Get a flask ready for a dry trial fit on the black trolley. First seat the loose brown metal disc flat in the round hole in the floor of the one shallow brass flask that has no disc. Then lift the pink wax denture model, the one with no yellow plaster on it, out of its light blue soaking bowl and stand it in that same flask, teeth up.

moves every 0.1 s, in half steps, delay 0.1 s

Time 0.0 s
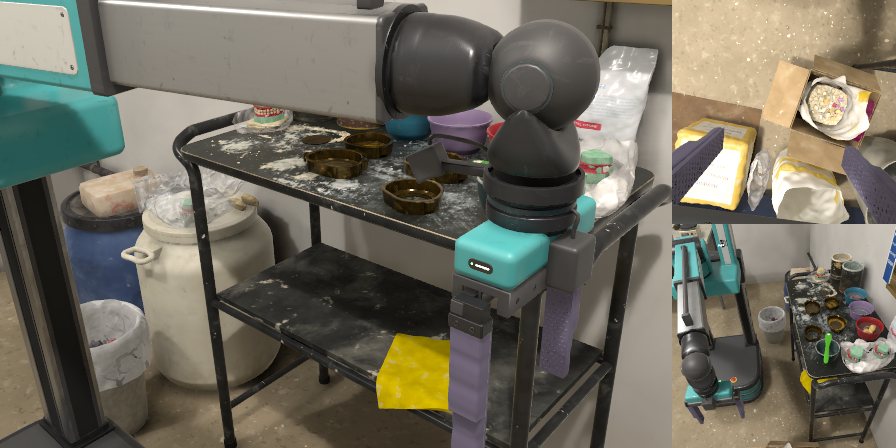C524 R536596366500600500569500573128e514525379

hold
R499500509
R495498524500498500500
R490496552500494500500
R484494580500490500500
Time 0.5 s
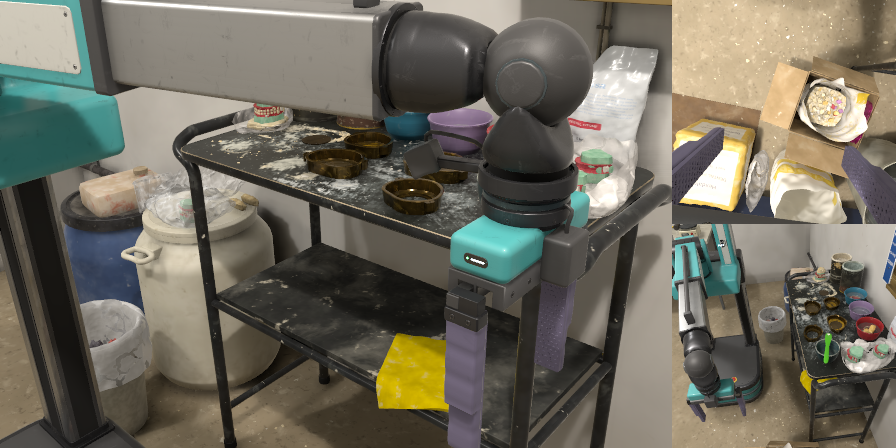C524 R534596374500600500566500575128e513525384

R479494598500488500500
R477494607500486500500
R476494608500486500500
R478494610502486501500
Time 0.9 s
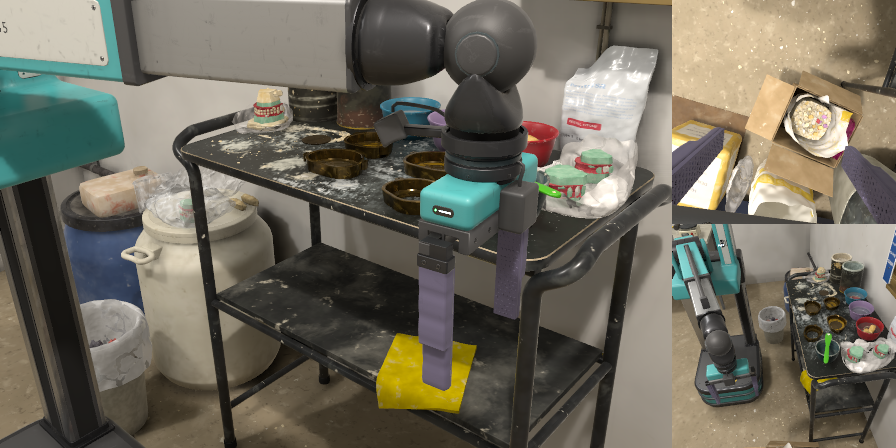C524 R530594396500600499559500581128e507524404

R478494610502484501500
R478494610502482501500
R476494608502482501500
R476494608502482501500
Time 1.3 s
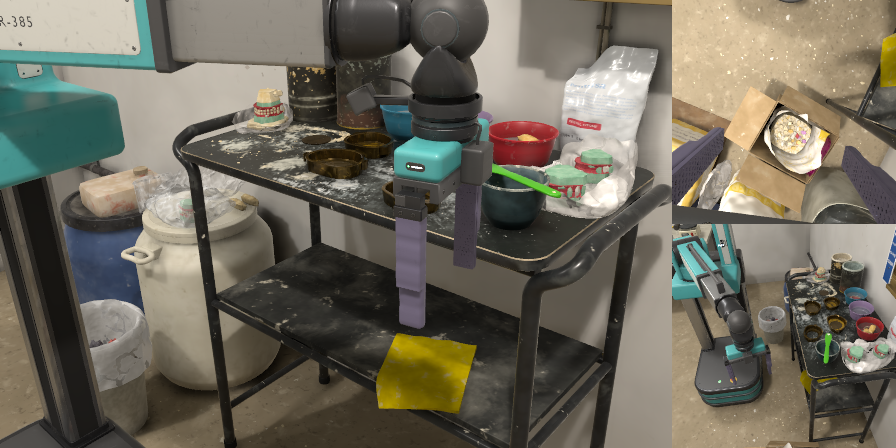C524 R525593417500600499549501587128e502523425

R478494610501482498500
R478494610501480498460
R476494608502480501460
R476496608502480501460
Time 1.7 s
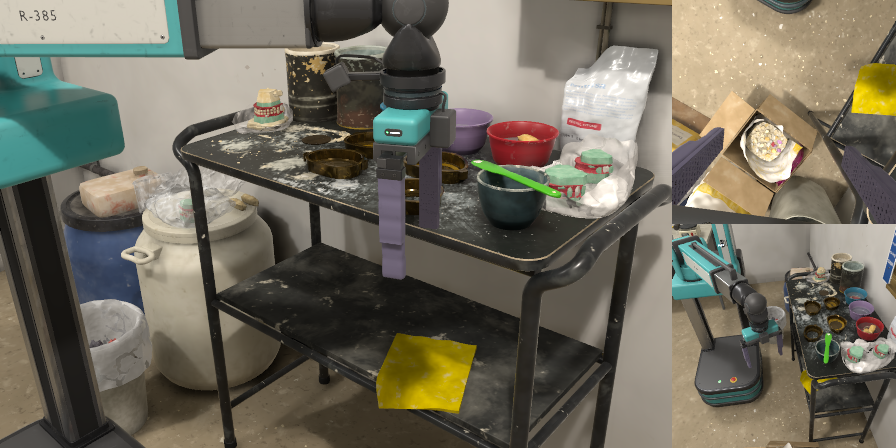C524 R520592443500600499534501594128e496522445

R478496610502480501500
R478494610502478501500
R478494610502478501460
R478494610503478500480
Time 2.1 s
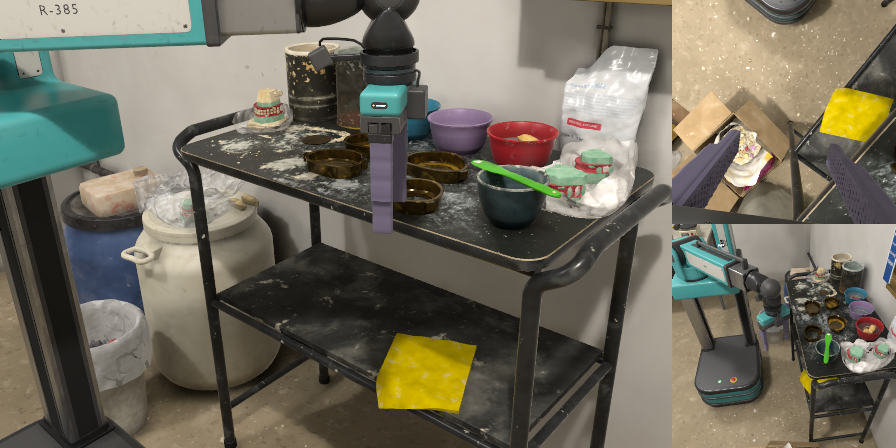C524 R515591467500600499519501598088e491521465

R478494610503480500500
R479494608500480500500
R479494608500478500500
R476492608502478501500
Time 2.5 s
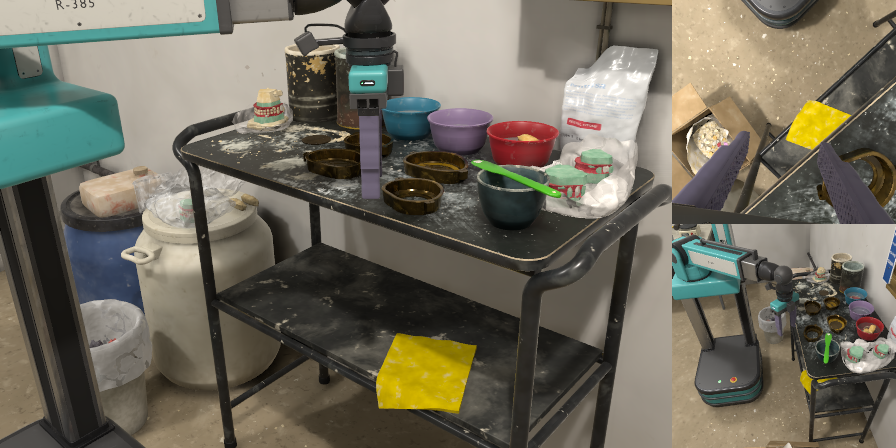C524 R511589490500600499503501600074e486520484

R476492608503478500500
R478494610503478500500
R478496610502480501500
R478494610502480501500
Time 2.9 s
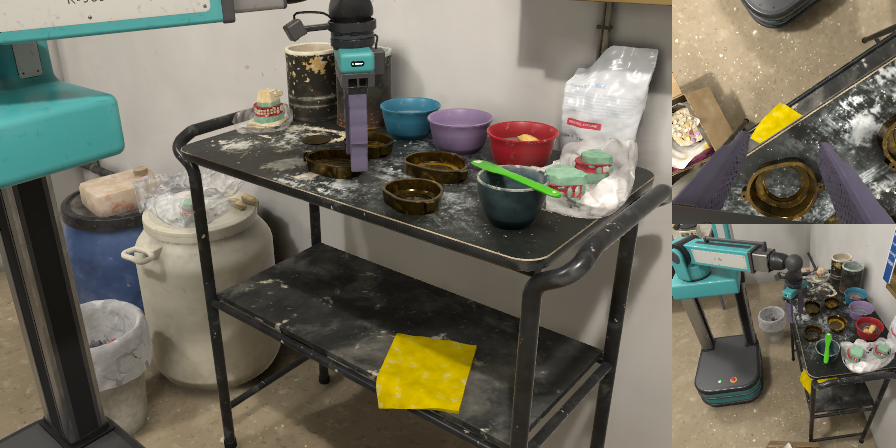C524 R506588510500600499490501599074e482519503

R476494608502480501500
R476494608502480501500
R478494610502480501500
R478494610503482500500
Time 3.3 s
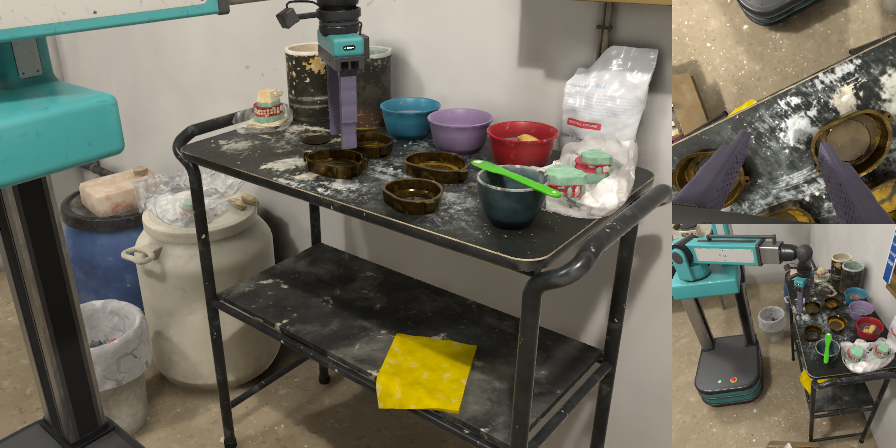C524 R501587534500600499475501597074e479518523

R478494610503482500500
R478494610500482500500
R479494608500482500500
R479494608502484501500
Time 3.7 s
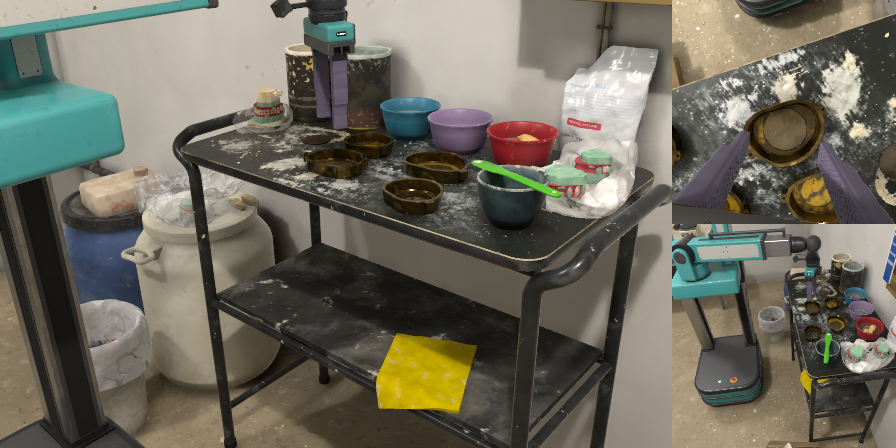C524 R496586560500600499461501592074e476517543

R476494608502486501500
R476494608503486500500
R477496607503486500500
R478500605502488501500
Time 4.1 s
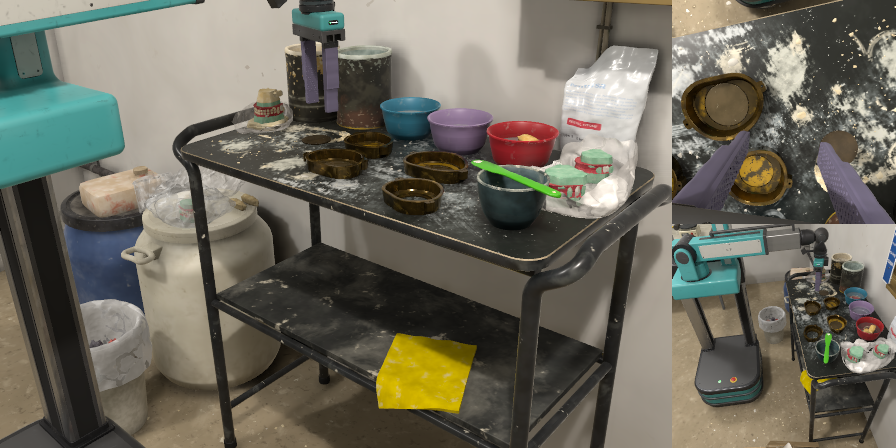C524 R492585580500600500453500588074e473516563

R482512590502492501500
R487524569
R492530541
R496526519500498500500
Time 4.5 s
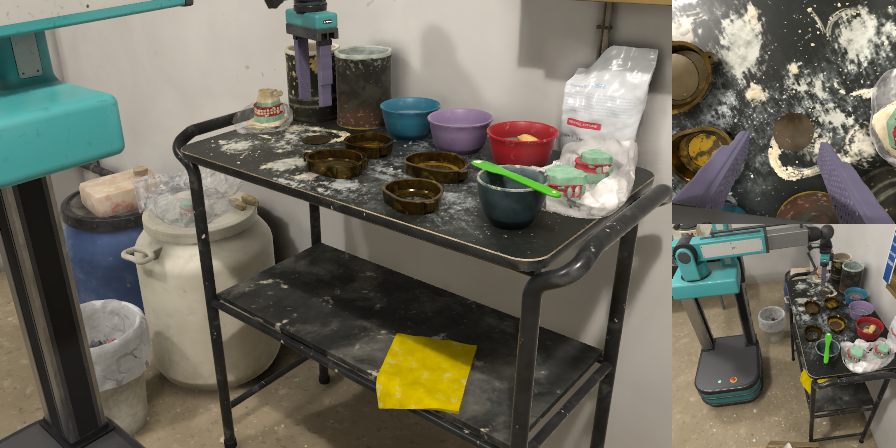C524 R489589596500600500450500586074e472519577

R498516503
hold
R501502498
hold
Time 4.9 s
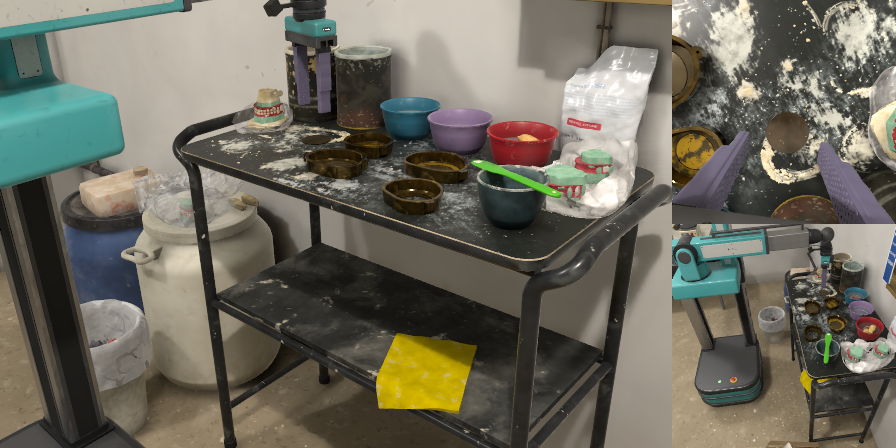C524 R489591596500600500449500586074e472521578

hold
R500508503
R501520506
R500540507
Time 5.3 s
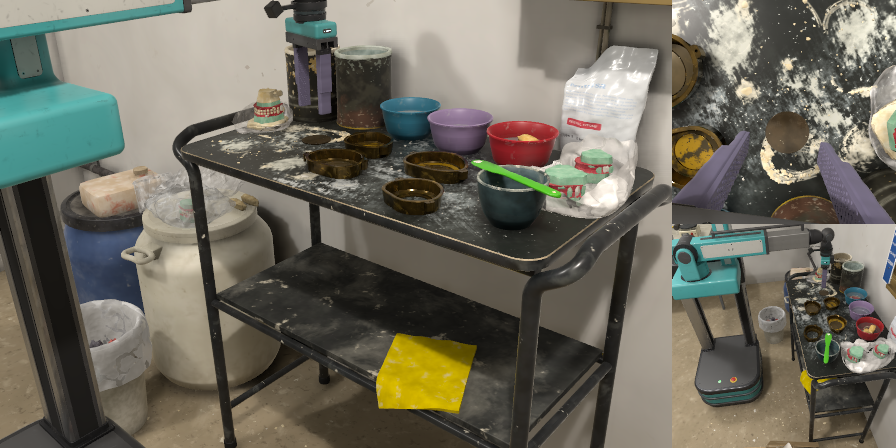C524 R489593597500600500449500586074e472523579

R500554507
R501554506
R500546503
R500530500
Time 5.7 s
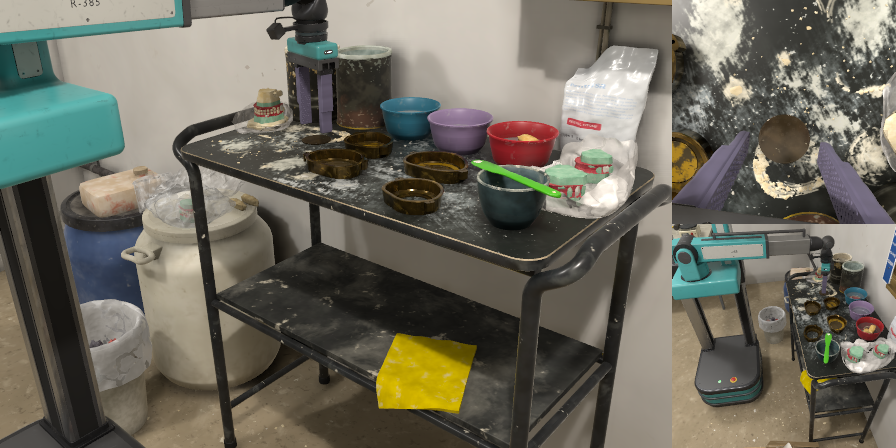C524 R489605598500600499449500586074e472532580

R500518500
R500508500
hold
hold
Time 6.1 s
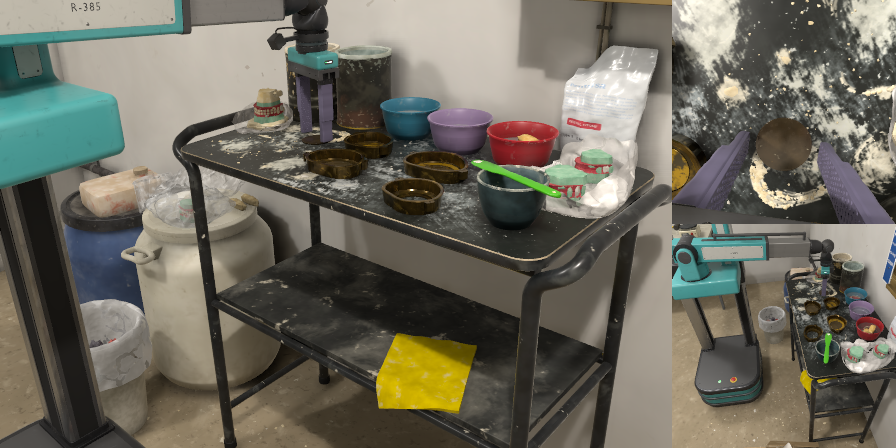C524 R489607598500600500449500586074e472535580

hold
R501504498
R501508498
R500510500
R500508500
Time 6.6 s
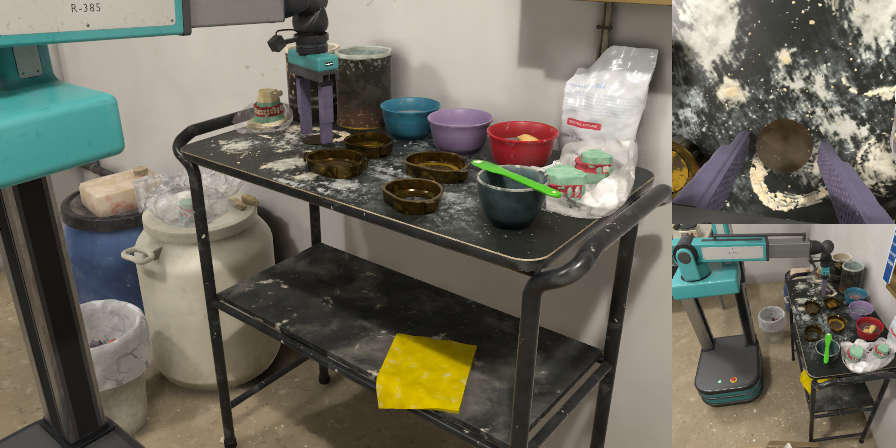C524 R489608598500600500449500586074e472536580

R500506500
R500504500
hold
R500502500501500498471
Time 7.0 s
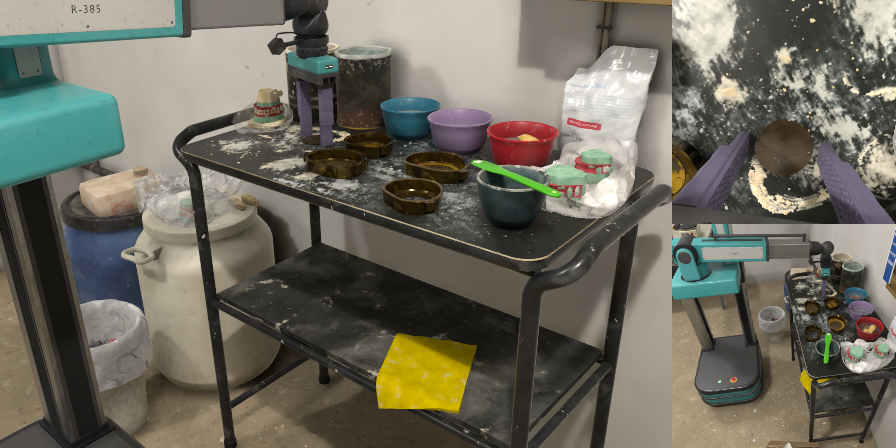C524 R489609598500600500449500586074e472536580

hold
R500502500500500500500
hold
hold
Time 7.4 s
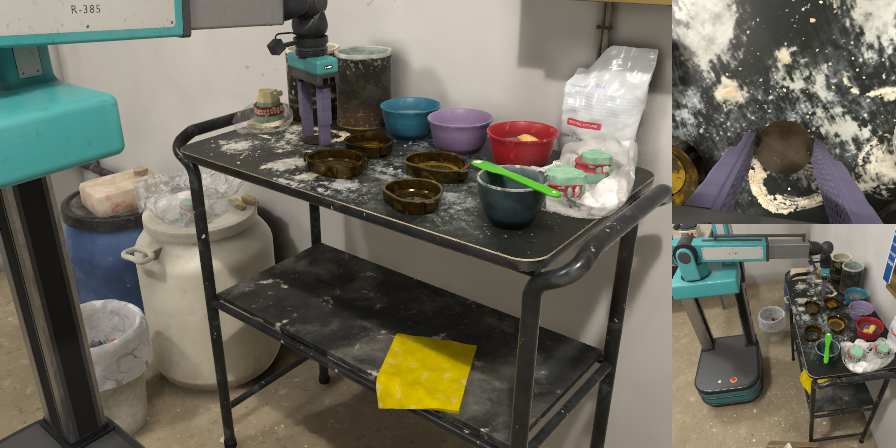C524 R489609598500600500449500586061e472536579

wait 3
R500488500
R500470497
R504444491
R511426478
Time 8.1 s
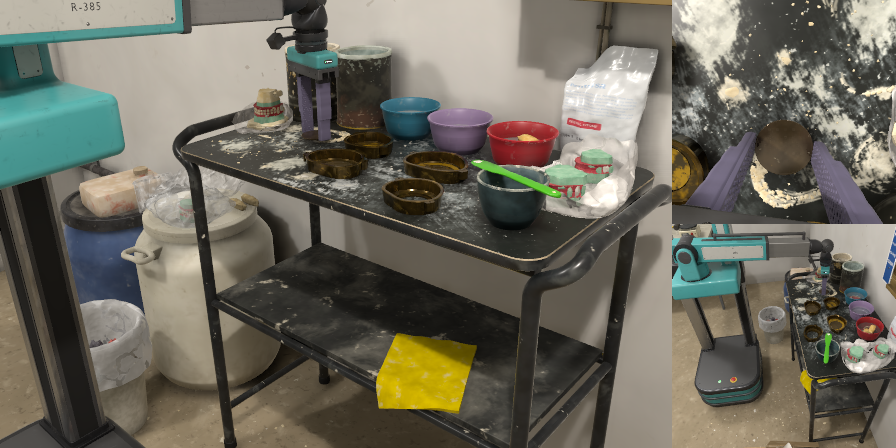C524 R489603597500600500449500586061e472531579

R525438449
R538464424
R545486410
R548494406
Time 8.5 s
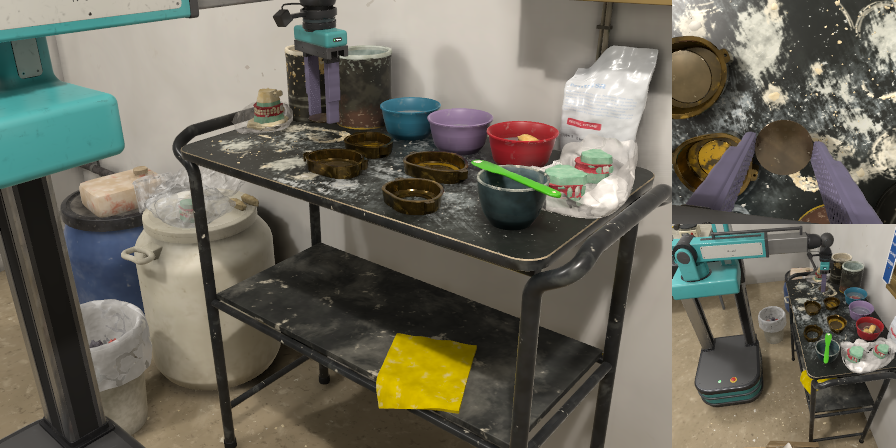C524 R496594583500600500449500586061e478524566

R546498405
R546500405
R546500405
R548500406
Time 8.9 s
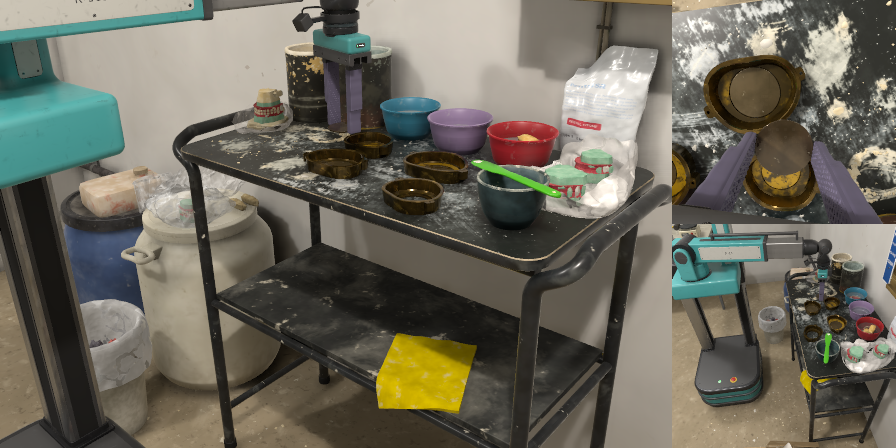C524 R507594560500600501449500586061e485523548

R547500408
R545500407
R546498405
R546498405
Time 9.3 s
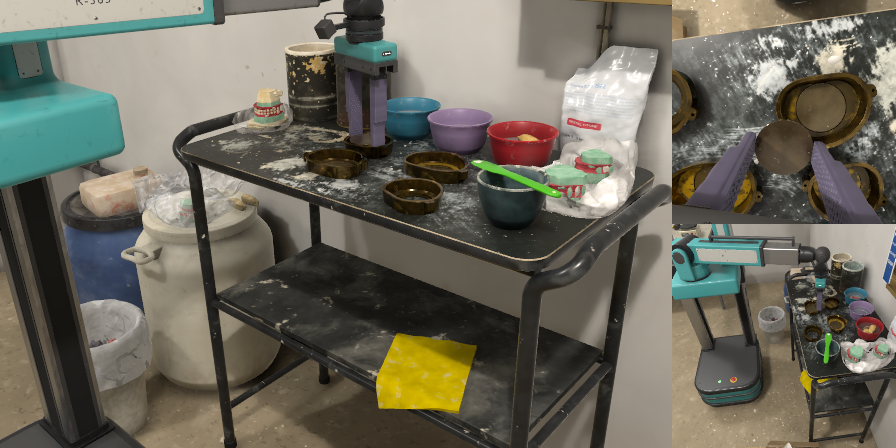C524 R516594543500600501449500586061e493524531

R548500406
R547500408
R545500410
R542500414
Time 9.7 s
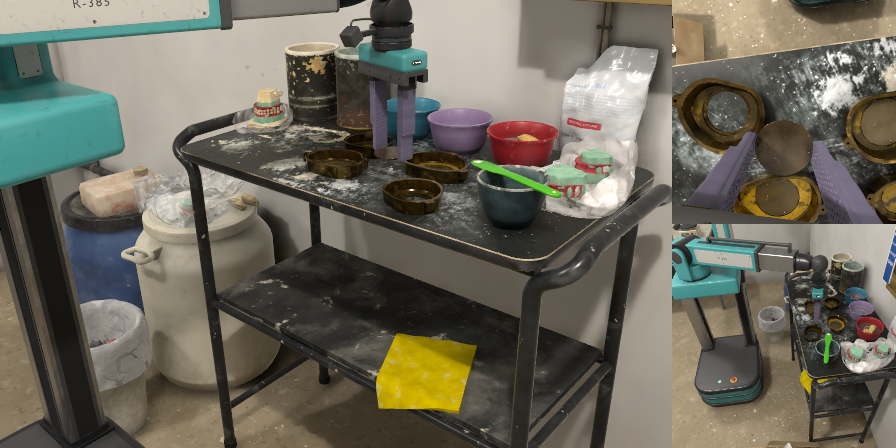C524 R526594521500600501449500586061e502524514

R535504427
R528508444
R516512467
R508514486
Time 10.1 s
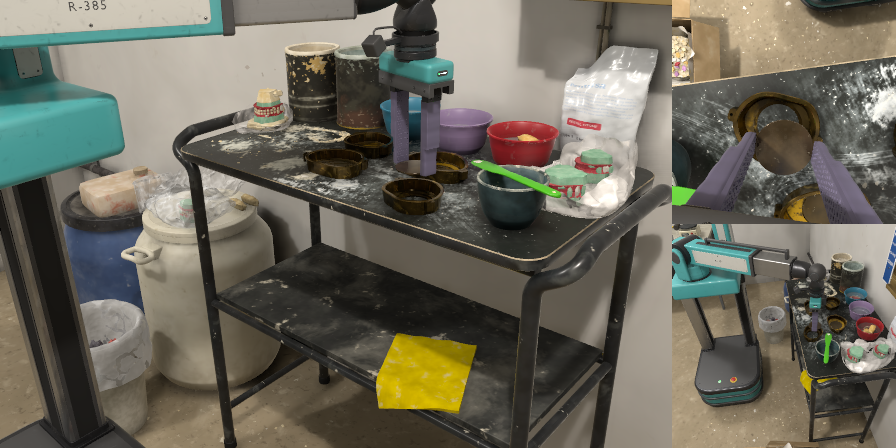C524 R531596511500600500449500586061e507525504

hold
R501504498
hold
hold
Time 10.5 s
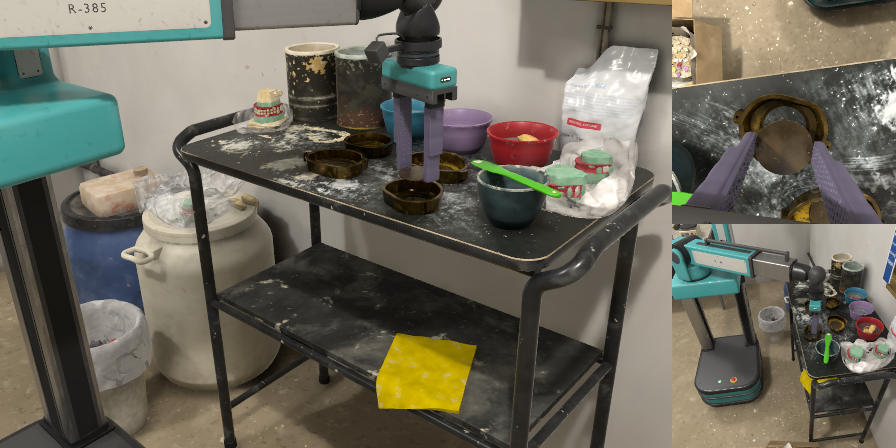C524 R532597510500600500449500586061e507526504

hold
R497502498502502497500
R494508495506504492500
R492516494509504484500
R492522494512506479500
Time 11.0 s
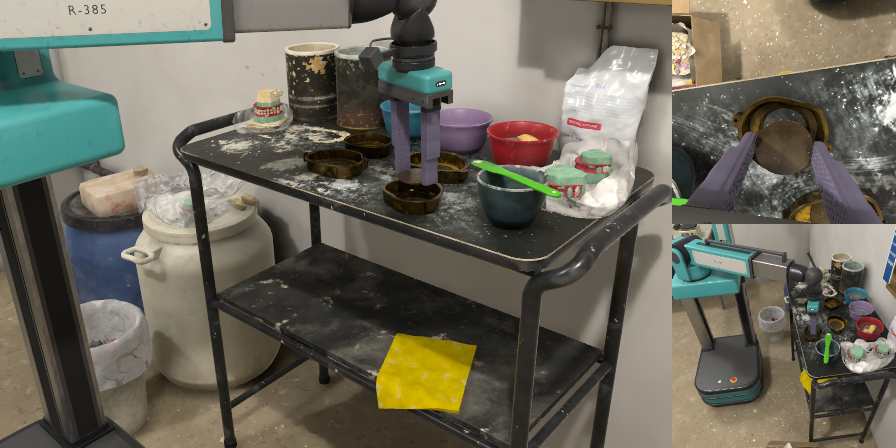C524 R530600510508600505451500587061e502528501

R494524495514506478500
R495526496511506481500
R500526497505504489500
R501520498
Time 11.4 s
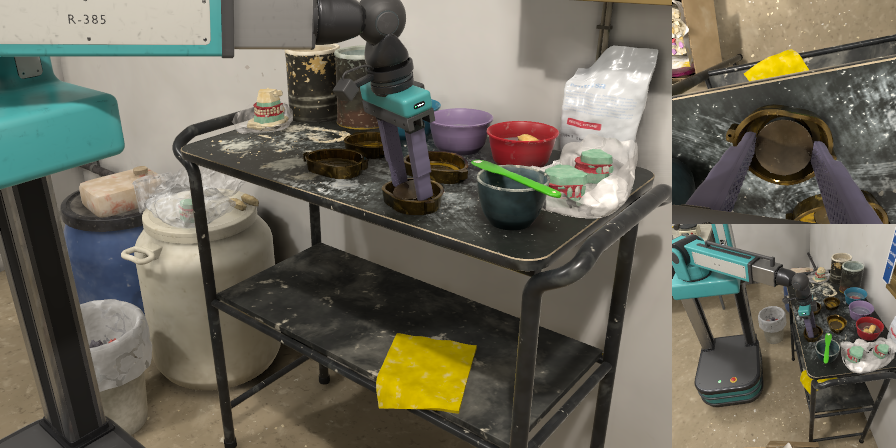C524 R530605509519598511454500589061e492534496

R502514501
R500506500
hold
hold
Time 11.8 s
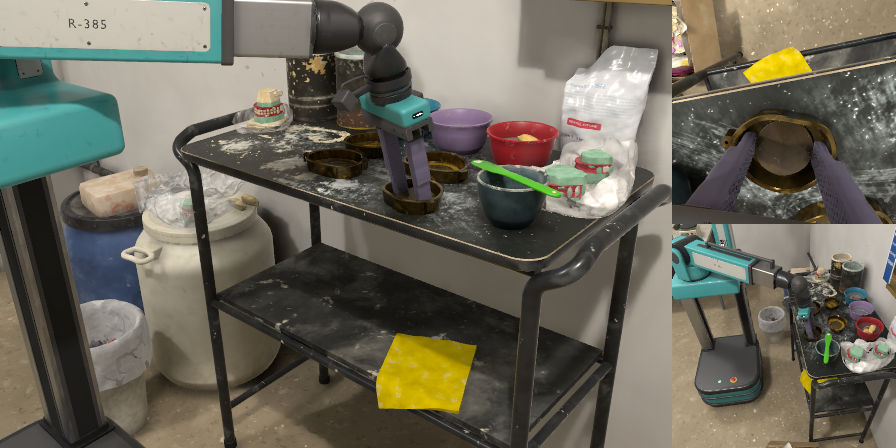C524 R530607509519598510454500589061e492536496

R500500500500500500510
R500500500501500498503
hold
R500498500500500500500
hold
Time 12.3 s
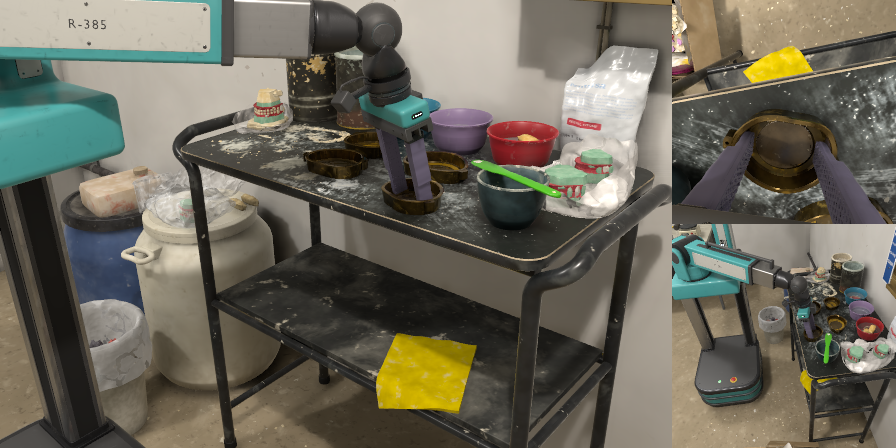C524 R530607509520597511454500589063e492536496

hold
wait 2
R500498500500500500490
R500498500500500500490
hold
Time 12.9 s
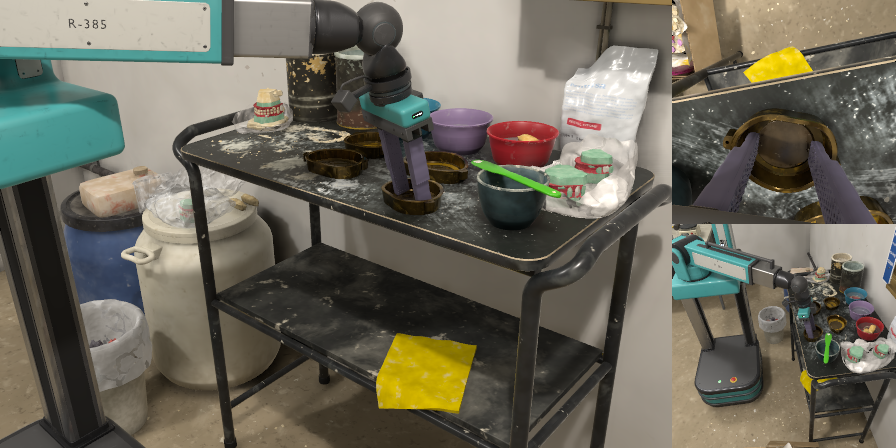C524 R530606509520597510454500589053e492535496

hold
R500494500
R500480500
R499456502500496500503
R499430504500492500503
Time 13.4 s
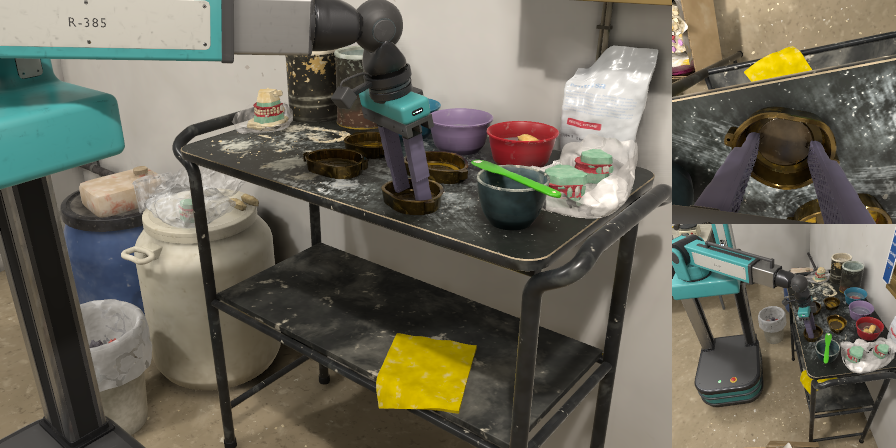C524 R530603509520597511454500589056e492532496

R502418521500488500500
R504426550499482502500
R505448578499476502500
R508476595499474502500
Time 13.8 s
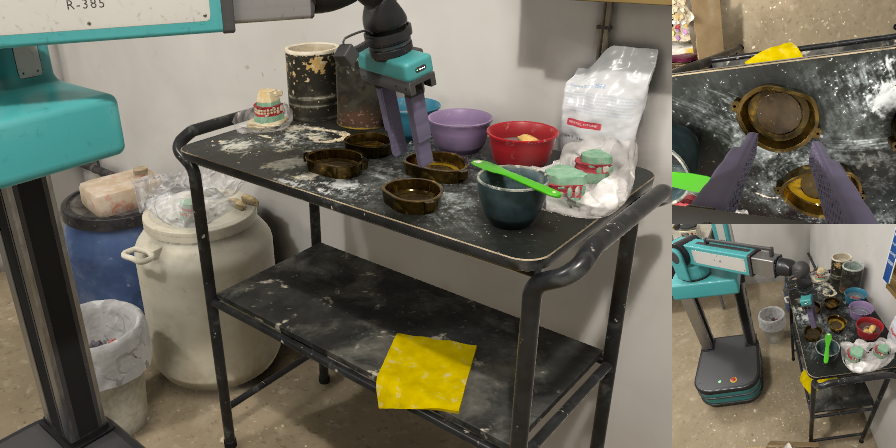C524 R530587519518598512442500582056e494519503

R510492603499472502500
R510500606499470502500
R507500606500470500500
R508500605500470500500
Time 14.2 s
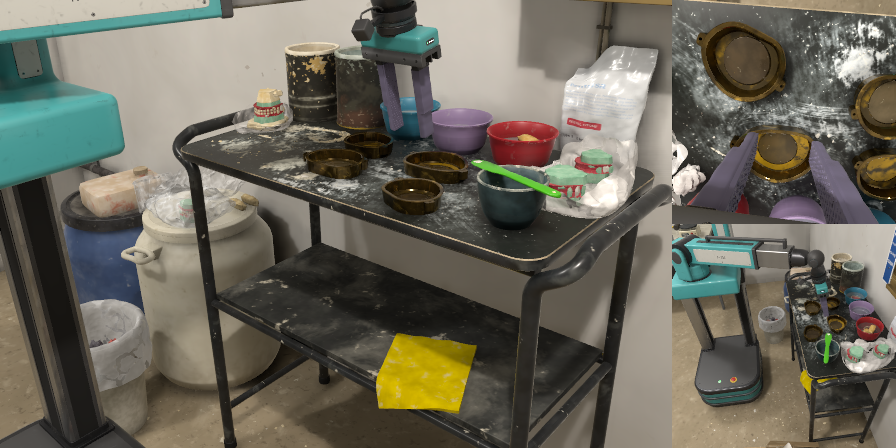C524 R532586538514598514428500570056e500518521

R508500605500470500500
R508500605499468502500
R508500605499468502500
R508498605502470501500
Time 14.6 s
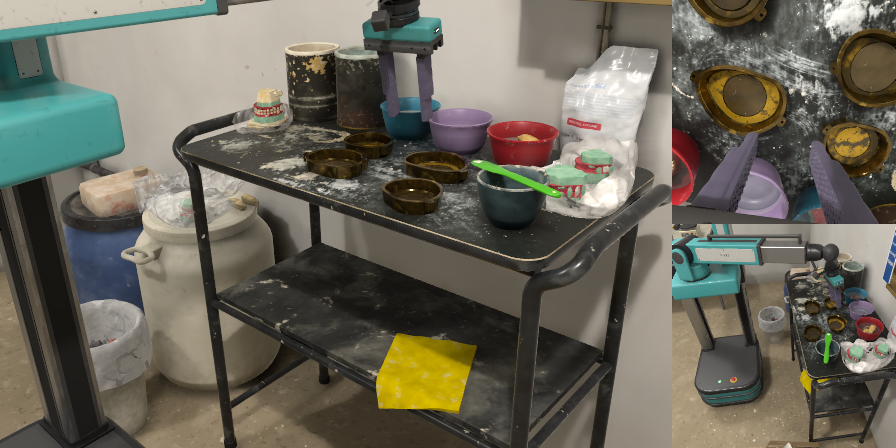C524 R534586563509598516413501549056e506518540

R507500606502472501500
R508500605500474500500
R507500603498476499500
R507502599500480500500
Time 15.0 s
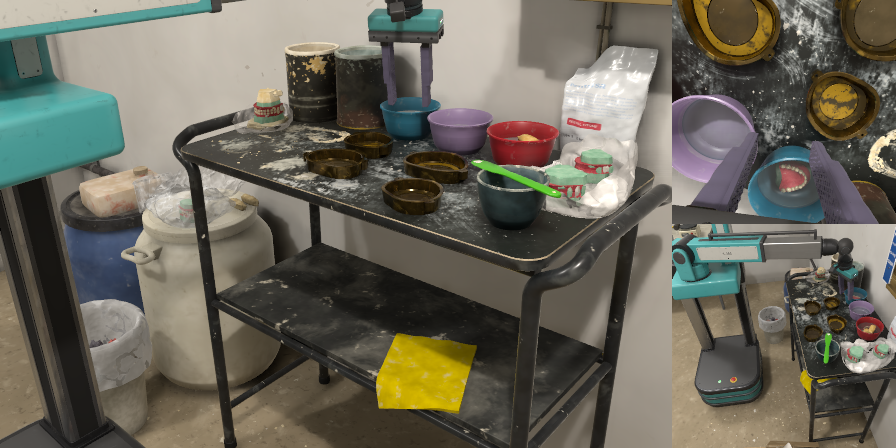C524 R536586586506598517405500531056e511518560

R507506586500484500500
R507514569
R504518545500496500500
R502520521
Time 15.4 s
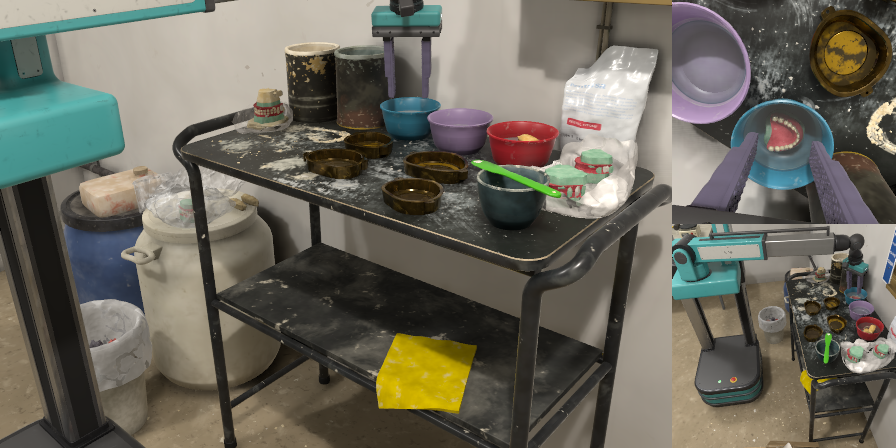C524 R537589601504599516403500523056e514520574

R501514506
hold
hold
hold
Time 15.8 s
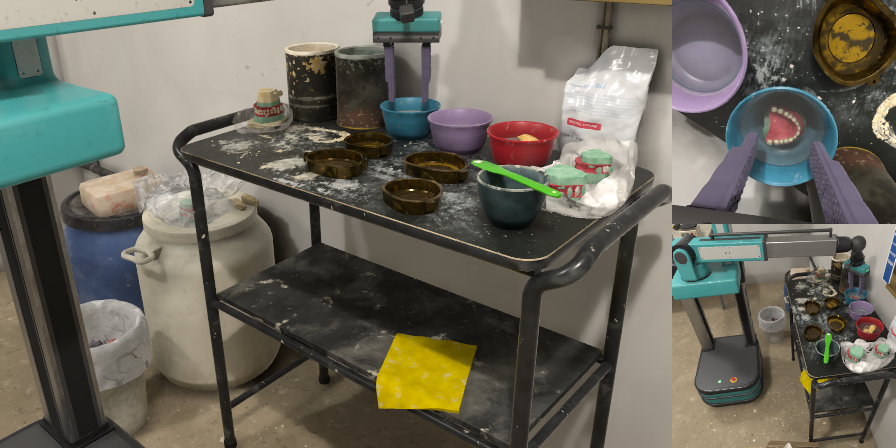C524 R537590602504599517403500523056e514521575

R500514500
R500528500
R500542500
R502548501
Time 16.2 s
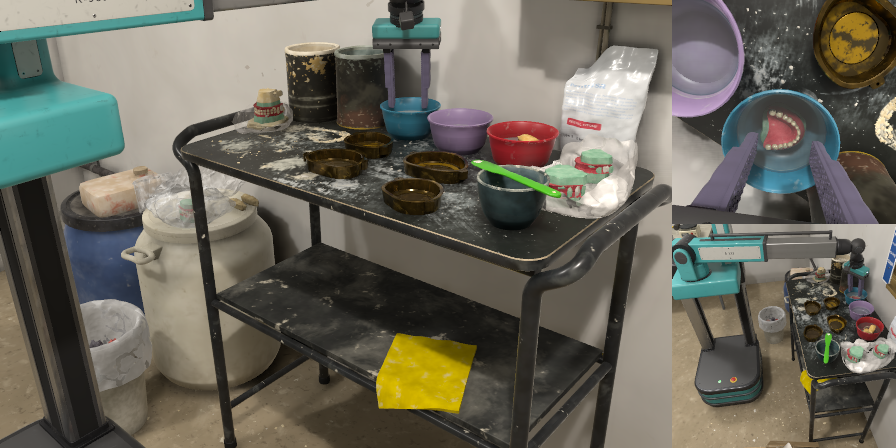C524 R537596602504599517403500523056e514526575

R502544501
R500532500
R500516500
R500508500
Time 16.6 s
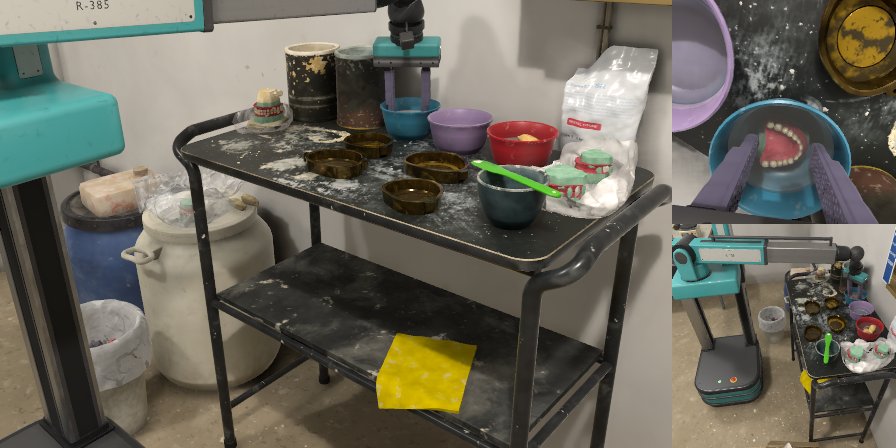C524 R537603602504599517403500523056e514532575

hold
hold
R498500499500500500494
hold
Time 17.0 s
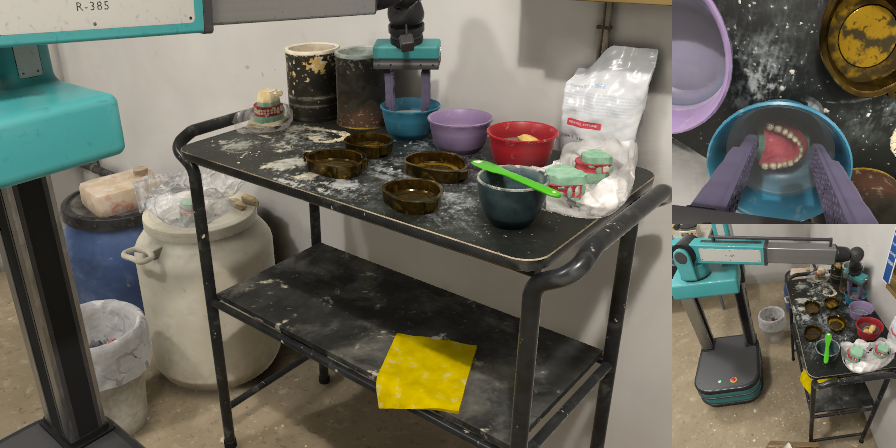C524 R537603602504599517403500523056e514533575

hold
hold
hold
R501498498500500500494
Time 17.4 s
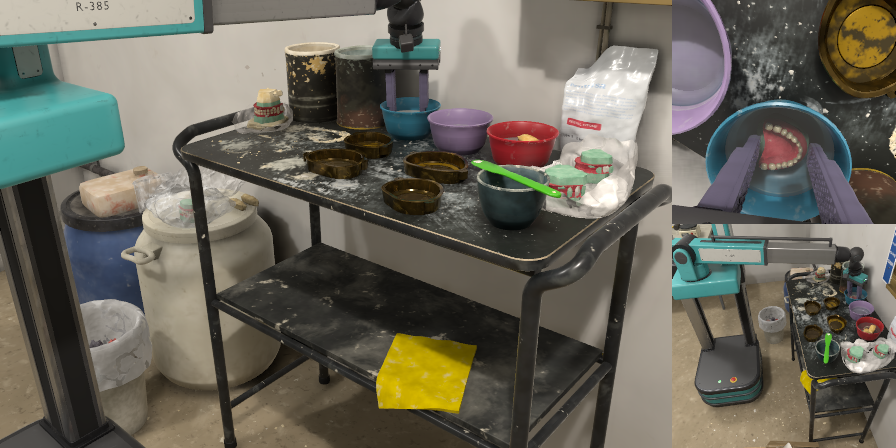C524 R537603602504599517403500523046e514533575

hold
R500500500500500500494
hold
hold
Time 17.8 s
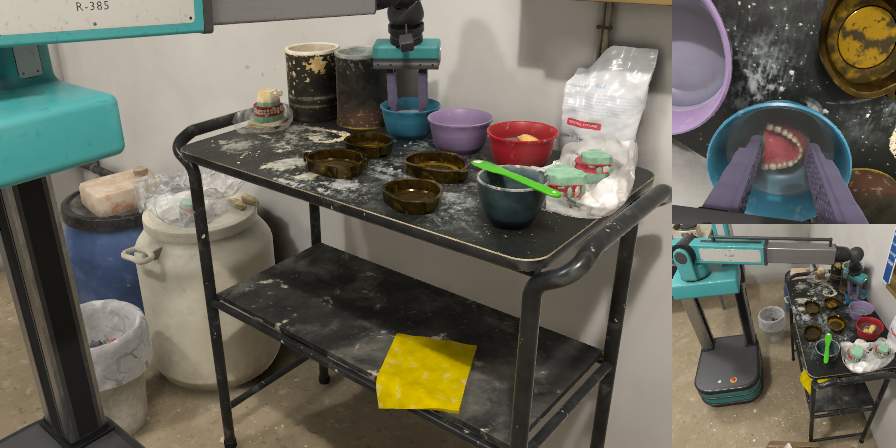C524 R537603602504599517403500523046e514533575

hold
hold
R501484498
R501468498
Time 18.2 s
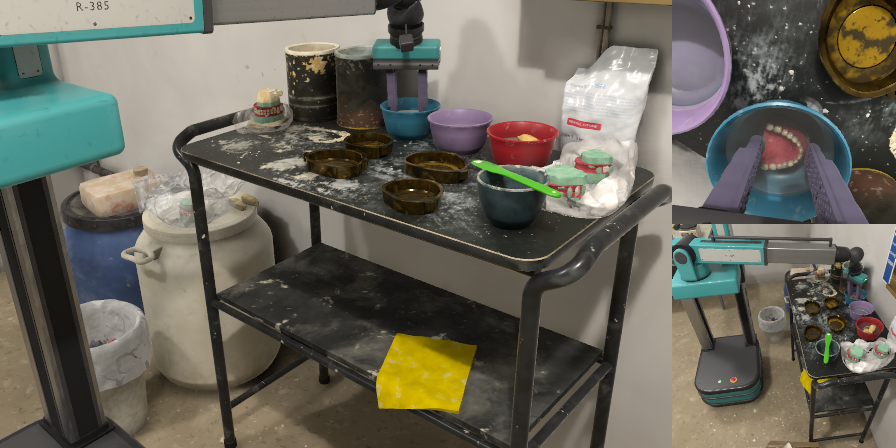C524 R537601602504599517403500523046e514532575

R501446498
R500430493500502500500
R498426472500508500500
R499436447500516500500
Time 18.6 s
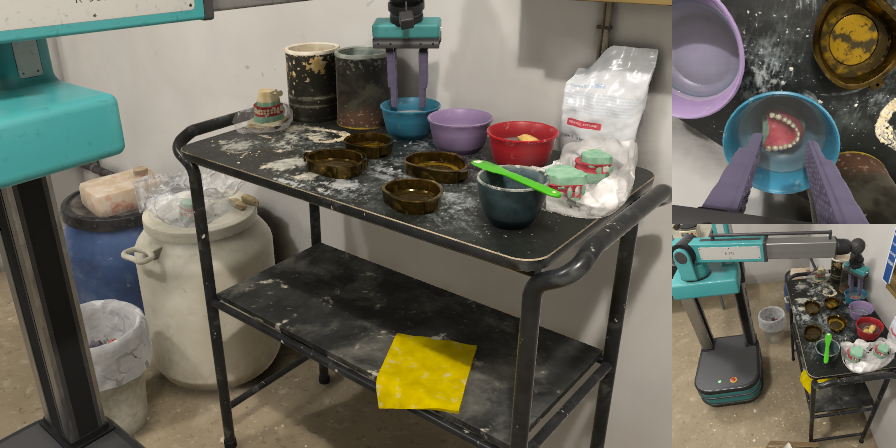C524 R537587598505599516404500527040e514520573

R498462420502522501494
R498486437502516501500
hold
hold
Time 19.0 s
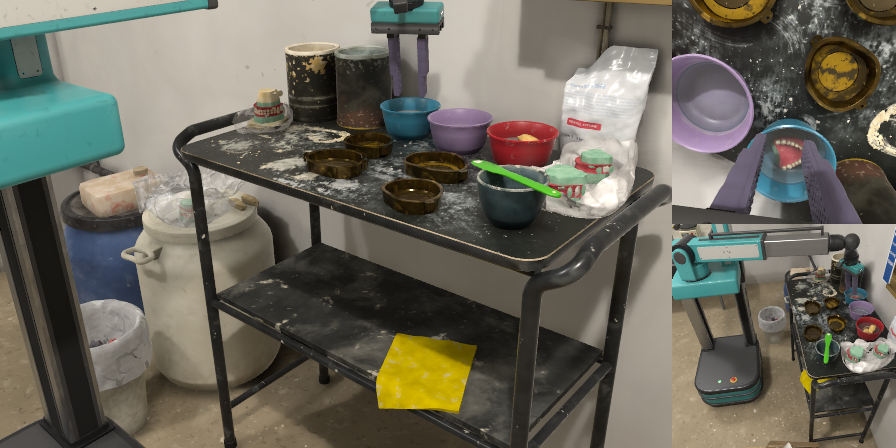C524 R537584588506598517407500536034e512516562

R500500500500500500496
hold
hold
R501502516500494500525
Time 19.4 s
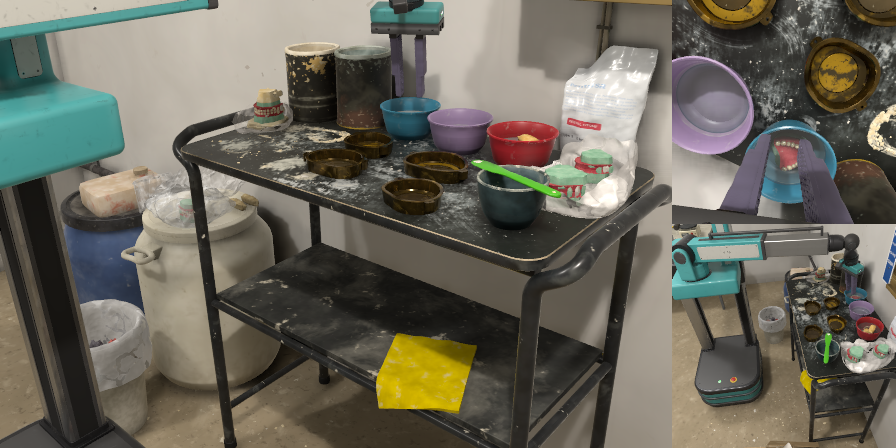C524 R537584588506598517407500536030e512516562

R501506530500484500500
R501508543498474499500
R502510548498466499500
R501516550500466500500
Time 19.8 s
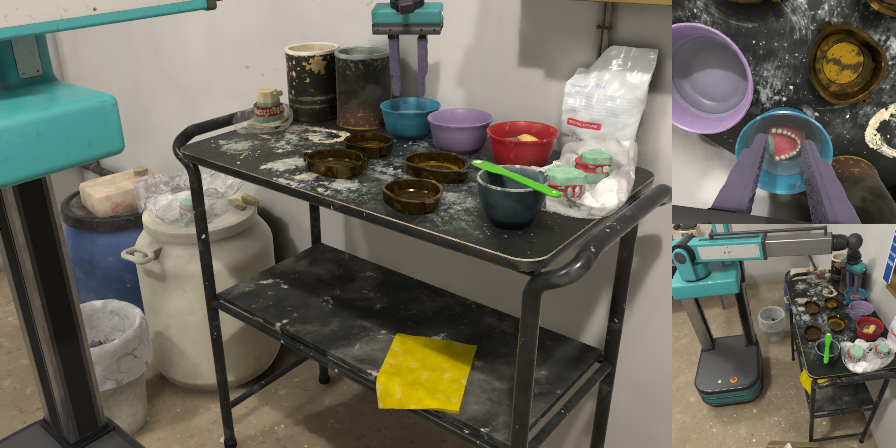C524 R537586597503598517401500516055e514517569

R500522544500468500500
R499522529500478500500
R501518513500490500500
R500510503
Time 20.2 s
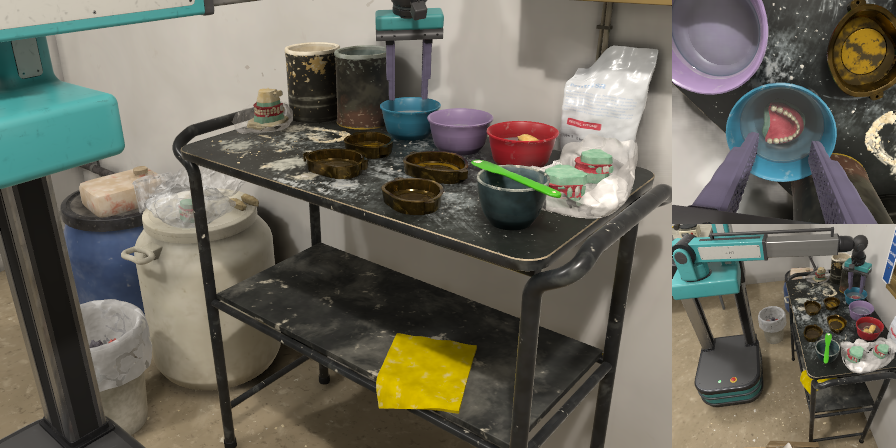C524 R537590603501599517400500503055e517521576

hold
hold
R501512498
R501528498
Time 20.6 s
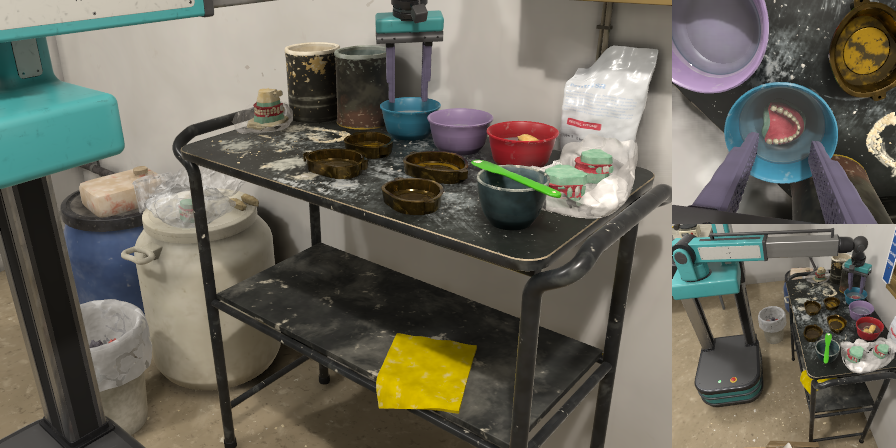C524 R537592603501599517400500503055e517522576

R501542498
R500548500
R500544500
R500532500
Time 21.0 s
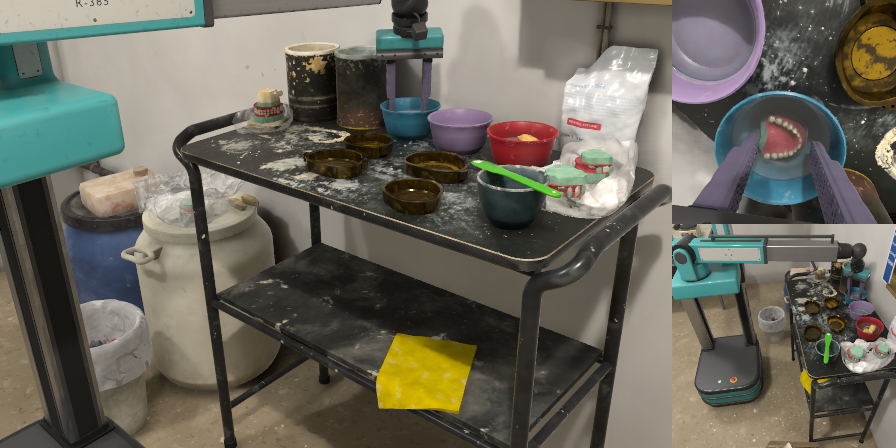C524 R537601602500599517400500503055e517531575

R500516500
R500508500
hold
hold
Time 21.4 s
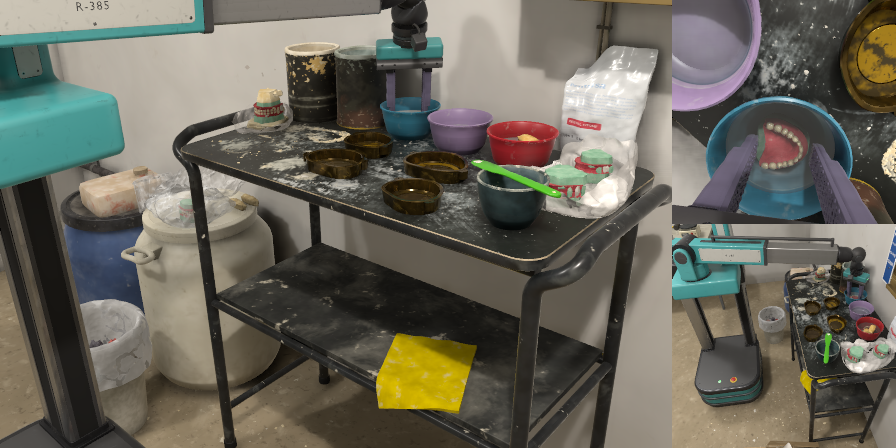C524 R537603603501598517400500503055e517533576

R501500498500502500494
hold
hold
hold
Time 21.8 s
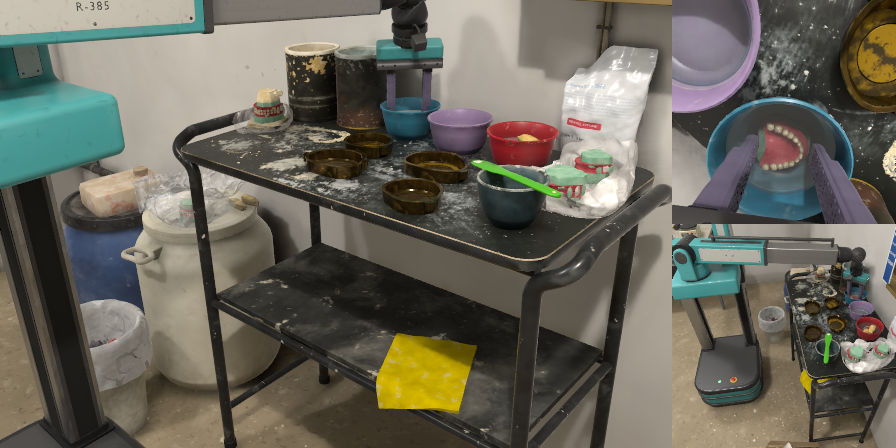C524 R537603602501598517400500504053e517533575

hold
R500500500500500500494
hold
R500500500500500500494
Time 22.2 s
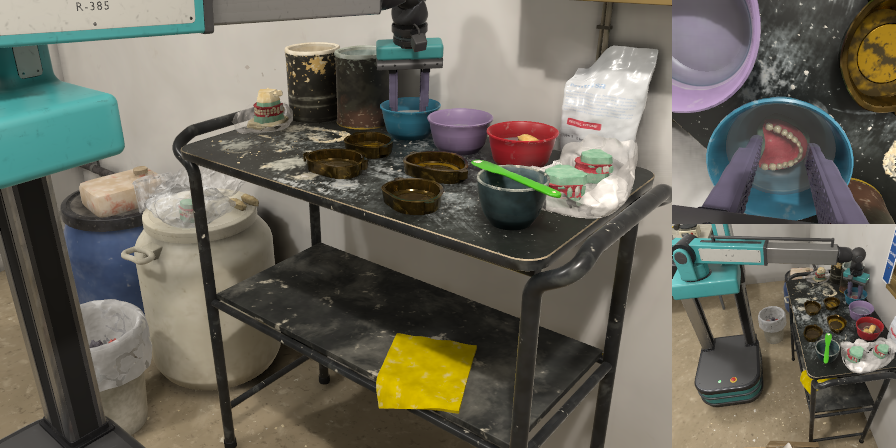C524 R537603603501598517400500504046e517533575

hold
hold
hold
hold
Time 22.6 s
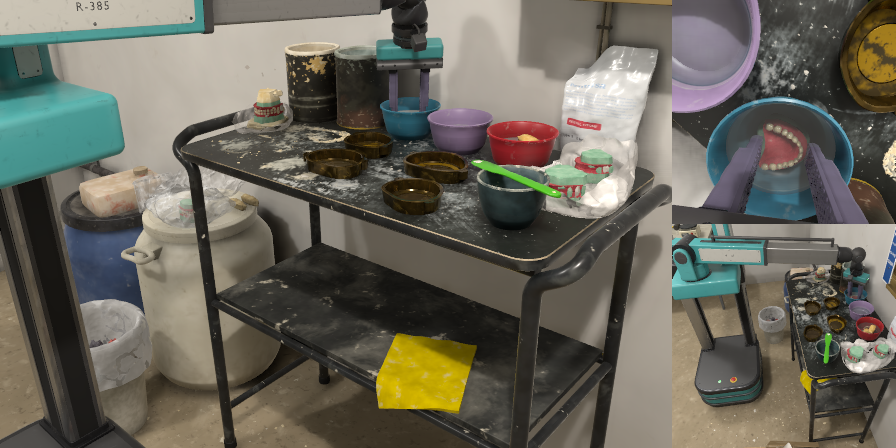C524 R537603603501598517400500504046e517533575

R500484500
R498466499
R500442497
R500426490500502500500
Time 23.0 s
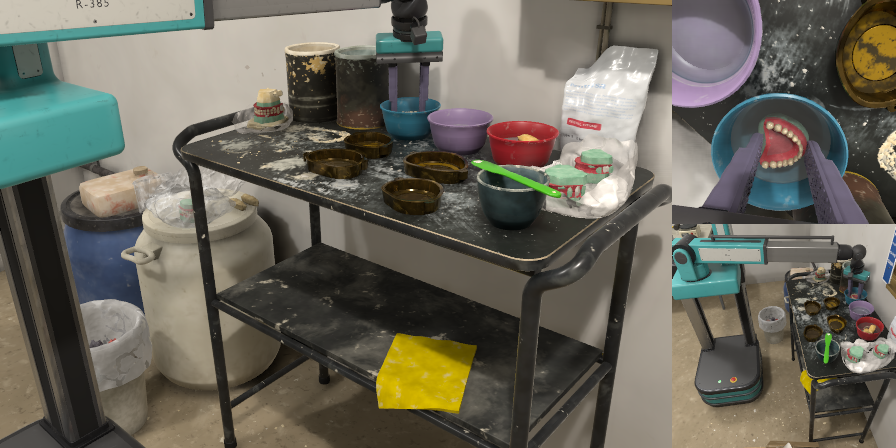C524 R537597602501598517400500504046e516527575

R500426466500510500500
R498438437500520500500
R497464412502528501500
R496484396502534501500
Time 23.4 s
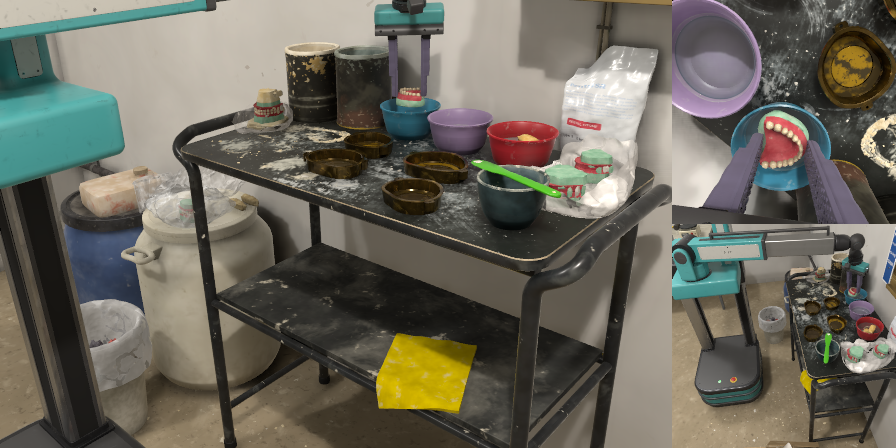C524 R537584588504598518402500520045e514516564

R497498392499536502500
R497500394497538500500
R496500399497538500500
R496500399500540500500
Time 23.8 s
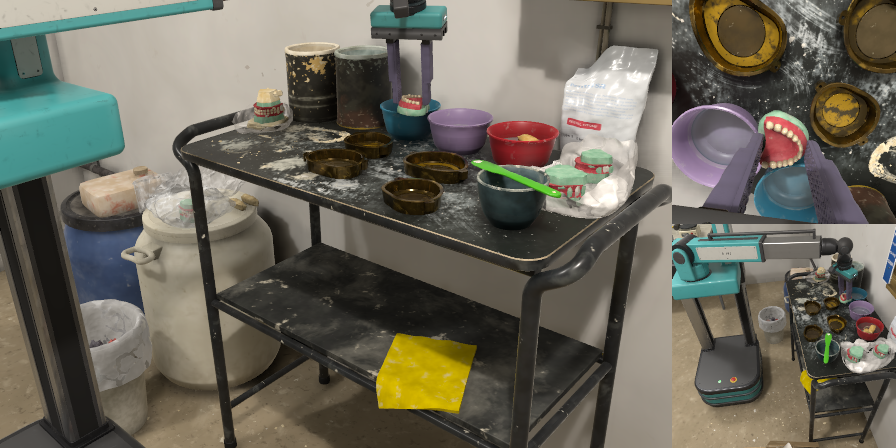C524 R536584568507598516410500543045e509516545

R498500400500540500500
R497500402500538500500
R497498402499538502500
R496498399497538500500
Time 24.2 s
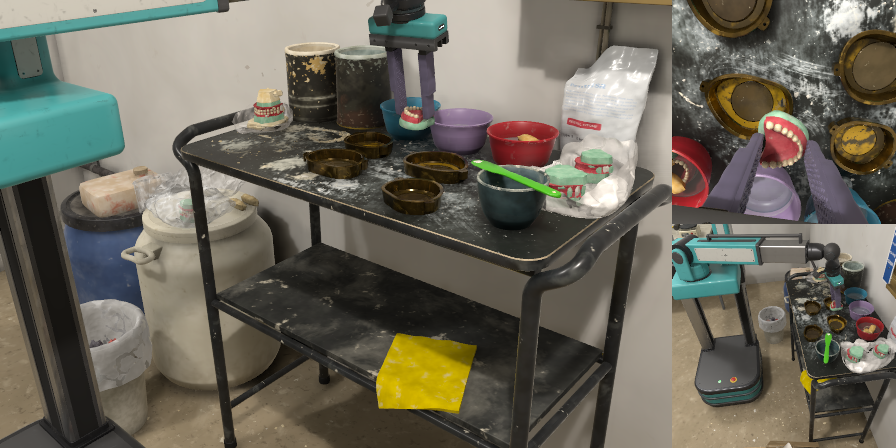C524 R535584547511598514426499567045e504516527

R497500394498538499500
R497500392500538500500
R497502392500534500500
R498510397497528500500
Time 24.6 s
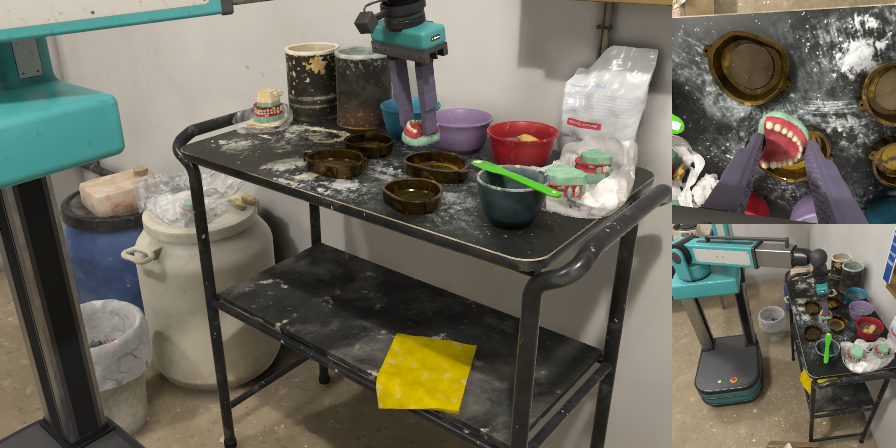C524 R534584524515598510447499585045e500516509

R498526420497520500500
R499538447499512502500
R500536476500504500500
R500524493
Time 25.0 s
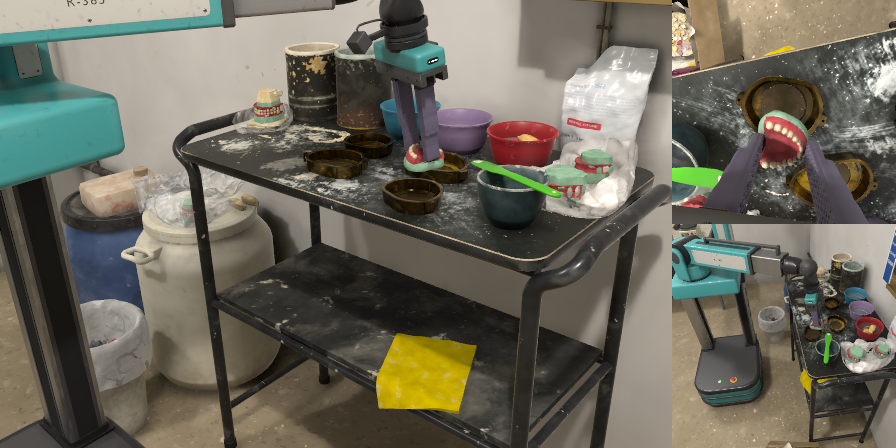C524 R534591512515599508456499590045e499522500

R498512499
hold
hold
hold
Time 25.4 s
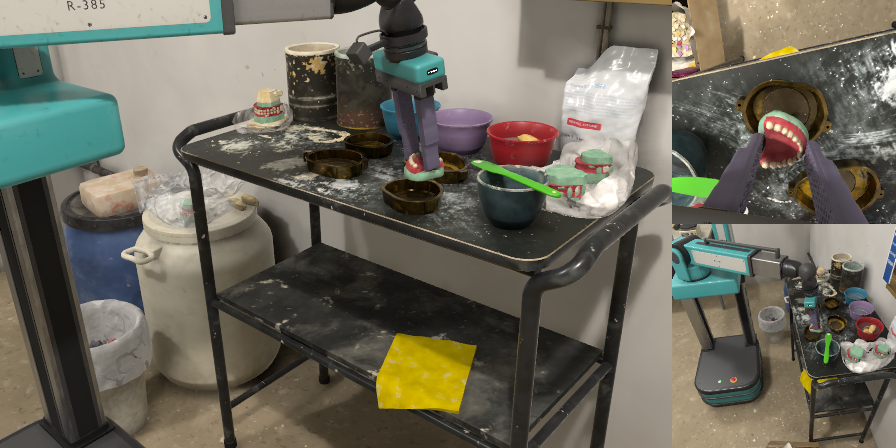C524 R534593512515598508456500590045e499523500

hold
hold
hold
R500500500
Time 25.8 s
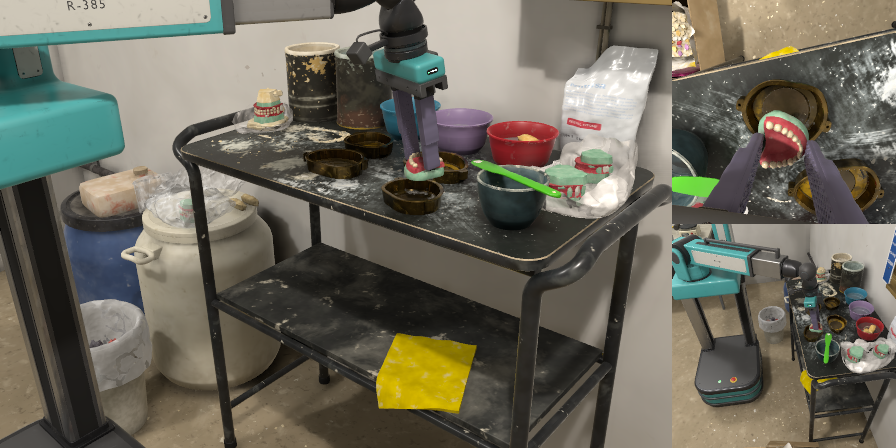C524 R534592512515598508455500590045e499523500

R491506496
R483516490
R483530490
R487542493
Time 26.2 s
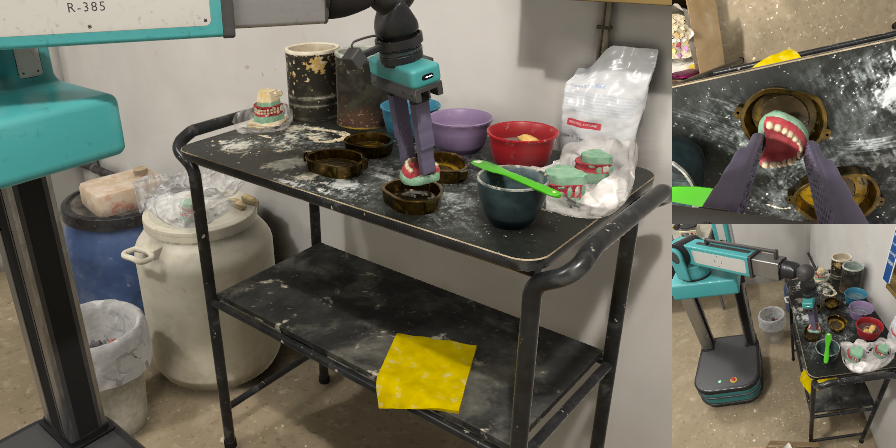C524 R531597510515598508455500590045e496526498

R494542498
R498530499
R498518499
hold
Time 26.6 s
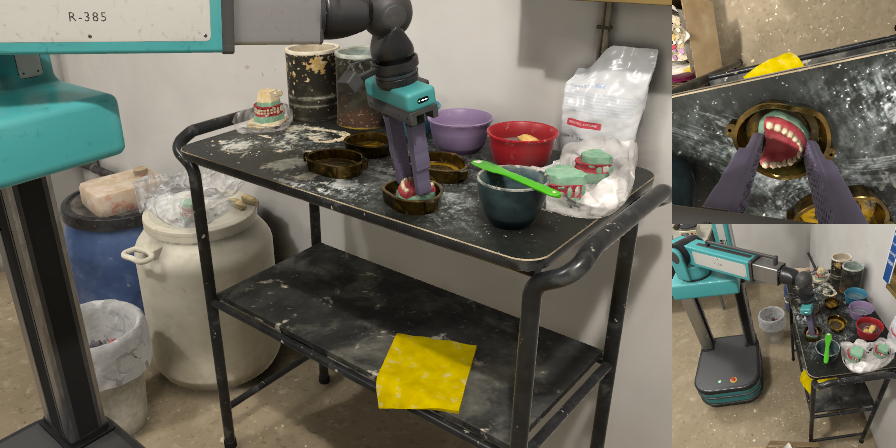C524 R530603510515598508455500590045e495532498

hold
hold
R502500501500500500510
R502500501500500500508
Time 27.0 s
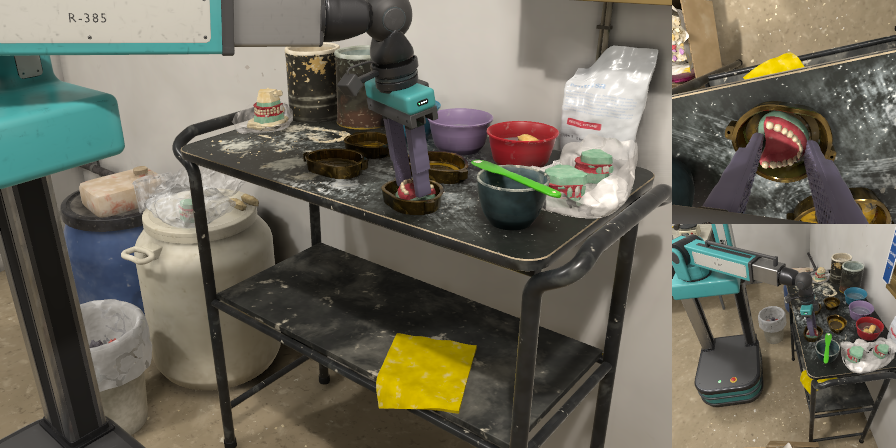C524 R530603510515598508455500590045e495532498

hold
hold
hold
R500492497
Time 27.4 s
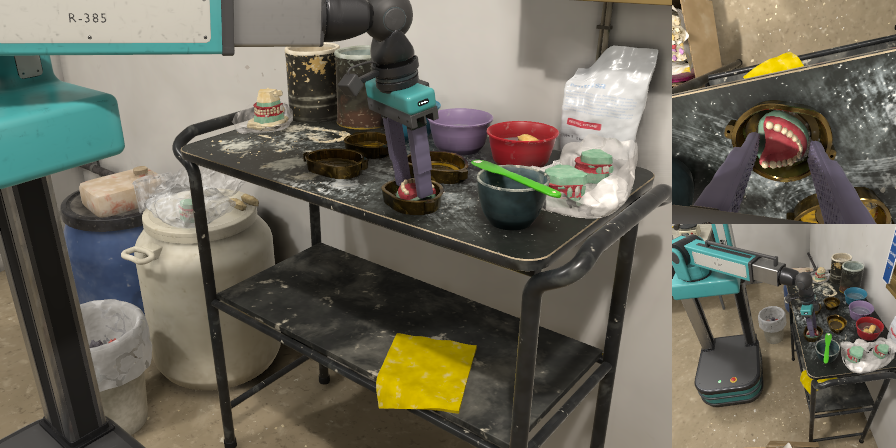C524 R530603510515598508455500590053e496532498

R500480497500500500537
R500456500
R500434500
R500422500
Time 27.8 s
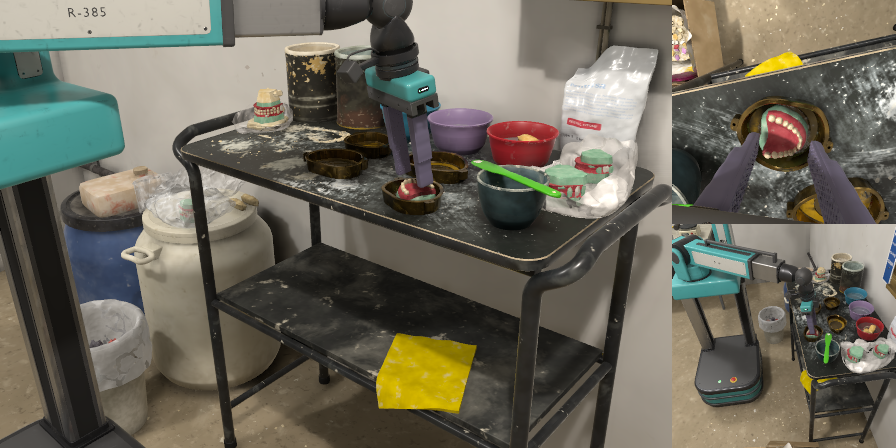C524 R530592510515598508455500590072e495525498

R500422500
R500432500
R500444500
R500460500
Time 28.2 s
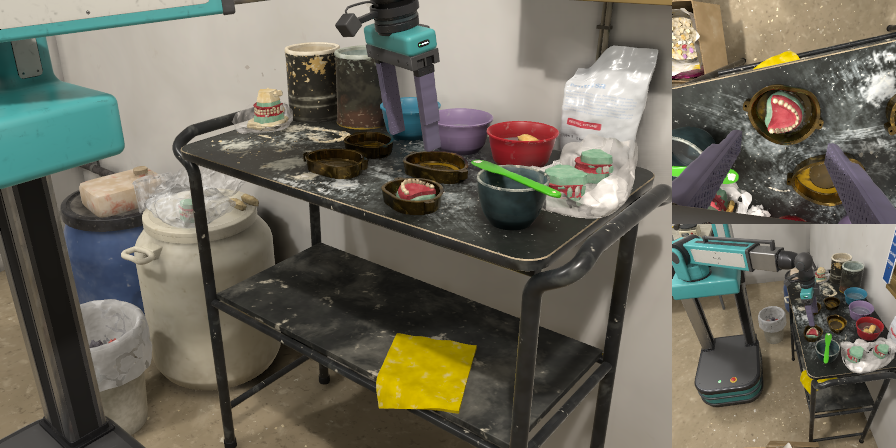C524 R530580510516598508456500590090e495512498

R500476500
R502488501
hold
hold
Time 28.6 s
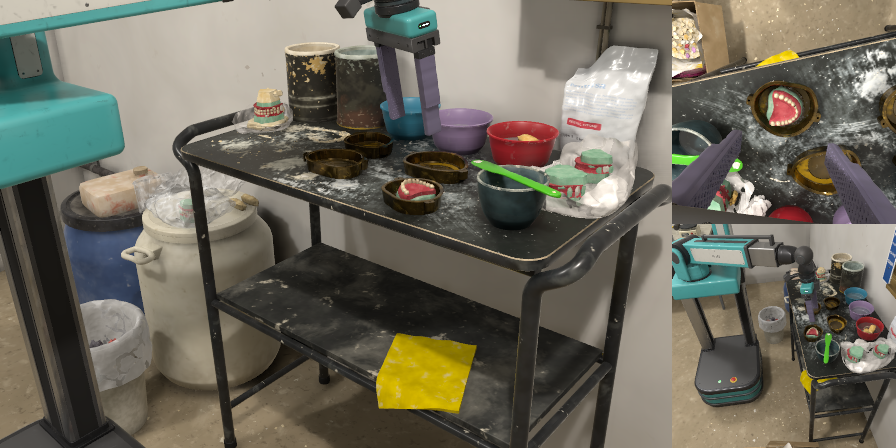C524 R530576510515598508456500590090e496510498

hold
hold
hold
hold
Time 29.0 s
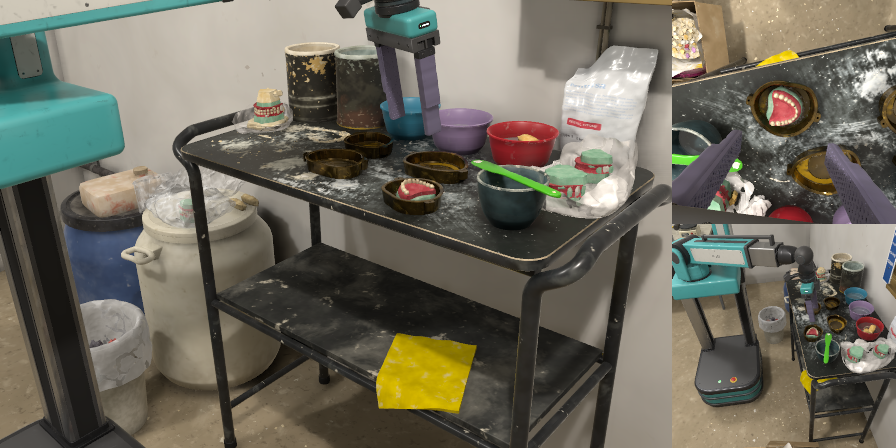C524 R530576510515598508455500590090e496510498

hold
hold
hold
hold
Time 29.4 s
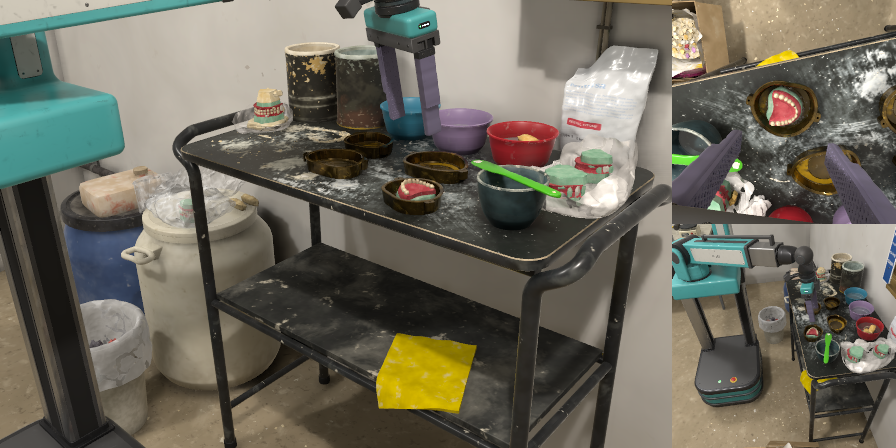C524 R530576510515598508455500590090e496510498

hold
hold
hold
hold
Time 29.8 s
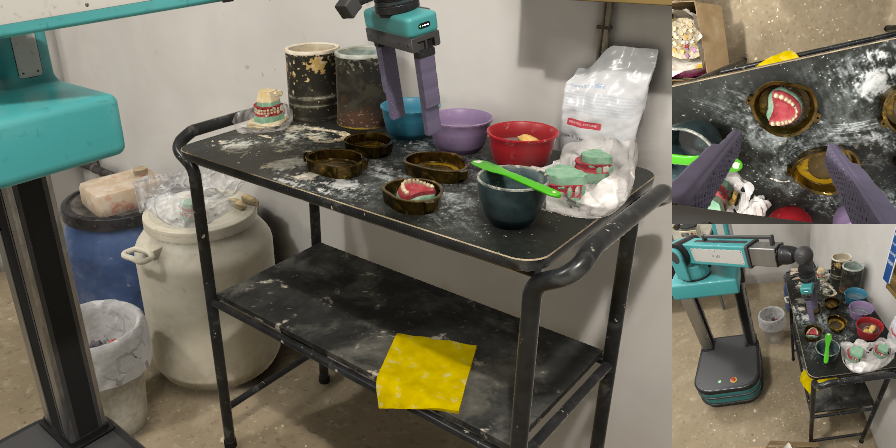C524 R530576510515598508455500590090e496510498

hold
hold
hold
hold
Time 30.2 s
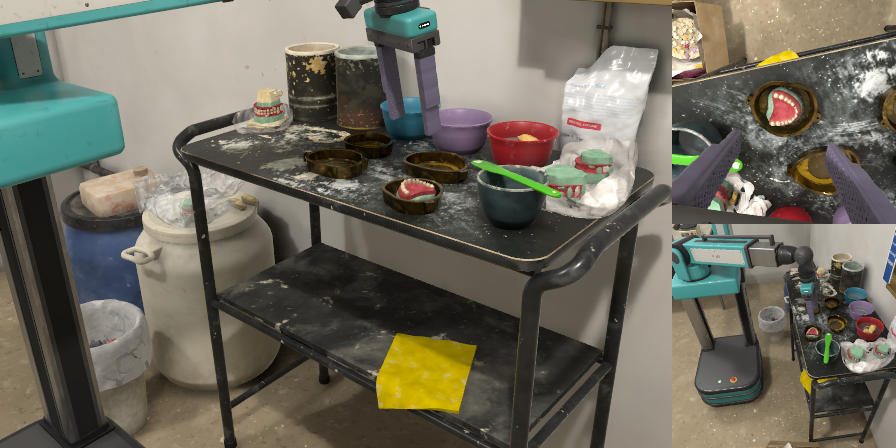C524 R530576510515598508455500590090e496510498

done
